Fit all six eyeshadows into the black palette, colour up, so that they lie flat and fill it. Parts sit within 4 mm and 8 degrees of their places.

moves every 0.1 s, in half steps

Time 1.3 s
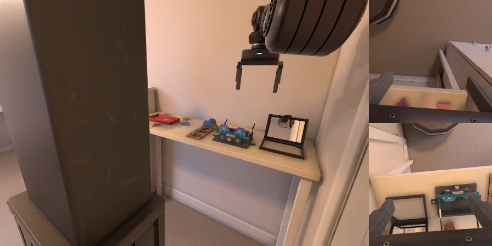C517 R559514399500600500416500555110e537480314 L411531454500600500416500555110e381431394

R500498496 L500498496
B502502502
B507506508
R500500500 B514513516
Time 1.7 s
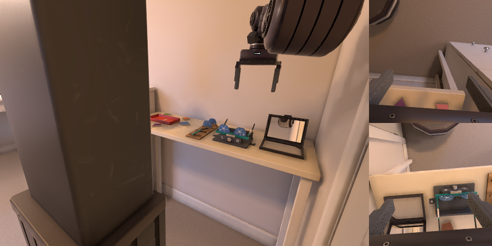C517 R557513402500600500416500553110e537480316 L409531455500600500415500553110e380431394

B522520524
L498502506 B528526531
B534531537
B538536543
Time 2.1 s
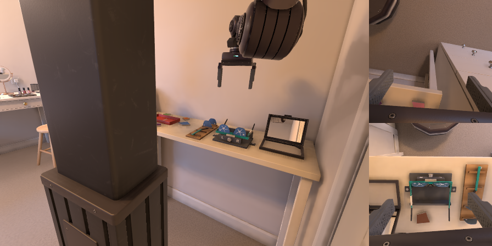C517 R545514428500600500411500545110e534480337 L392531465500600500411500545110e371431401

B542540548
B544544551
B546546553
B548547555
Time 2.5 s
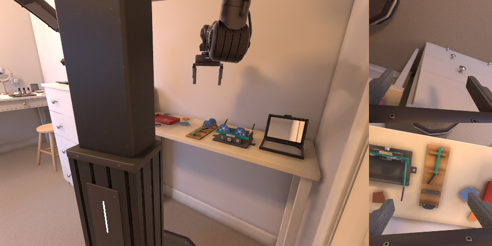C517 R520514463500600500405500530110e524480371 L364531476500600500405500530110e353431409

B548547556
B548546556
B546544553
B543542549
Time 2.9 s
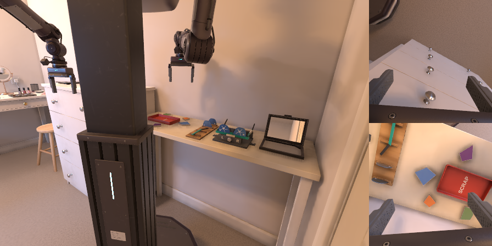C517 R489514496500600499401500514110e508480406 L333531482500600500401500513110e334431414

B539538545
B535534541
B530528535
B525523528
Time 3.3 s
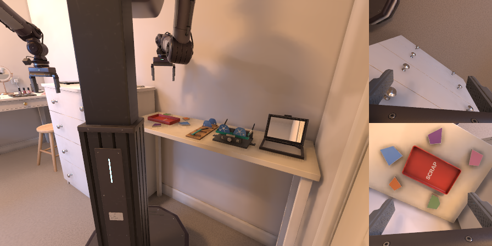C517 R464514516500600500400501502110e493480430 L310531483500600500400500502110e318431415

B519516520
B511510512
hold
hold
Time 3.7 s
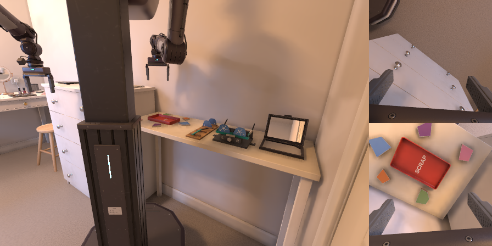C517 R457514520500600500400500499110e487480437 L304531483500600500400500499110e313431416

hold
hold
hold
hold
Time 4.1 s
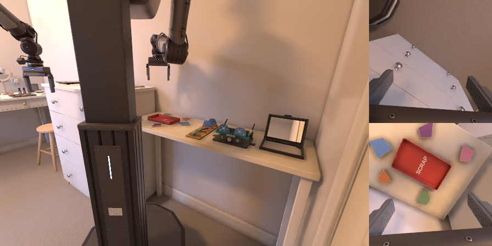C517 R457514520500600500400500499110e487480437 L305531483500600500400500499110e313431416

hold
hold
hold
hold
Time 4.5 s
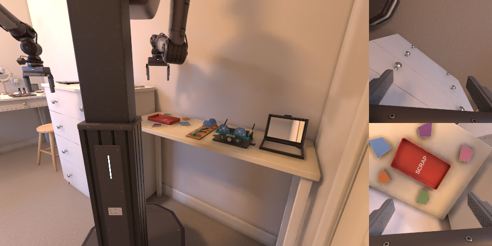C517 R457514520500600500400500499110e487480437 L304531483500600500400500499110e313431416

R502500498 L502498498
R500510500e500510504 L500508498e500512504
R500526500e500526504 L500524498e500528504
R502538498e500538502 L502538498e500540504
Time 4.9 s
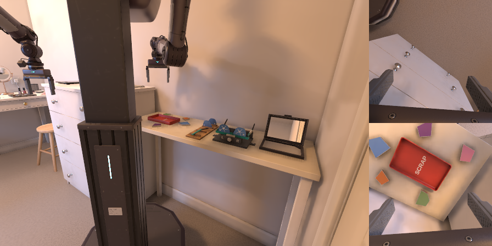C517 R457518520500600500400500499110e487483438 L304535483500600500400500499110e313434416

R502544498e500542502 L502544498e500544504
R502542496e500542502 L502540496e500542504
R502532496e498540504 L502530496e498538502
R502514498 L502514496
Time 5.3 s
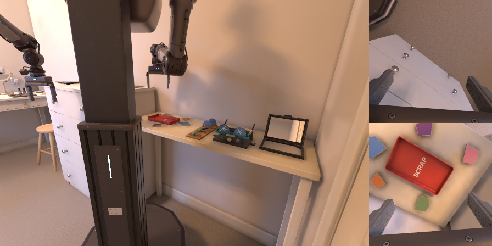C517 R457526520500600500400500499110e487492437 L304544483500600500400500499110e313443416

hold
L502496498
hold
hold
R487500491500500500495
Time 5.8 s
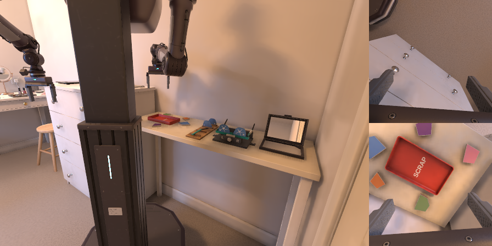C517 R457526520500600500400500499110e487492438 L304543483500600500400500499110e313443416

R467500484500500500481 L502498498
R440500472
R414504462500498500465
R409526460500482500500
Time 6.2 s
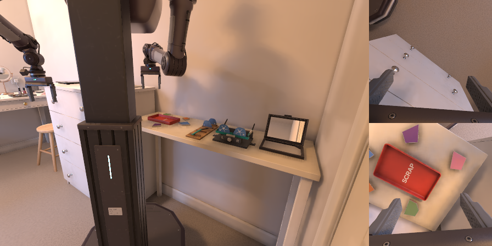C517 R444527515501600500400501498080e486492437 L304543483500600500400500499110e313443416

R418552464500464502489
R442576474500446502500
R463590481500434502500
R479596489500428502500
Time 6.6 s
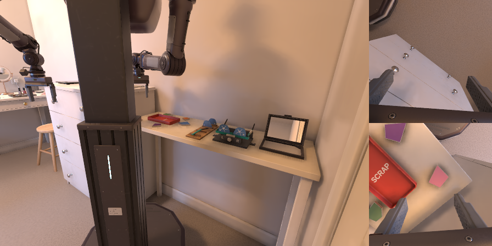C517 R431539509501600500405501468069e485492439 L304544483500600500400500499110e313443416

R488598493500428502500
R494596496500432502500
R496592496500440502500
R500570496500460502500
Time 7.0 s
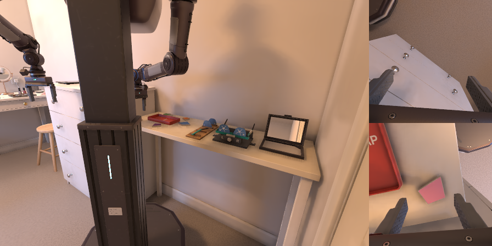C517 R427563508500600499439500421069e488491446 L304543483500600500400500499110e313443416

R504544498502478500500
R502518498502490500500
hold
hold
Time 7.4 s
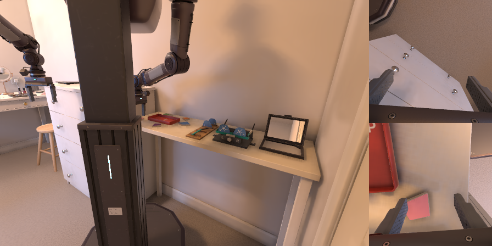C517 R428569508501600500447500415069e489490449 L304543483500600500400500499110e313443416

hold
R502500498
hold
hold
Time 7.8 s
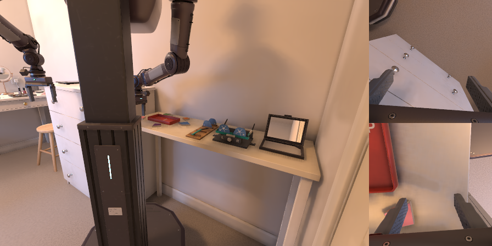C517 R428570508500600500447500415069e489490449 L304543483500600500400500499110e313443416

R503488508
R507478520
R511484549
R515496569500498500500
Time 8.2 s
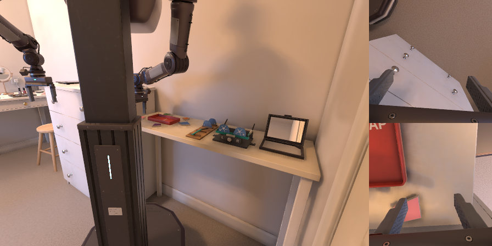C517 R428567511500600500447500415069e488489451 L304543483500600500400500499110e313443416

R514506559
R510514533
R507510511
hold
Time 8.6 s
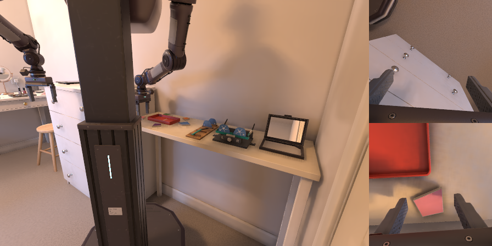C517 R431569523501600500448500415069e486487459 L304544483500600500400500499110e313443416

hold
R502500498
hold
hold
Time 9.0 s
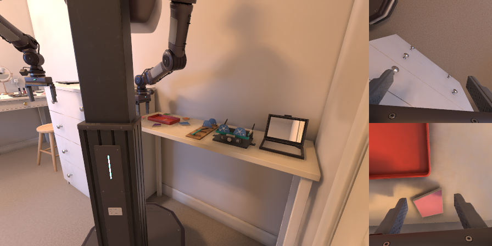C517 R431569522501600500448500415069e486487459 L304543483500600500400500499110e313443416

R502500502
R502504504
R502512504500498500500
R502520504
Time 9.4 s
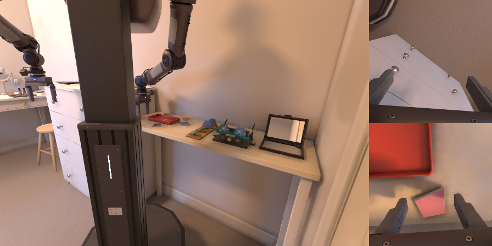C517 R431571523501600500448500414069e485486460 L304543483500600500400500499110e313443416

R502522502
R502522500500500502496
R502514498
R502506498
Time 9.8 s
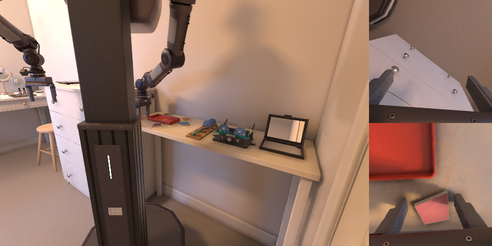C517 R431576524500600499449499414069e484485462 L304543483500600500400500499110e313443416

hold
R502498498500500500496
R502498498500500500496
R502498498500500500496
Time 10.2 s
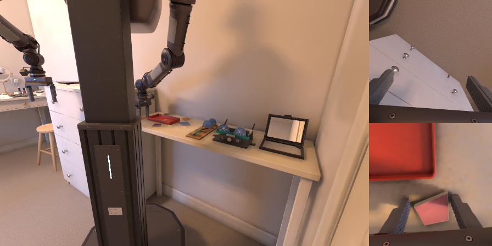C517 R431576524500600499449499414061e484484462 L304543483500600500400500499110e313443416

R502498498502500500496
R502498498502500500496
R502500496500500500496
R502498496500500500496
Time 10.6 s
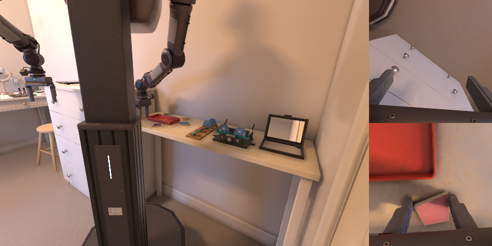C517 R431576524500600500449500414053e484485462 L304543483500600500400500499110e313443416

R502498498500500500496
R502498498500500500496
hold
R502498498500500500496
hold
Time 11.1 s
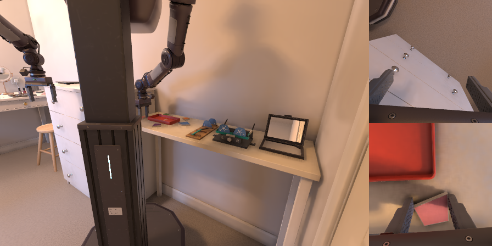C517 R431576524500600500449500414050e484485462 L304543483500600500400500499110e313443416

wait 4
R502496496
hold
hold
hold
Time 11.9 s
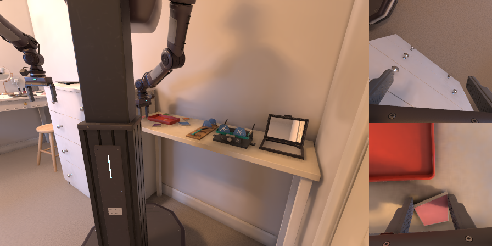C517 R431576524500600500449500414050e484485462 L304543483500600500400500499110e313443416

R504484498500504500500
R508464499500512500500
R524440498500526502500
R546422497500542500500
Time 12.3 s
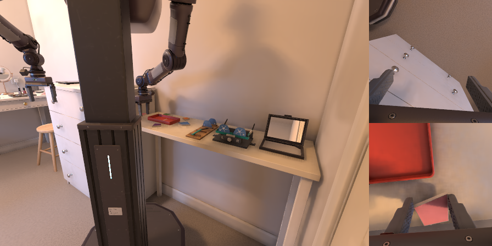C517 R433568524500600500440500420050e487487457 L304544483500600500400500499110e313443416

R572424497500554500500
R590438496500562500500
R603452493500568498500
R605462491500570498500
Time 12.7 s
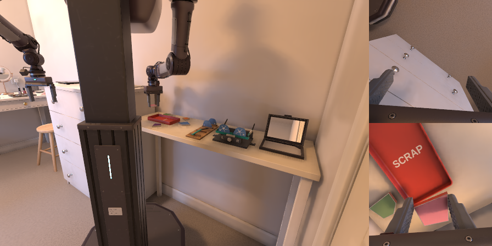C517 R451554523500600500411500454050e491492443 L305543483500600500400500499110e313443416

R601470489500572500500
R599474487500574500500
R599478483500574500500
R600482479500574500500
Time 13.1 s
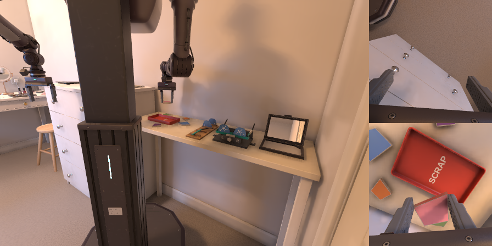C517 R473548521500600500400499509050e493493432 L304543483500600500400500499110e313443416

R598486477498574498500
R596488474498574498500
R594490472500576500500
R593492466500576500500
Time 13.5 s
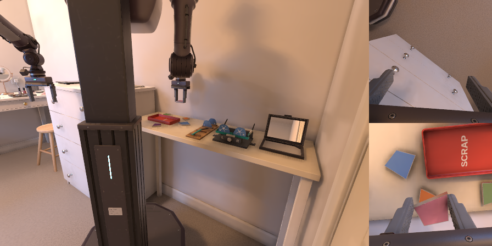C517 R494546515500600500421500562050e494493425 L304543483500600500400500499110e313443416

R591492462500576498500
R589494460500576498500
R589496458500574498500
R589496454500574500500
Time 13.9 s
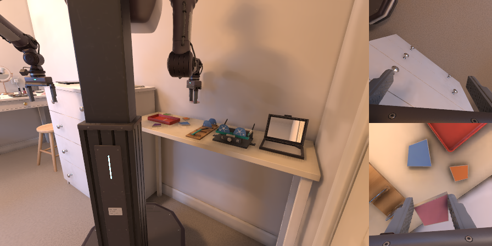C517 R514545507500600500469500595050e494493419 L304543483500600500400500499110e313443416

R588496450500574500500
R588500444500572498500
R588500440500570498500e485498489
R587500436500570500500
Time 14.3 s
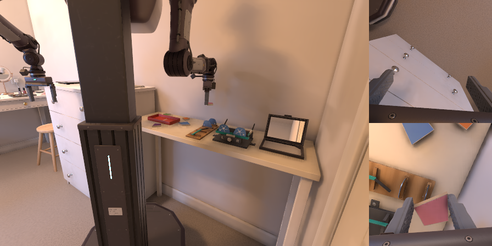C517 R533544495500600500524500597050e491492415 L304543483500600500400500499110e313443416

R585502430500568500500
R583504427500564498500
R584504421500560498500
R582506413500554500500
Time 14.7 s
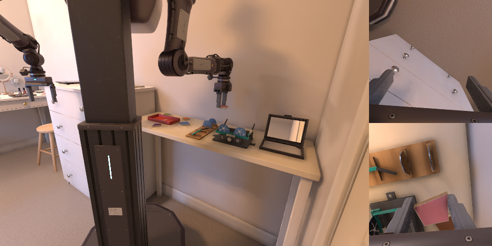C517 R551545479500600500568500574050e487492417 L304543483500600500400500499110e313443416

R578510407498536500500
R577512405498516500500
R575516401
R569520398
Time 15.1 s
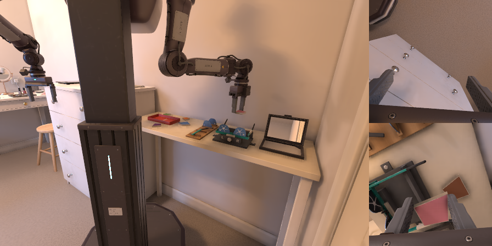C517 R568548458499600500580500560050e486493423 L304543483500600500400500499110e313443416

R565524396500500498500
R561528394
R557536394
R551546399
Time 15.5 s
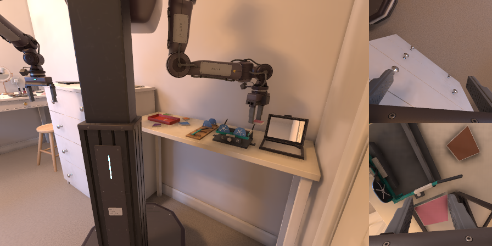C517 R579553438500600500580500560050e492493429 L304543483500600500400500499110e313444416

R542562415
R531574434
R517564463
R507544484
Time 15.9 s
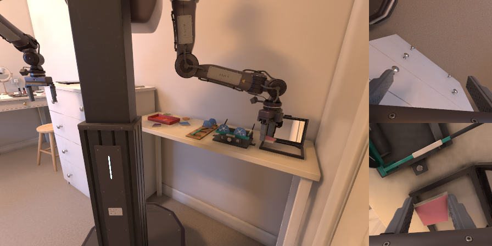C517 R587568421500600500580500560050e500493431 L305543483500600500400500499110e313444416

R502522496
hold
hold
hold
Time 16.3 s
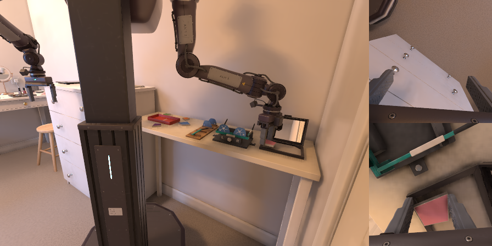C517 R587571420500600500580500560050e501493431 L304543483500600500400500499110e313444416

hold
hold
hold
R502502500
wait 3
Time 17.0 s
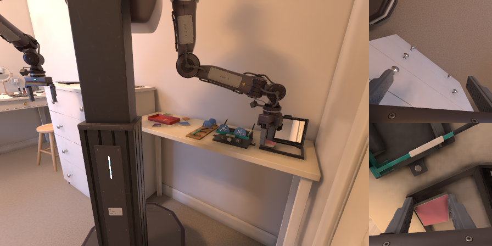C517 R587571420500600500580500560050e501493431 L305543483500600500400500499110e313444416

R500504502500498500500
R500508506
R500506504500498500500
hold
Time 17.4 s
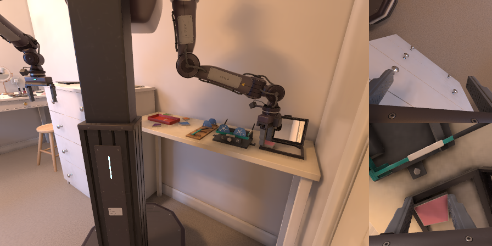C517 R587572422500600500579500561050e501493432 L305543483500600500400500499110e313444416

R500504498
R500506498
R502508498
R500508498
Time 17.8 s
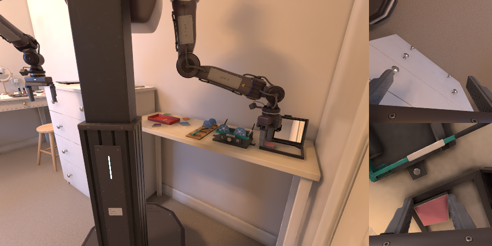C517 R587574421500600500579500561050e501493432 L305543483500600500400500499110e313444416

R498504498
R496502498
hold
R498502498500500502510
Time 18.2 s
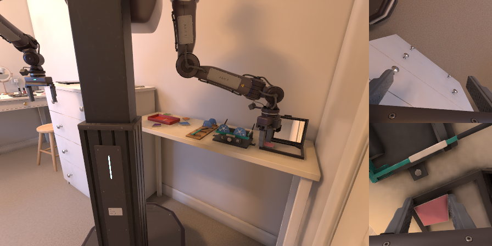C517 R586574421500600500579500562050e501493432 L305543483500600500400500499110e313444416

R498502498500500502506
R500502498
hold
hold
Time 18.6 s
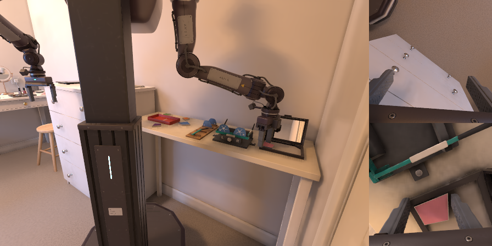C517 R586574421500600500579500562058e501493431 L305543483500600500400500499110e313444416

hold
hold
hold
R502490500
R502474500500498500504
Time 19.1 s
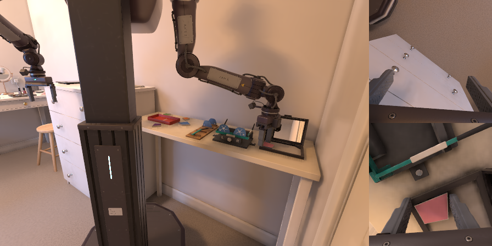C517 R586572421500600500579500562056e501493431 L305543483500600500400500499110e313444416

R502440506500492500500
R501412516500486500509
R501404544500480500500
R499414574502476500505
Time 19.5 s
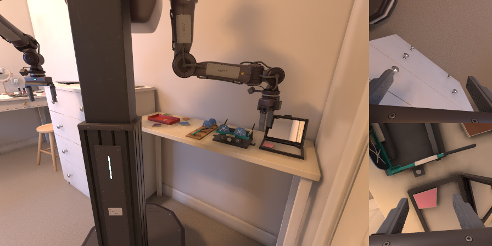C517 R586554429500600499571500571068e497493429 L304543483500600500400500499110e313444416

R499444600502474500500
R500478616500472502500
R502516616500472502500
R503548604500474500500
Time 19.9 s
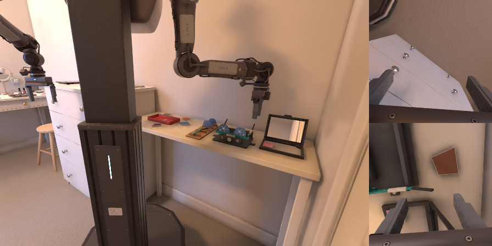C517 R586552453500600499555501584068e499493429 L304543483500600500400500499110e313444416

R501576576502478500500
R501588546502482500500
R501570520502488500500
R502544506e508500503
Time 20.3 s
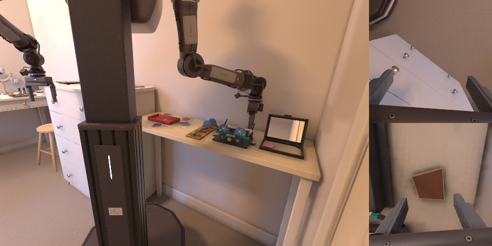C517 R586568463500600500544501590068e503493434 L305543483500600500400500499110e313443416

R502520498500498498500
R500506496
hold
hold
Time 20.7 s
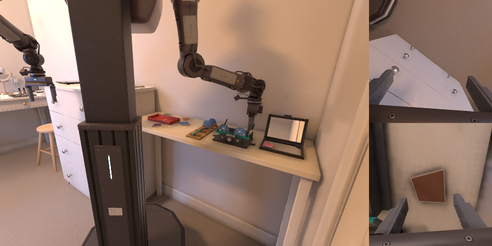C517 R586569462501600499544500590068e503493433 L305543483500600500400500499110e313444416

R500510500
R500520498
R500524498
R500524498502500500496
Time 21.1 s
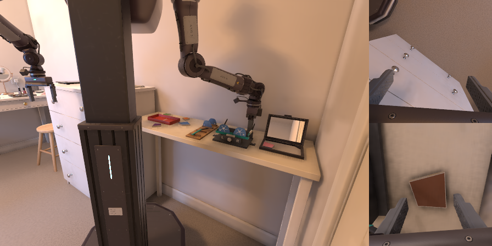C517 R586574462500600500544500590068e504493433 L305543483500600500400500499110e313444416

R500518498
R502508498
R502502498
hold
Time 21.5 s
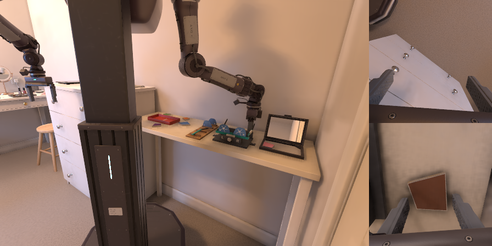C517 R586575462501600500544500590064e505493434 L305543483500600500400500499110e313444416

R500500498500500502496
R500500498
R500500498500500500496
hold
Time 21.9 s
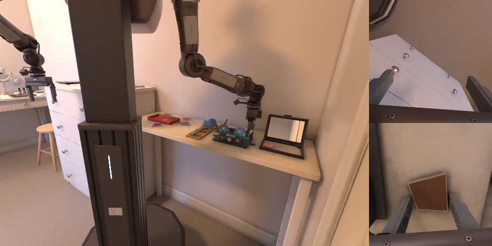C517 R586575462500600500544500590056e505493434 L305543483500600500400500499110e313444416

R502500498500500500496
hold
R502500500500500500496
R500500500
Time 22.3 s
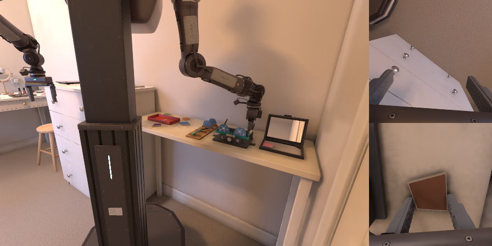C517 R586575462500600500544500590049e505493434 L305543483500600500400500499110e313444416

R500500498500500500496
hold
hold
hold
R500488498500502500500
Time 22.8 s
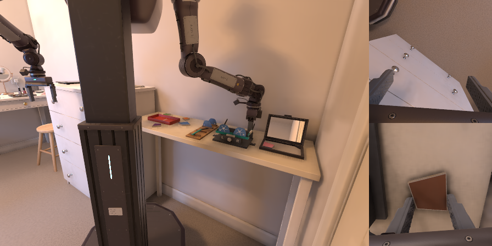C517 R586575462500600500544500590048e505493434 L305543483500600500400500499110e313444416

R500472498500508500500
R498446494500526500506
R495422486500546500500
R488414473500560500500
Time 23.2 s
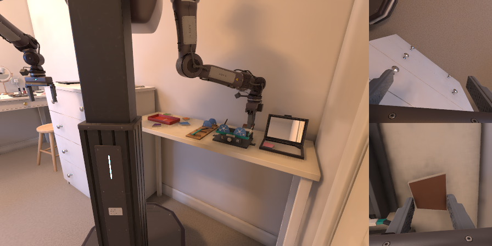C517 R585564461501600500561500580048e501493433 L305543483500600500400500499110e313444416

R483418459500568500500
R480432442500572502500
R485450429500574502500
R497470420500576500500
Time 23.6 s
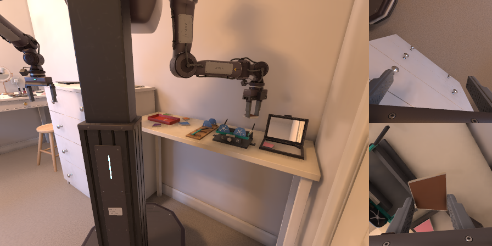C517 R581549449500600500593500537048e495494427 L304543483500600500400500499110e313444416

R512488417500576500500
R531508422500576500500
R549524429500574500500
R556544442500572500500
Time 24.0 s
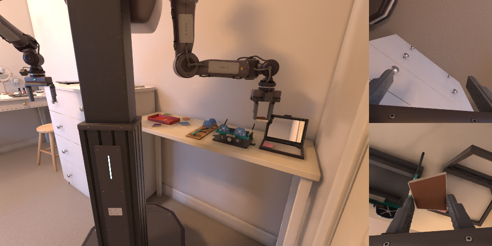C517 R587550432500600500598500480048e500493428 L304543483500600500400500499110e313444416

R555560456500570500500
R542576471498562500500
R525580482498552500500
R511562493498532498500
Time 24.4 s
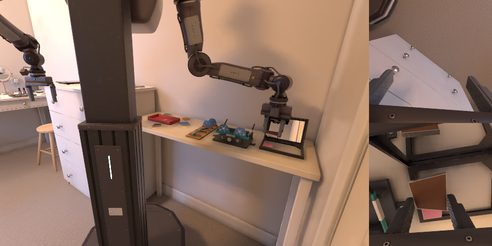C517 R596565425499600500577500437048e513491438 L305543483500600500400500499110e313444416

R504538498500512498500
R500516500
R500504498500500500500
hold
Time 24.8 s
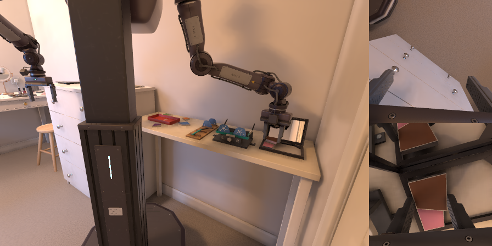C517 R596570425500600500574500432048e515490441 L305543483500600500400500499110e313444416

hold
R500500500
R500502502500498500500
R500506502
R500508500
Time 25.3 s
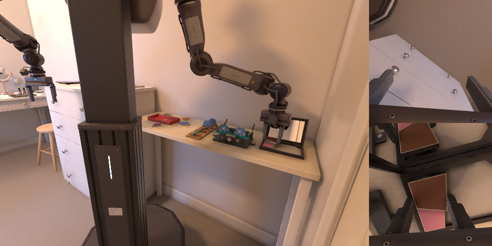C517 R596571426500600500574500433048e515490441 L305543483500600500400500499110e313444416

R500508498
R500508498
R498506500
R498502502
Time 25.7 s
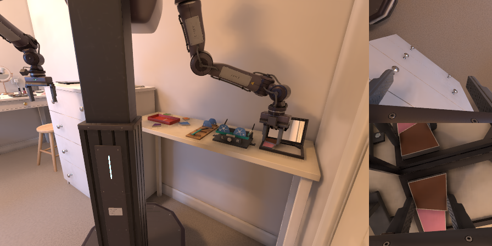C517 R595573426500600500574500433048e515490442 L305543483500600500400500499110e313444416

R498500502
R500500500500500500510
R500500498500500500506
R500500498
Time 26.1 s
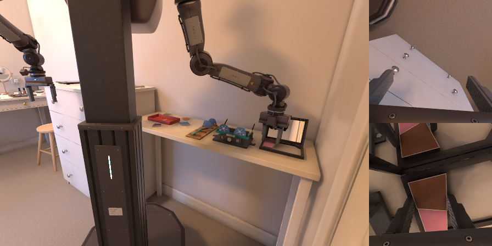C517 R595573426500600499574500433048e515490442 L305543483500600500400500499110e313444416

hold
hold
hold
hold
hold
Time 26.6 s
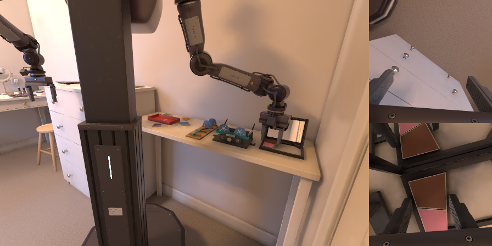C517 R595573426500600499574499433054e515490442 L305543483500600500400500499110e313444416

R500486500500498500500
R498466502500494500505
R493438512500482500500e468512470
R482418527500468500510e455514453
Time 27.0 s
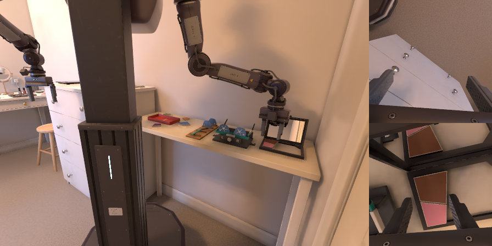C517 R595565428500600499578499438054e511491439 L305543483500600500400500499110e313444416

R465418548500456500500e448512446
R449430569502450502512
R438448580502446502500
R434462584500442502504
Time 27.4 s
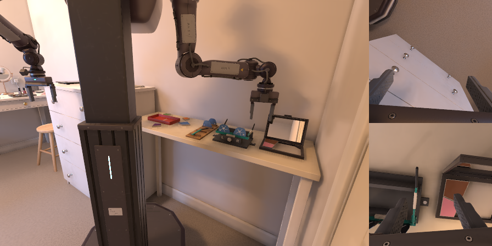C517 R584550442501600500595499470069e500493427 L304543483500600500400500499110e313444416

R430474583500438502500
R426482581502436502504
R423486577502436502500
R421492575500436500500
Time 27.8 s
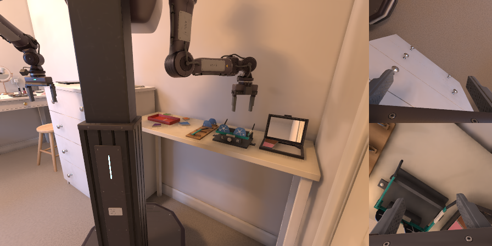C517 R568545460500600499599500517077e491493419 L304543483500600500400500499110e313444416

R419496571500434500500
R417500569502434502500
R415502564502434502500
R414504562500436500503
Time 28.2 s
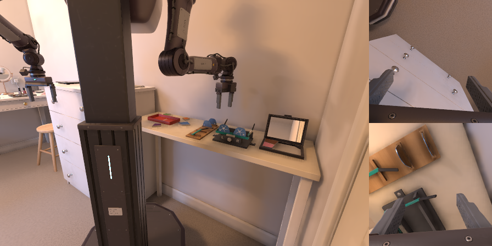C517 R549544475500600500578500563077e487491413 L304543483500600500400500499110e313444416

R412510558500436500500
R410514556502436502500
R406520554502440502500
R404526550500442502500
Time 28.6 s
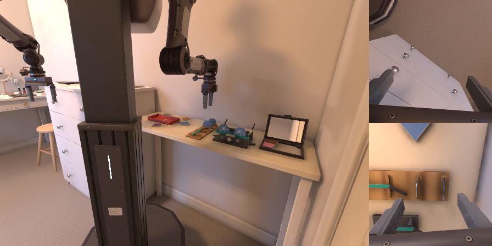C517 R528547488501600500540500592080e489490409 L304543483500600500400500499110e313443416

R407538544500442502500
R411552538500446502500
R426568531502454500500
R444578520502460500500
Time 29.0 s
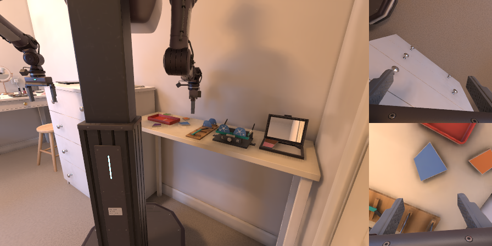C517 R509559497501600499500501600080e491491410 L304543483500600500400500499110e313443416

R469564510502472502500
R490542503502484502500
R500522500
R502506498500498500500
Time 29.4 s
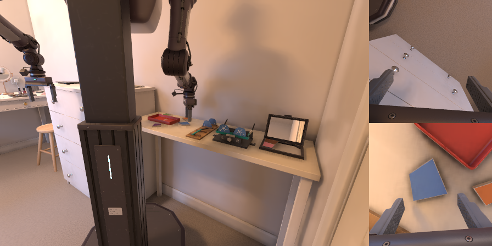C517 R504569499500600500485500599080e489491413 L304543483500600500400500499110e313443416

hold
hold
R500500498
hold
R502506496
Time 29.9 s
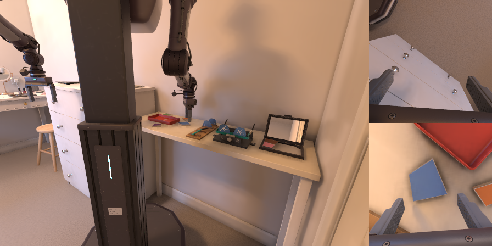C517 R504569499500600500485500599080e490492413 L304543483500600500400500499110e313443416

R502514496
R502522498
R502526498
R502522498500502500496e504502504
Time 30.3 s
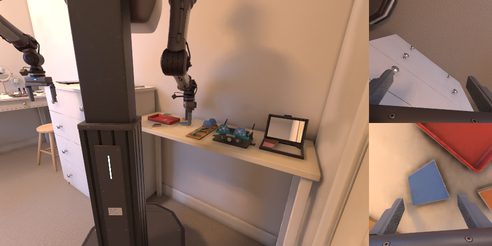C517 R504574498500600499485501599080e489492414 L304543483500600500400500499110e313443416

R502512500
hold
hold
hold
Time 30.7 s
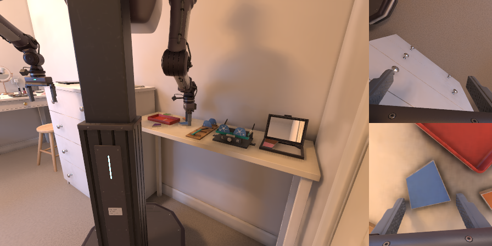C517 R505576498500600499486501599076e489492415 L304543483500600500400500499110e313444416

R502500498500500500496
hold
R502498498500500500496
hold
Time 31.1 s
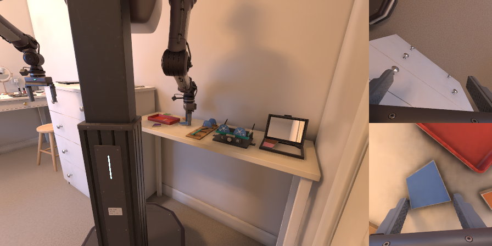C517 R505575498500600499486501599068e489492415 L304543483500600500400500499110e313444416

R502500498502500500496
hold
R500500498500500502496
hold
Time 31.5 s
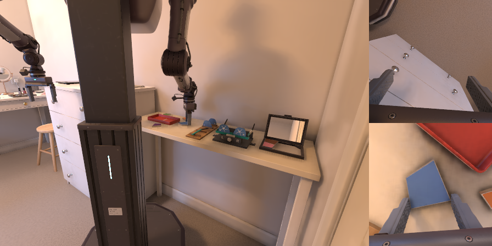C517 R505576498500600500486500599060e489492414 L304543483500600500400500499110e313444416

R502500500500500500496
hold
hold
hold
hold
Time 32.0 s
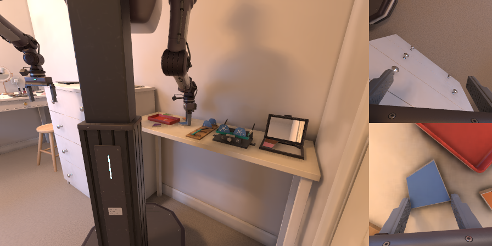C517 R505576498500600500486500599060e489492415 L304543483500600500400500499110e313444416

R502484496
R508466497
R530442494
R555424488
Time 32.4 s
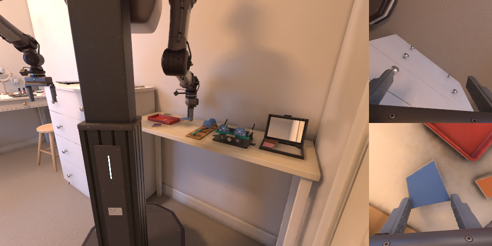C517 R509566498500600500486500599060e490491412 L304543483500600500400500499110e313444416

R584428480
R604442473
R617458464
R619470458
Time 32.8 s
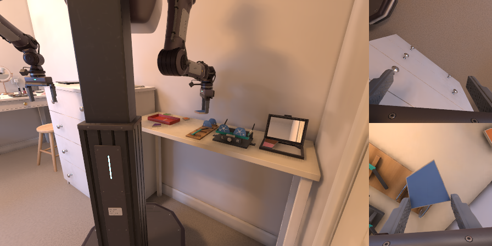C517 R532554491500600500486500599060e487491413 L304543483500600500400500499110e313444416

R618480450
R614484444
R611490433
R607494427500496498500
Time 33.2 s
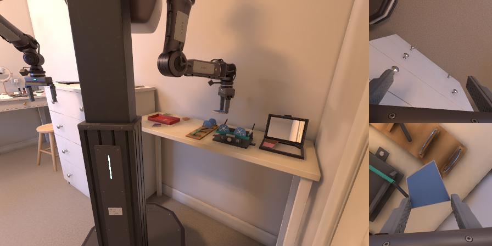C517 R556551478500600500485500599060e486492421 L304543483500600500400500499110e313444416

R600498421500474498500
R590500420498450500500
R578500421498432500500
R565502422500422500500
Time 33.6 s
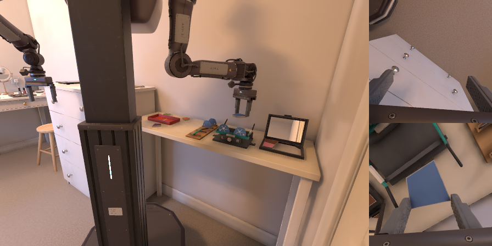C517 R574551461500600500447500585060e491493428 L305543483500600500400500499110e313444416

R557504424500418500500
R551506425500418500500
R547508427500416500500
R543512425500416500500
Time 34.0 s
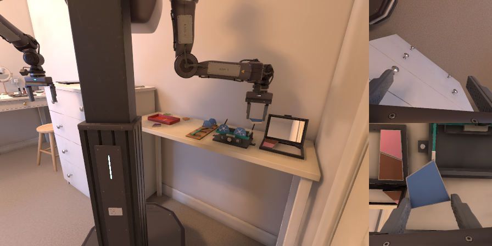C517 R585553445500600500407500537060e498494430 L304543483500600500400500499110e313444416

R541514423500416500500
R537516420500416498500
R534522418500418498500e552488447
R532532418500420500500e555482430
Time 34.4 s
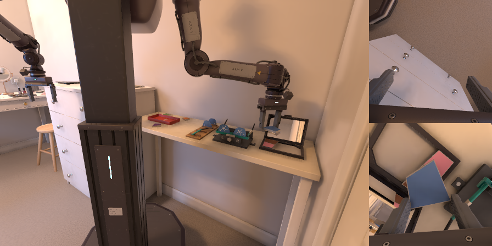C517 R593558428500600500403500474060e509492423 L305543483500600500400500499110e313444416

R527546424500424500500e550476419
R520558439500436500500
R511552463500460500500
R505538484500480500500
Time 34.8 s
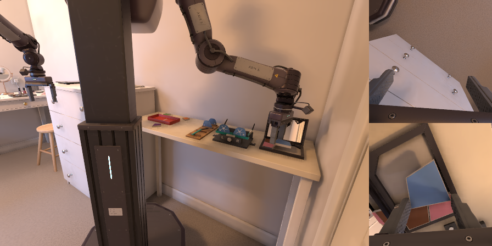C517 R596569417499600500421500438060e518487407 L305543483500600500400500499110e313444416

R500520496
hold
hold
hold
hold
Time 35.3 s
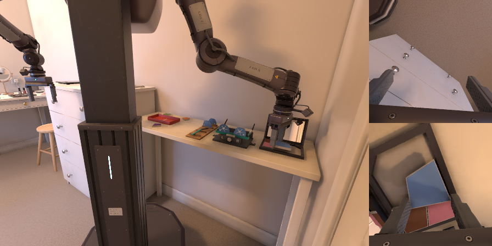C517 R596570416500600500422500437060e519486406 L305543483500600500400500499110e313444416

hold
R502502498
R500504498
R500506498500502498500
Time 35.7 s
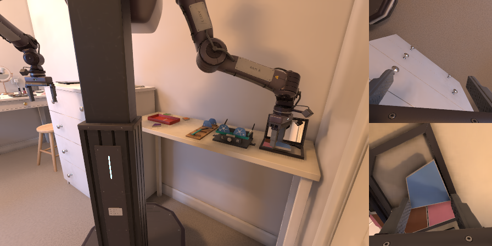C517 R596571416500600500422500437060e519486406 L305543483500600500400500499110e313444416

R500506498
R502506498500500500500
R500508498
R498506498
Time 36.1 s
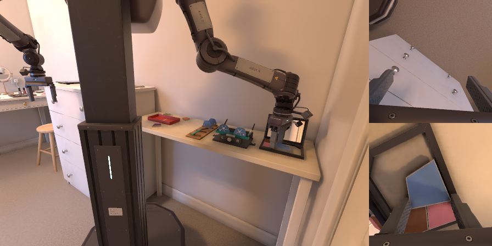C517 R596573416500600500422500438060e519486406 L305543483500600500400500499110e313444416

R494502498
hold
R498500498500500500510
R500500498500500500506
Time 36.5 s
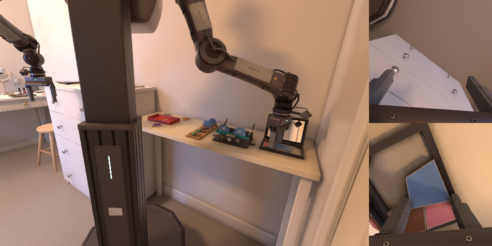C517 R596573416500600500422500438060e518486405 L305543483500600500400500499110e313444416

hold
hold
hold
hold
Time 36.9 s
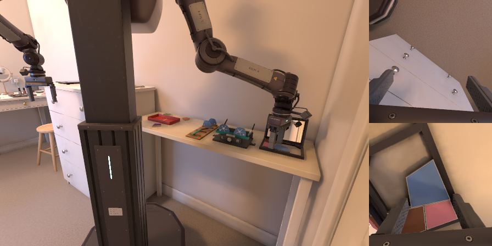C517 R595573416500600500422500438066e518486405 L305543483500600500400500499110e313444416

hold
hold
R502484500500498500500
R498464504500494500500
R487438517500484500500
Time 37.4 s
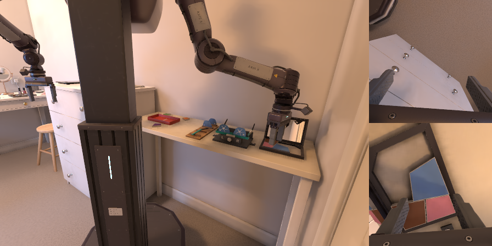C517 R595567417500600500424500435066e518486406 L305543483500600500400500499110e313444416

R474422532500472500500e477520543
R452436557500460500500e457530573
R433464578500454502497e436530592
R422486589500450502500e420522579
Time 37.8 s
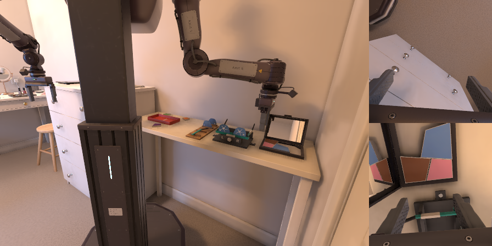C517 R584555431501600500447500415066e508492419 L305543483500600500400500499110e313444416

R416496588500446502500e415512548
R414500584500444502500e416504520
R412500580502444500500e428498497
R409502576502446500500
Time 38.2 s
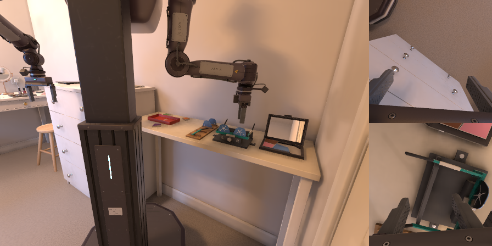C517 R567555448501600500482500402063e490493425 L304543483500600500400500499110e313443416

R407502572500448502500
R403502572500450502500e481492453
R399502567500456500500e500490440
R396502559502466502500e502488436
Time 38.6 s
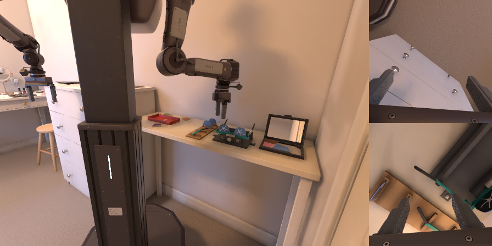C517 R542555465501600499523499403063e485491414 L304543483500600500400500499110e313444416

R392502557502474502500e506486442
R388502553502486502500
R387504546
R385502542
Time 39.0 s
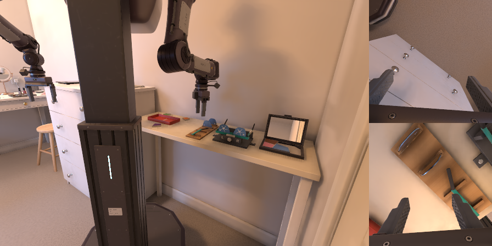C517 R517555477501600500531500405063e489488401 L304543483500600500400500499110e313444416

R383502538
R382502532
R380502524
R378500520
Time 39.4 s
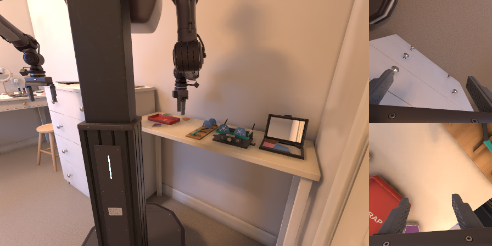C517 R490556484501600500531500405063e500487399 L304543483500600500400500499110e313444416

R379500516
R379504512
R381514508
R397538505500500502500
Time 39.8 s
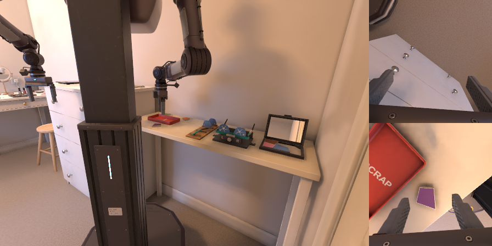C517 R463558487501600500531500405063e507490410 L304543483500600500400500499110e313444416

R424560501
R460558499
R488544497
R498524498
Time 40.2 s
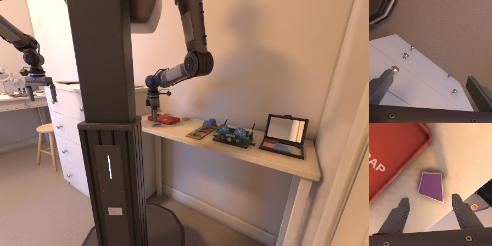C517 R455569487500600500531499405063e511492421 L304543483500600500400500499110e313443416

hold
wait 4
R502498498
hold
R500498498
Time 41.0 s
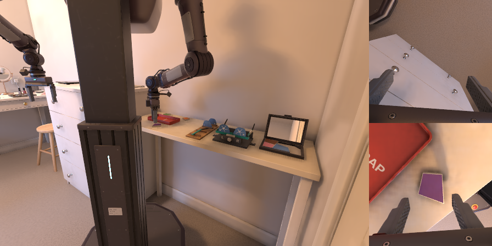C517 R455569487500600500531500405063e511492422 L304543483500600500400500499110e313444416

hold
hold
R502508498
R504518498
R504526498
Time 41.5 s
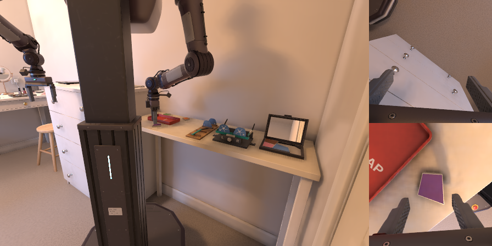C517 R455571487500600500531500405063e511492422 L304543483500600500400500499110e313444416

R502526498500498500496
R502516498
R502506498
hold
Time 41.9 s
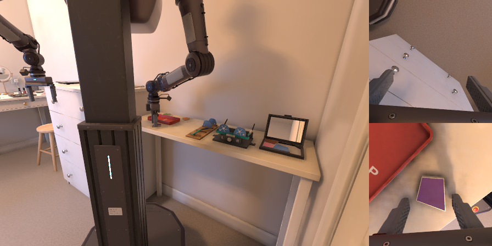C517 R455575487500600500532500405061e512492424 L304543483500600500400500499110e313443416

R500500498500500500496
R500500498500500500496
R502500498500500500496
R502500498500500500496
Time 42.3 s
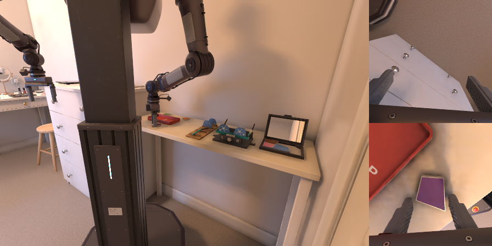C517 R455575487500600500532500405053e512492425 L304543483500600500400500499110e313444416

R502498498500500500496
R502498498500500500496
R502500498500500500496
R500500498500500500496
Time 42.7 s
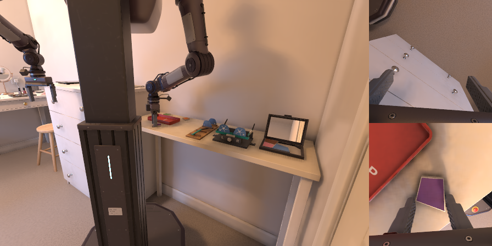C517 R455575487500600500532499405045e512492425 L304543483500600500400500499110e313444416

R500498498500500500496
R502498498500500500496
hold
R502500498502500502496
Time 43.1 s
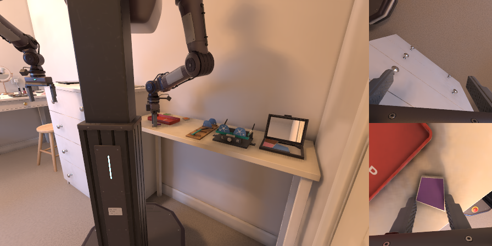C517 R455575487500600500532499405042e512492425 L304543483500600500400500499110e313444416

hold
R502498498500500500500
hold
hold
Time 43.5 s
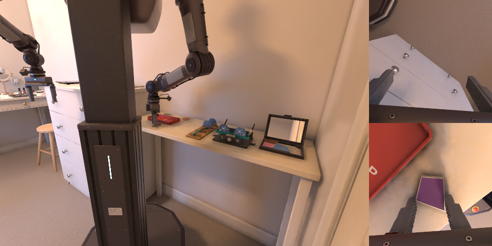C517 R455575487500600500532500405042e512492424 L304543483500600500400500499110e313444416

R502484500500508500500
R504466500500518500500
R512444499500538500500
R524428498500560500500
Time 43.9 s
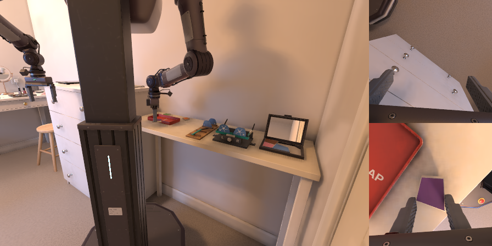C517 R456568487500600500517500401042e510492419 L304543483500600500400500499110e313444416

R542428497500574500500
R554436498500580498500
R562446498500582498500
R566454498500584500500
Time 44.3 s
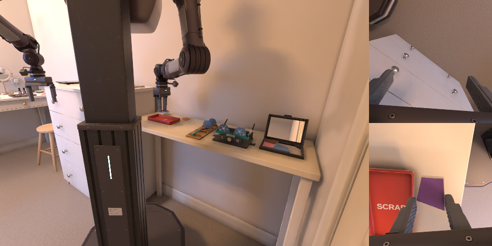C517 R469553486500600500451500413042e506489406 L304543483500600500400500499110e313444416

R566464498500584500500
R566470497500584498500
R565474494500584498500
R567478493500586500500
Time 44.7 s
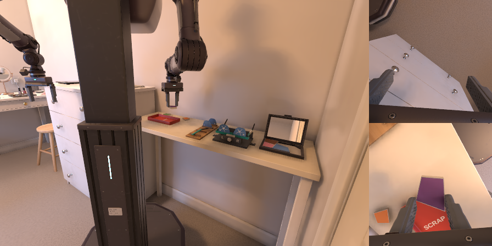C517 R483546486500600499408500460042e502487398 L304543483500600500400500499110e313444416

R567482491500586500500
R565484488500584498500
R565484490500584498500
R565488488500586500500
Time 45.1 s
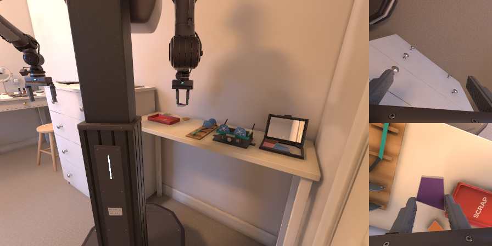C517 R497543484500600500403500525042e497485394 L304543483500600500400500499110e313444416

R563490486500586500500
R563490486500584498500
R563492484500584498500
R563492484500586500500
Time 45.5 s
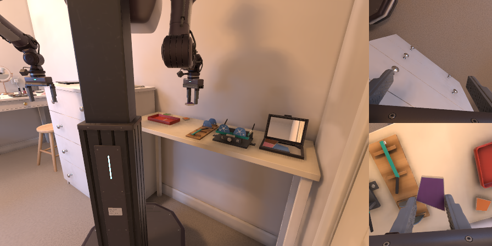C517 R511541481500600500439500579042e492485393 L304543483500600500400500499110e313444416

R563494482500586500500
R561494480500584498500
R561496480500584498500
R564496478500584500500
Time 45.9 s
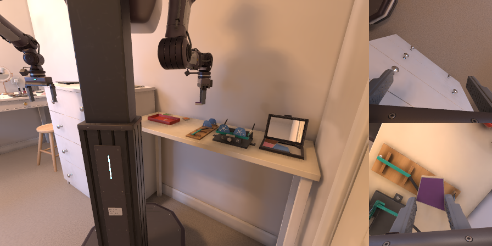C517 R524540477500600500500500600042e489486396 L304543483500600500400500499110e313444416

R564498476500584500500
R564498474500586500500
R564498472500586498500e519508517
R566500470500584500500
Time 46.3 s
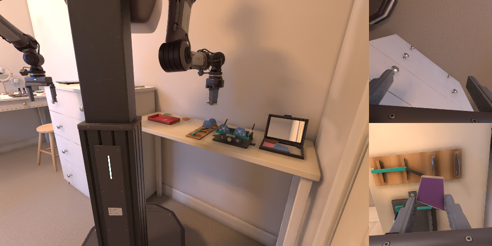C517 R538539471500600500562500579042e489488401 L304543483500600500400500499110e313443416

R568500469500584500500
R566502466498584500500
R569502463498582500500
R571502461500582498500
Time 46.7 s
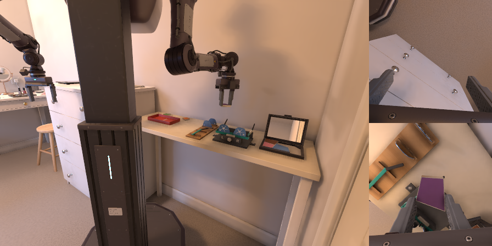C517 R552540464500600500597500526042e494490406 L304543483500600500400500499110e313443416

R573504457500582498500
R577506451500580500500
R582508445500572500500e522508534
R586510440500558500500e521508540
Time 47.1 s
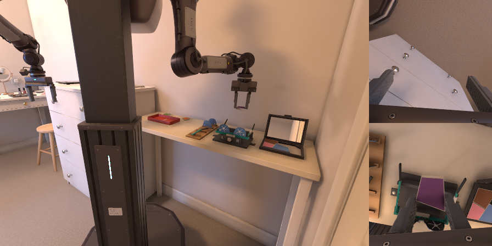C517 R569541453500600500595500469042e499491412 L305543483500600500400500499110e313443416

R591516430498532498500
R594520422498510498500
R594526416
R592536414
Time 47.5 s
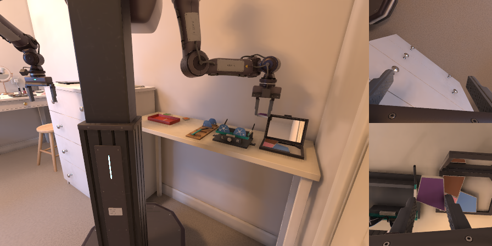C517 R587545438500600500591500459042e507492424 L304543483500600500400500499110e313444416

R584548418
R574560421
R559576434
R541586455
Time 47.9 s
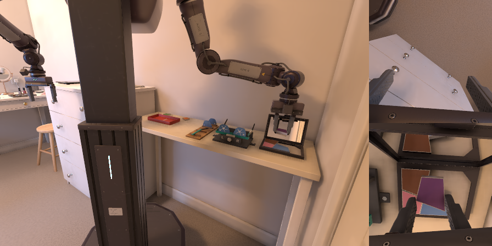C517 R604561421499600500591501459042e521489436 L305543483500600500400500499110e313444416

R522570477
R509544491
R504520496
R502506498
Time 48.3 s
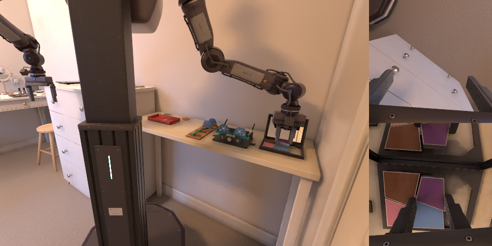C517 R605570419500600500592500460042e526486439 L305543483500600500400500499110e313444416

hold
hold
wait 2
R500500496
hold
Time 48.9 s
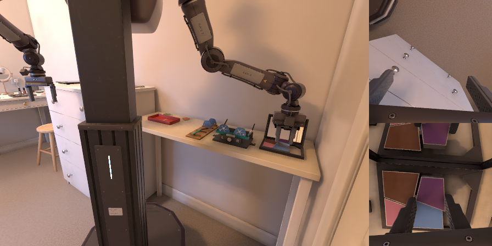C517 R606570419500600499592499460042e526486439 L305543483500600500400500499110e313444416

hold
hold
R500506498
R500512498
R500512498
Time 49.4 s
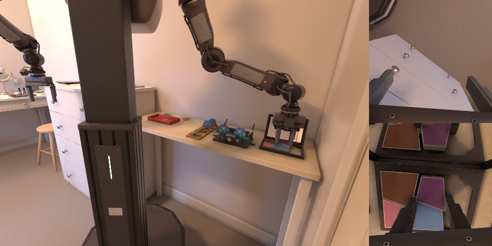C517 R606572419500600499592499460042e527486439 L305543483500600500400500499110e313444416

R500508498
R498504500
R496500502
R496500502
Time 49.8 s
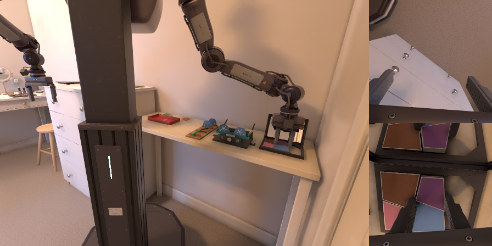C517 R605573419500600499592499460042e527486439 L305543483500600500400500499110e313444416

R498500500500500500510
R500500498500500500506
hold
hold
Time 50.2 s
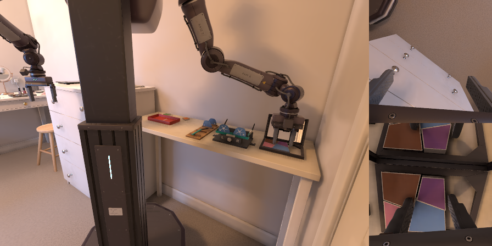C517 R605573419501600499592499460048e526486439 L305543483500600500400500499110e313444416

hold
hold
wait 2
R500486500
R496468504502500500503
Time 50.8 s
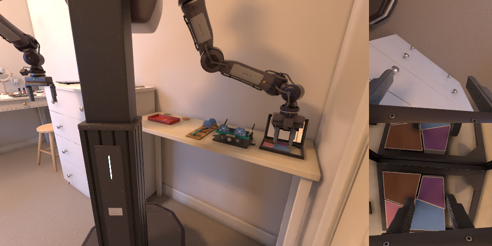C517 R605571419501600499592499460048e526486439 L305543483500600500400500499110e313444416

R479446519
R457432537500500502504
R438438562
R423454577500500500505
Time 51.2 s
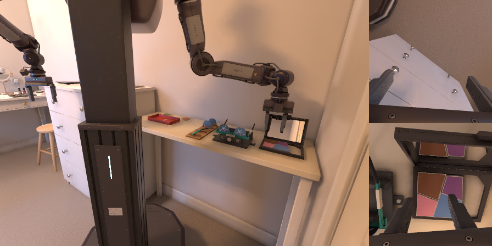C517 R595557430501600499592499460053e514491438 L305543483500600500400500499110e313444416

R414468584
R414478586502498502500
R416486584502484502500e439506456
R418492581500466502503
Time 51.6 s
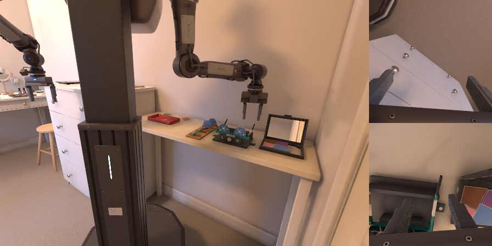C517 R576553449501600500595499468056e499493430 L304543483500600500400500499110e313444416

R423496573500446502500
R431496567500428502500
R440498562500420502500
R444500558502418502500
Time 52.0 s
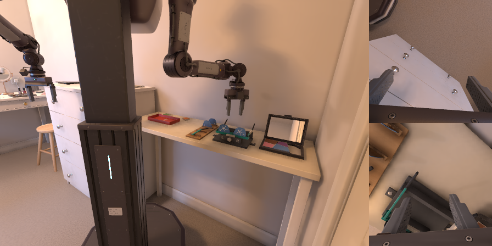C517 R561552463500600499597500522056e491493422 L304543483500600500400500499110e313444416

R446500554502418502500
R446500552500418500503
R450500551500416500500
R453500549502416502500
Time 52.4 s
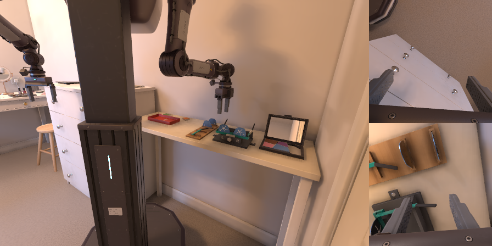C517 R549552475501600499564500576056e488492417 L304543483500600500400500499110e313444416

R453500549502418502500
R453502547500418500500
R455504547500416500500
R455504547500416502500
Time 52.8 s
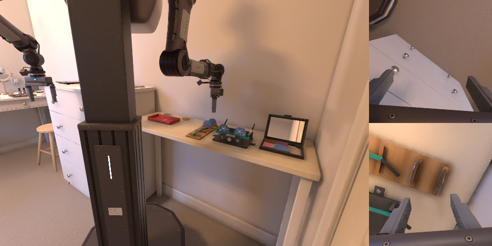C517 R538552486501600499506501600059e488492415 L304543483500600500400500499110e313444416

R455504547500416502500
R453504547502416502500
R453506547502418500500
R453506547500418500500
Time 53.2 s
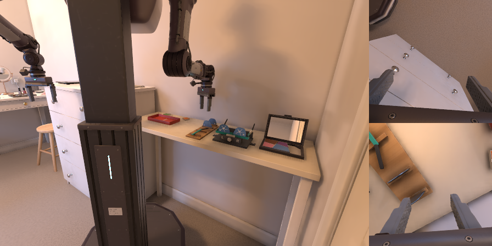C517 R528553497501600499444501583059e490492416 L304543483500600500400500499110e313444416

R453508547500416502500
R453510549502416502500
R450512551502418502500
R448516553500420500500
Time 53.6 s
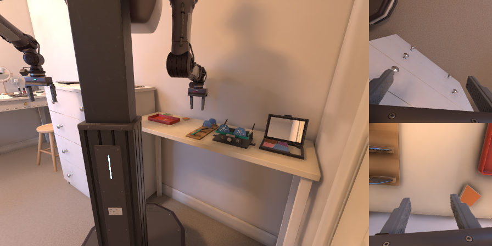C517 R516556509500600500406500533059e493493421 L304543483500600500400500499110e313444416

R446522554500420500500
R448530555500422502500
R453540547500428502500
R461546537502440500500
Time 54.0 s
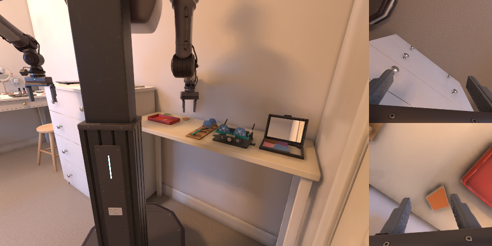C517 R505564520500600499403500477059e497494431 L304543483500600500400500499110e313444416

R479540521502458500500
R493528508502476502500
R498514500502490502500
hold
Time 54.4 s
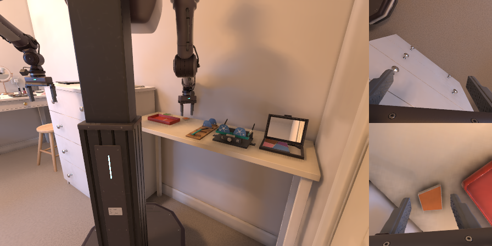C517 R503569522500600500408500461059e498493434 L304543483500600500400500499110e313443416

hold
hold
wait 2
R502500502
hold
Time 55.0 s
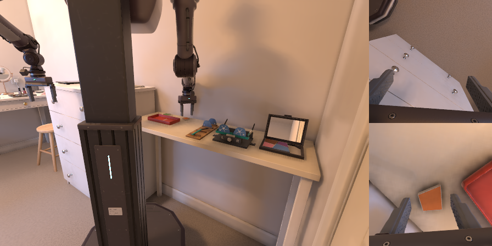C517 R503569522500600500408500461059e498493434 L304543483500600500400500499110e313444416

R502498500
hold
hold
R504508496
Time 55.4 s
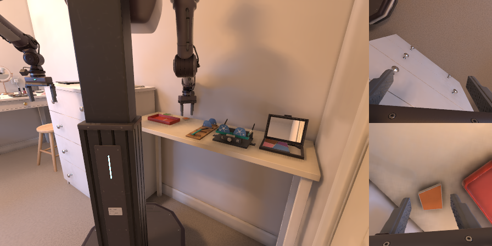C517 R503569522500600500408500461059e498493435 L304543483500600500400500499110e313443416

R504518494
R504526496
R502526498500500500496
R502516498
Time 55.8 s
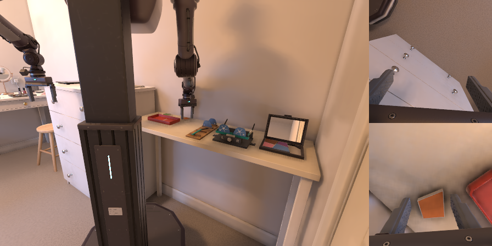C517 R503575522500600500408500461059e499493436 L304543483500600500400500499110e313443416

R502506498
hold
hold
R502500498500500500496
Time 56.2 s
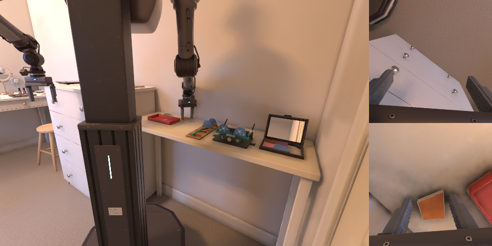C517 R503575522500600500408500461051e499493436 L304543483500600500400500499110e313443416

hold
R502498500500500500496
hold
R500498498500500500496
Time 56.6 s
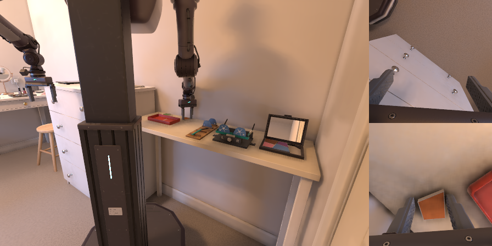C517 R503575522500600500408500461043e499493436 L304543483500600500400500499110e313443416

hold
R502500498500500500496
hold
R502500498500500500496
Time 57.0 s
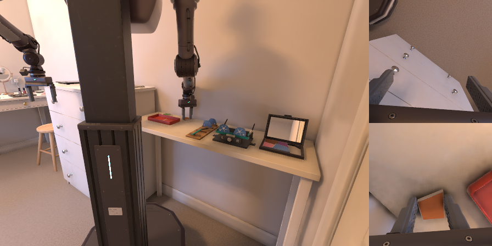C517 R503575522500600500408500461039e499493436 L304543483500600500400500499110e313443416

hold
hold
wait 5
R502490496500502500500
R502474496500506500500
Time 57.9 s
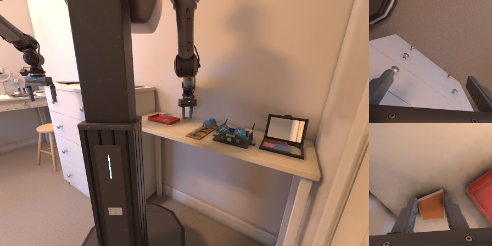C517 R504574522501600499407500462039e499493436 L304543483500600500400500499110e313444416

R504446496502518500500
R511424493500532500500
R527414480500544502500
R548414467500554502500
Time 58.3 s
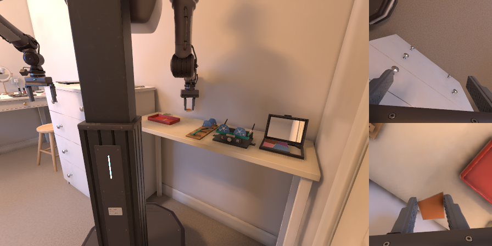C517 R508557519500600500401500489039e496494430 L304544483500600500400500499110e313443416

R569440453500560500500
R584470442498564500500
R589490436498568500500
R587498436500570500500
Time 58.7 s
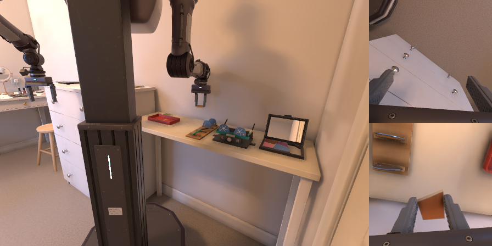C517 R525551507500600500407500538039e493493423 L305543483500600500400500499110e313444416

R587500436500570498500
R583500433500570498500
R581500433500572500500
R579500433500572500500
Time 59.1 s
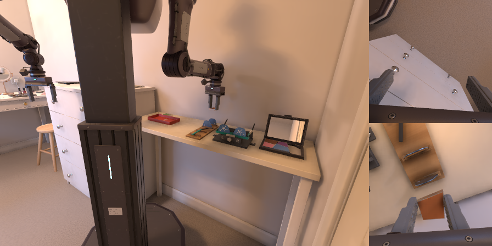C517 R543551492500600500441499581039e490493420 L304543483500600500400500499110e313444416

R577500433498572500500
R575500431498574500500
R573500431500574498500
R571500429500574498500
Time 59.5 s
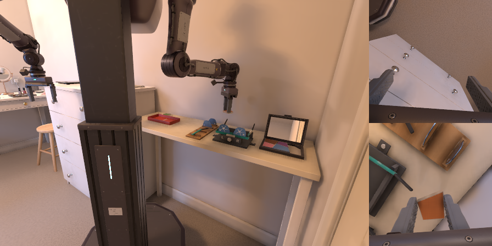C517 R559551477500600500494500600039e489493422 L305543483500600500400500499110e313444416

R571498429500574500500
R571498427500574500500
R567500426498574500500
R567500424498574500500
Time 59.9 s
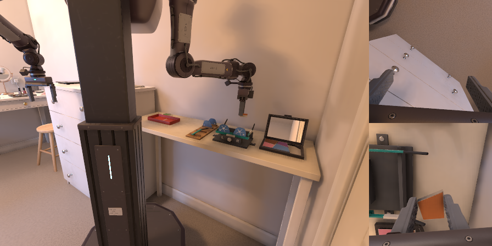C517 R572551463500600500542500591039e493493426 L304543483500600500400500499110e313444416

R567500422500574498500
R566500420500572498500
R564500418500572500500
R562500418500572500500
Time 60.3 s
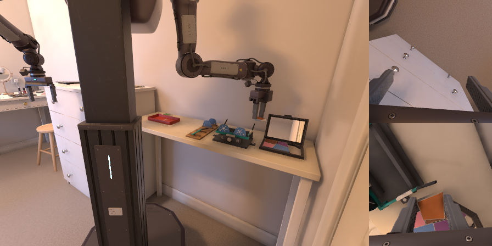C517 R588551444500600500588500548039e502493430 L304543483500600500400500499110e313444416

R562500416498570500500
R562500412498568500500
R562498408500568500500
R560502408500566500500
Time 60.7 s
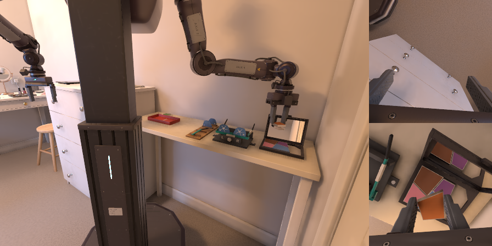C517 R601551424500600500600500496039e515491431 L305543483500600500400500499110e313444416

R558516408498562498500
R552536413498560498500
R537564434498554500500
R523582461500546500500
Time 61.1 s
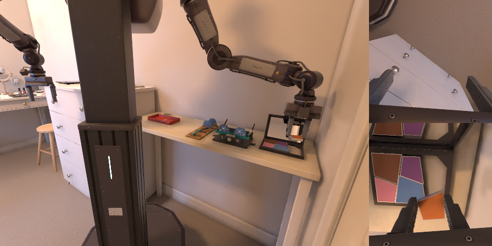C517 R611561408499600500589501454039e532484434 L305543483500600500400500499110e313444416

R509572483500528498500
R502548494498512498500
R500522498
hold
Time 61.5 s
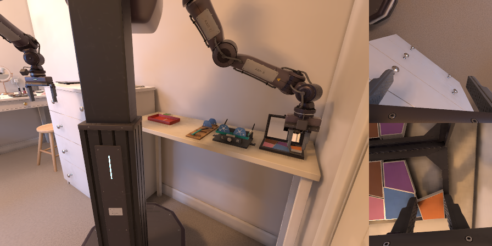C517 R612570407500600500584500446039e538480435 L305543483500600500400500499110e313444416

R498500498500500500500
hold
hold
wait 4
R498504500
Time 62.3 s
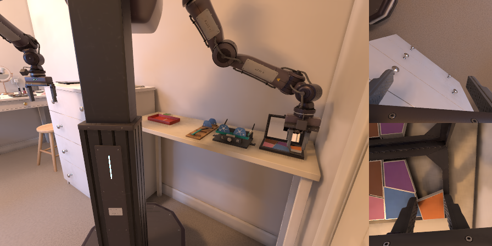C517 R611570407500600499584500446039e538480435 L305543483500600500400500499110e313444416

R498510500
R498512500
R500508498
R500504494500502500500
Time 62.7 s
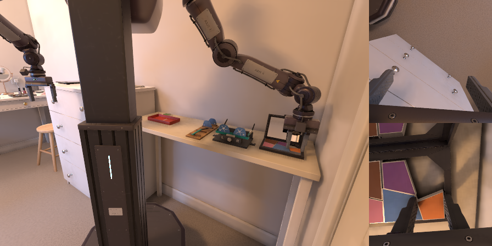C517 R611572408500600500584500446039e538480434 L305543483500600500400500499110e313444416

R499502492
hold
R498500498500500500510
R500498498500500500506
hold
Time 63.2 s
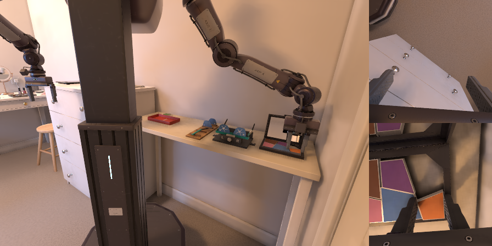C517 R611573407500600500584500445039e538480434 L305543483500600500400500499110e313444416

R500500498
hold
hold
hold
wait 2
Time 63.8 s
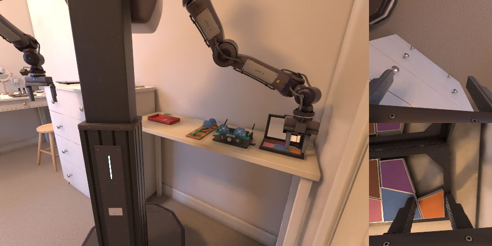C517 R611573407500600499584500445045e538480434 L305543483500600500400500499110e313444416

R500484498500498500500
R496464502500494500503
R485438515500484500500
R474420532500474500505
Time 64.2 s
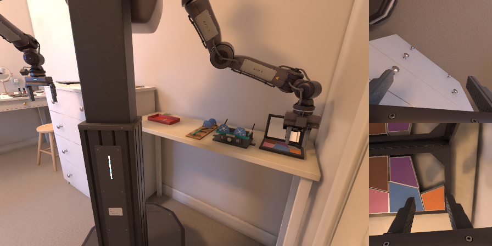C517 R610565408500600499587499450045e533483436 L305543483500600500400500499110e313444416

R460420555500466500500
R447430575502460500505
R436446584502458502500
R430460587500456502500
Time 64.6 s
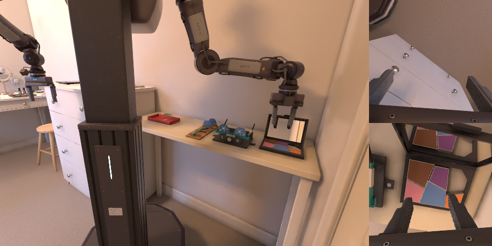C517 R599549423501600499597499476052e517490431 L305543483500600500400500499110e313444416

R426470589502452502500e427516451
R424476589502450502505
R424480587502450502500
R424484587502448502500
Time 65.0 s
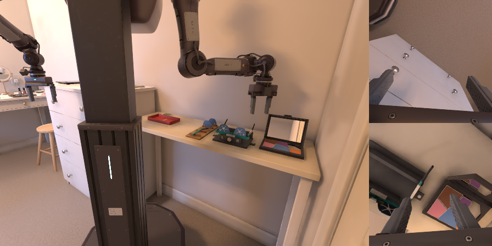C517 R582543444501600500599499513057e503493421 L304543483500600500400500499110e313444416

R424488587502446502500
R422492585502444502504
R422494583502444502500
R422494583502444502500
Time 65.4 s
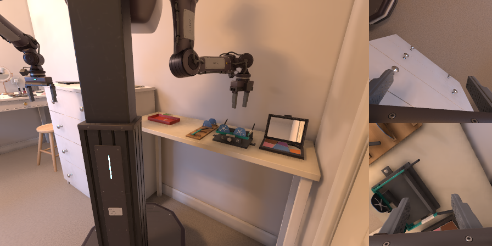C517 R565541463500600501585500552061e497492415 L304543483500600500400500499110e313444416

R420496581502444502500
R420498581502442502503
R420500579502442502500
R420500579502442502500
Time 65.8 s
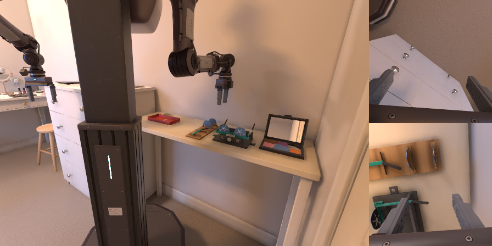C517 R547540481498600501555500584064e496492413 L304543483500600500400500499110e313444416

R419500577500444502500
R417502577500444502500
R417504577502444504500
R417504577502442504500
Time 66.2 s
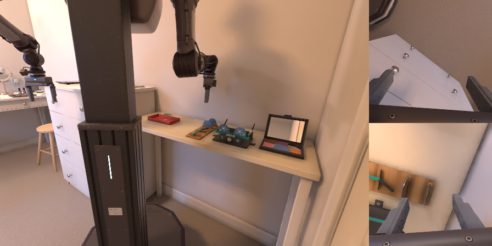C517 R528541499497600500514501599064e499493418 L304543483500600500400500499110e313444416

R413506574502444502500
R413508572502446502500
R413510570500446502500
R411512570500448502500
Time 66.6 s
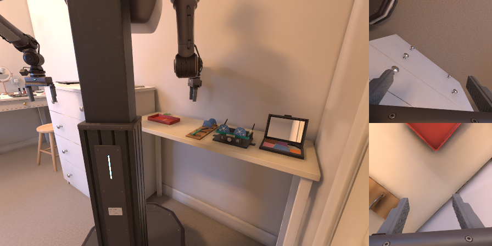C517 R508543515496600498472501596064e499493429 L304543483500600500400500499110e313444416

R409516570502450502500
R407520568502450502500
R407524566500452502500
R409530564500454502500
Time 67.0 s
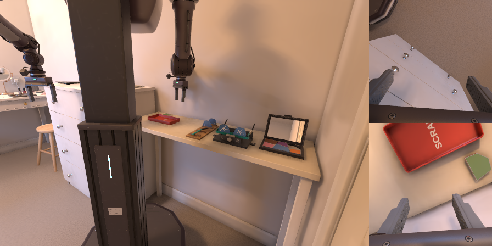C517 R488547531497600496438501578064e494492443 L304543483500600500400500499110e313443416

R410540562502456500500
R414552558502460500500
R429566547502464502500
R446574534502468502500
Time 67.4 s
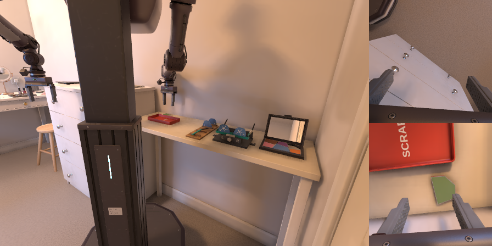C517 R469559544498600495416501555064e485487459 L304544483500600500400500499110e313443416

R469564518502478502500
R488544505502488502500
R498522498
hold
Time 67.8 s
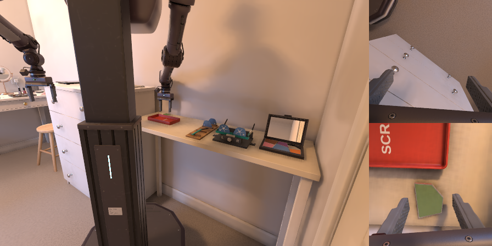C517 R464569546498600495411500545064e482483466 L304543483500600500400500499110e313443416

R502498496500500500500
hold
R502500498
R504508498
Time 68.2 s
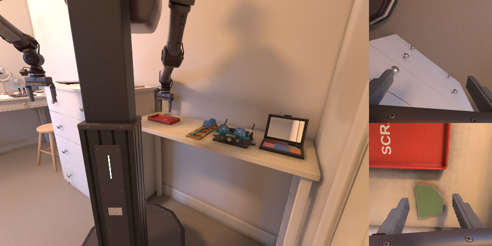C517 R464570546498600495411501545064e482483466 L304544483500600500400500499110e313443416

R504516498
R504522498
R504524498500500500496
R504516498
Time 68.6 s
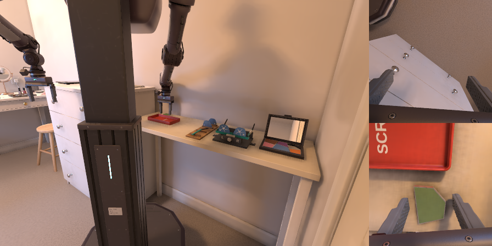C517 R465574546498600495411501545064e482481469 L304543483500600500400500499110e313443416

R502506498
hold
R502498496502500500496
hold
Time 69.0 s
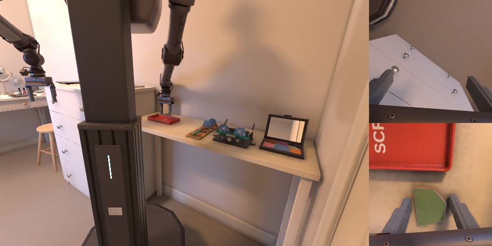C517 R465576546498600495411501545056e482481469 L304543483500600500400500499110e313443416

R502498496500500500496
hold
R502498498500500500496
hold
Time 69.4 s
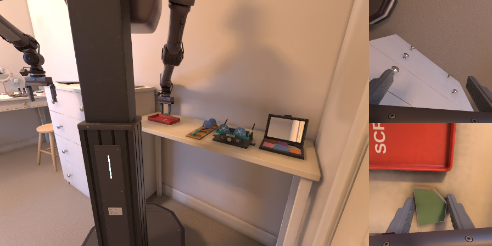C517 R465575546498600495411501545048e482481469 L304543483500600500400500499110e313443416

R502498498500500502496
hold
R500498498500500500496
hold
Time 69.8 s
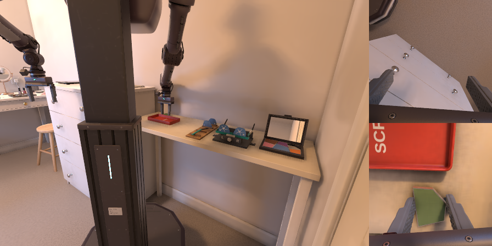C517 R465575546498600495411500545046e482481469 L304543483500600500400500499110e313443416

hold
hold
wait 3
R504496496
hold
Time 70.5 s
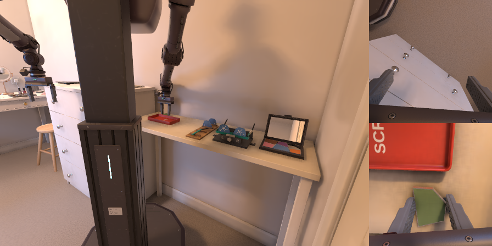C517 R465575546498600495411500545045e482481469 L304543483500600500400500499110e313443416

hold
hold
R502484496500502500500
R506466494500506500500
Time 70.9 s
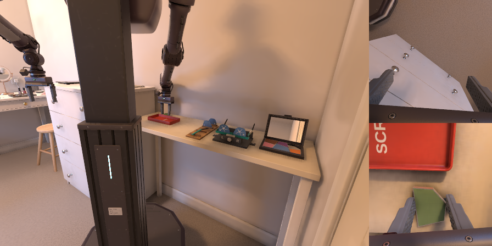C517 R465574546498600495411500545045e482481468 L304544483500600500400500499110e313443416

R523442482500516500500
R540424465500526500500
R562426446500534500500
R579438431500540500500
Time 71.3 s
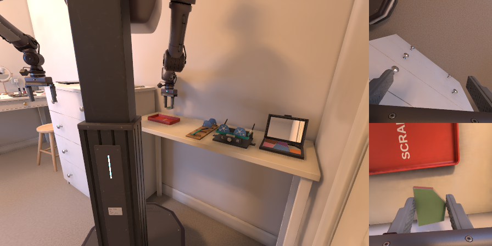C517 R473560540497600496420500560045e486489453 L304543483500600500400500499110e313443416

R589454424500544500500
R592464422498546500500
R594472420498548500500
R596480420498550500500
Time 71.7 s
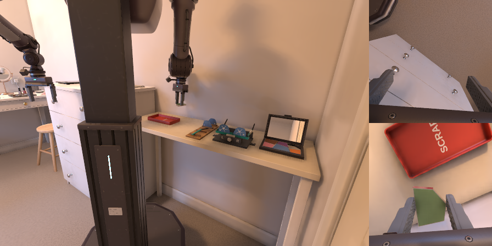C517 R493551523496600498445500584045e493493435 L305543483500600500400500499110e313443416

R596484420498554500500
R596486420500556498500
R594490420500556498500
R594492420498556500500
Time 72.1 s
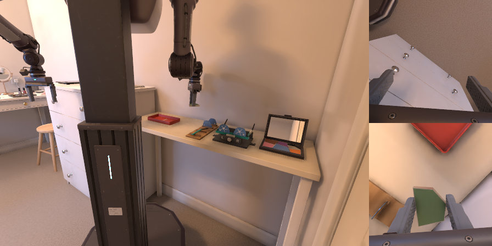C517 R513548506495600500484500599045e494493421 L304543483500600500400500499110e313444416

R594494422498556500500
R594496422500558500500
R594498422500558498500
R594500422498558498500
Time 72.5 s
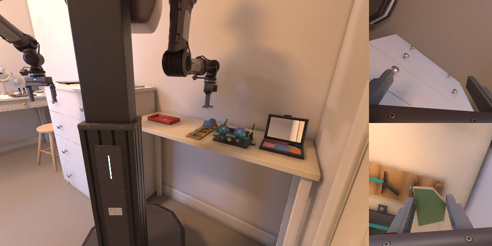C517 R533547489495600502527500596045e490492415 L304543483500600500400500499110e313444416

R594500420498560500500
R592502422500558500500
R592502422500558500500
R594504422500558500500
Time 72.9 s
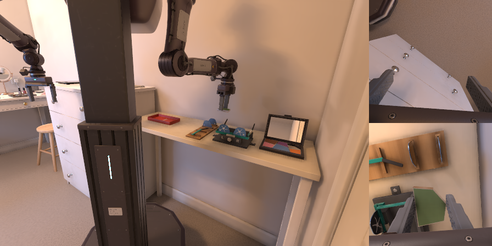C517 R553547471496600503567500575045e487492418 L304543483500600500400500499110e313444416

R594504422500558498500
R594506422498556498500
R596506420498554500500
R596508420500554500500
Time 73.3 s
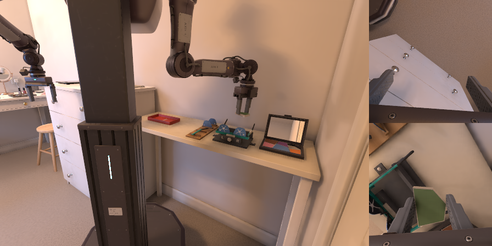C517 R573548454498600504592500540045e495494426 L304543483500600500400500499110e313444416

R594512422500552500500
R592514422498552500500
R594516420498550498500
R594522420500546498500
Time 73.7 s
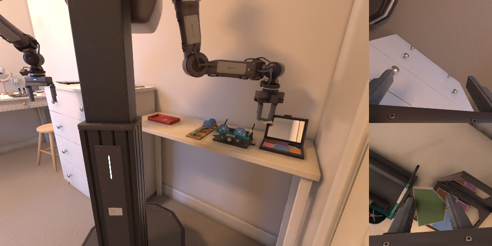C517 R593551437500600505600500501045e510492434 L305543483500600500400500499110e313444416

R594530420500544498500
R589540424498542500500
R577556433498536500500
R562566446498530498500
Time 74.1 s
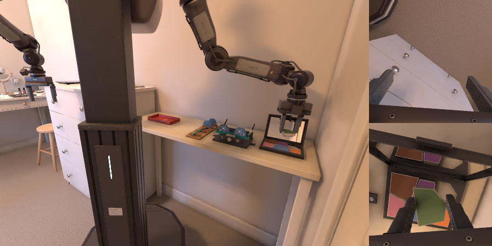C517 R612560421500600505595501469045e532483439 L305543483500600500400500499110e313444416

R536558470498520498500
R515540489498510498500
R504520496
R500504498500500498500
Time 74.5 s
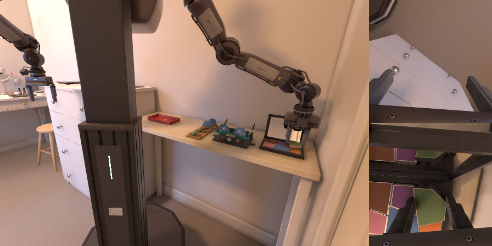C517 R617570417502600504592500460045e541478437 L305543483500600500400500499110e313444416

hold
hold
hold
hold
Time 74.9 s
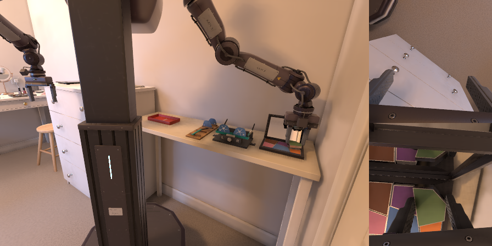C517 R617570417502600504592500460045e540478437 L305543483500600500400500499110e313444416

R500500498
R498500500
hold
hold
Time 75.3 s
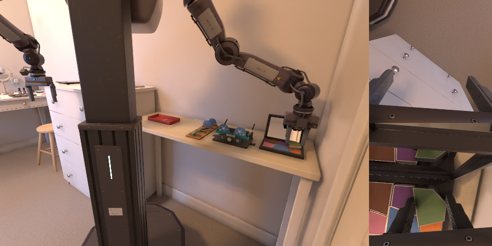C517 R617570417502600504592500460045e540478437 L305543483500600500400500499110e313444416

R500500498
hold
R500502496
R500504496
R500504498500498500500
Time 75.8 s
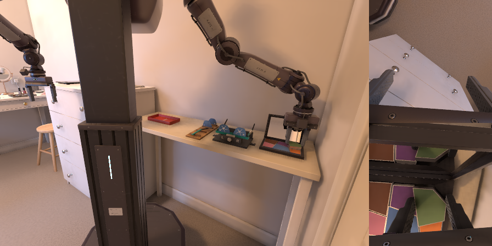C517 R617571417502600504592500460045e541478437 L305543483500600500400500499110e313444416

R502506498
R500508498
R500506500
R500504500
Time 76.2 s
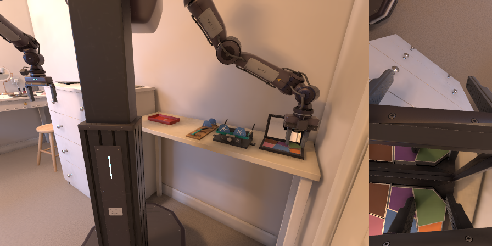C517 R617572417502600504592500461045e541477436 L305543483500600500400500499110e313444416

R500502498
hold
hold
R500500498500500500510
R500500498500500500506
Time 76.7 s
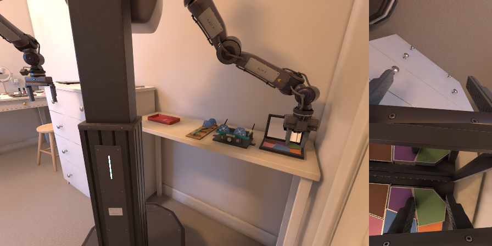C517 R617573417502600504592500461046e542477436 L305543483500600500400500499110e313444416

hold
hold
hold
hold
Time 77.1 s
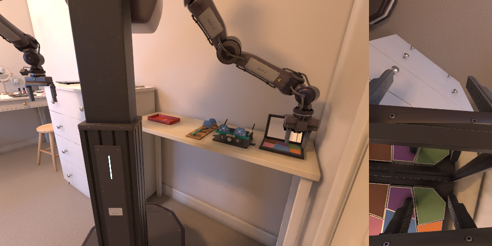C517 R617573417502600504592500461051e542477436 L305543483500600500400500499110e313444416

hold
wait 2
R498490498500500500503
R498474498500500500534
R496442500
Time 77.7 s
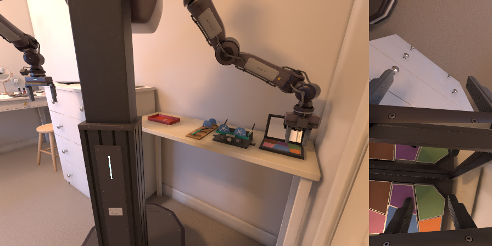C517 R617569417502600504592500461051e540478437 L305543483500600500400500499110e313444416

R494412500498500502540
R486394499496500502540
R472392500494500504540
R446420504496500504527
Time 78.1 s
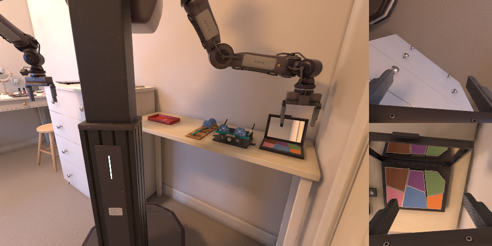C517 R613549417501600501592499461097e533483435 L305543483500600500400500499110e313444416

R425456505
R431482505e434528445
R454494503e450516467
R476500500
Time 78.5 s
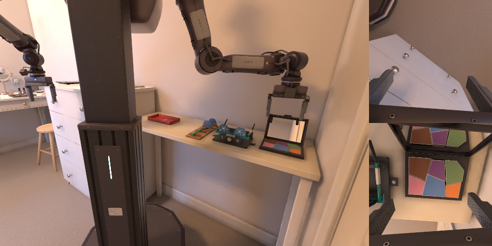C517 R599542419501600500592499461110e520489424 L304543483500600500400500499110e313444416

hold
hold
hold
hold
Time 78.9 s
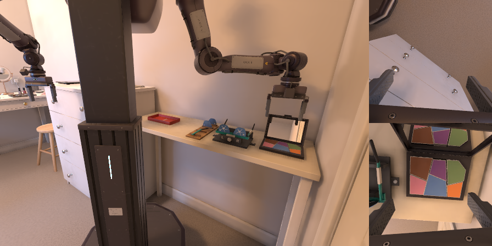C517 R599543419500600500592500461110e519489423 L305543483500600500400500499110e313444416

hold
hold
hold
hold
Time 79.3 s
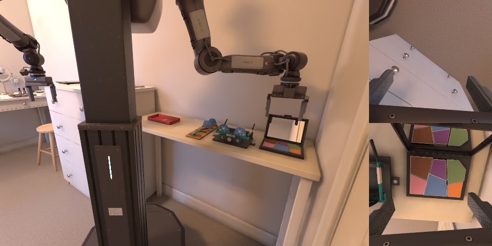C517 R599543419500600500592500461110e519489423 L305543483500600500400500499110e313444416

hold
hold
hold
hold
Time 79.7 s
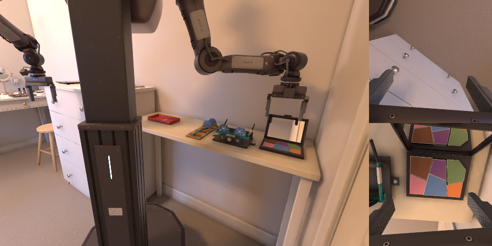C517 R599543419500600500592500461110e519489423 L305543483500600500400500499110e313444416

done
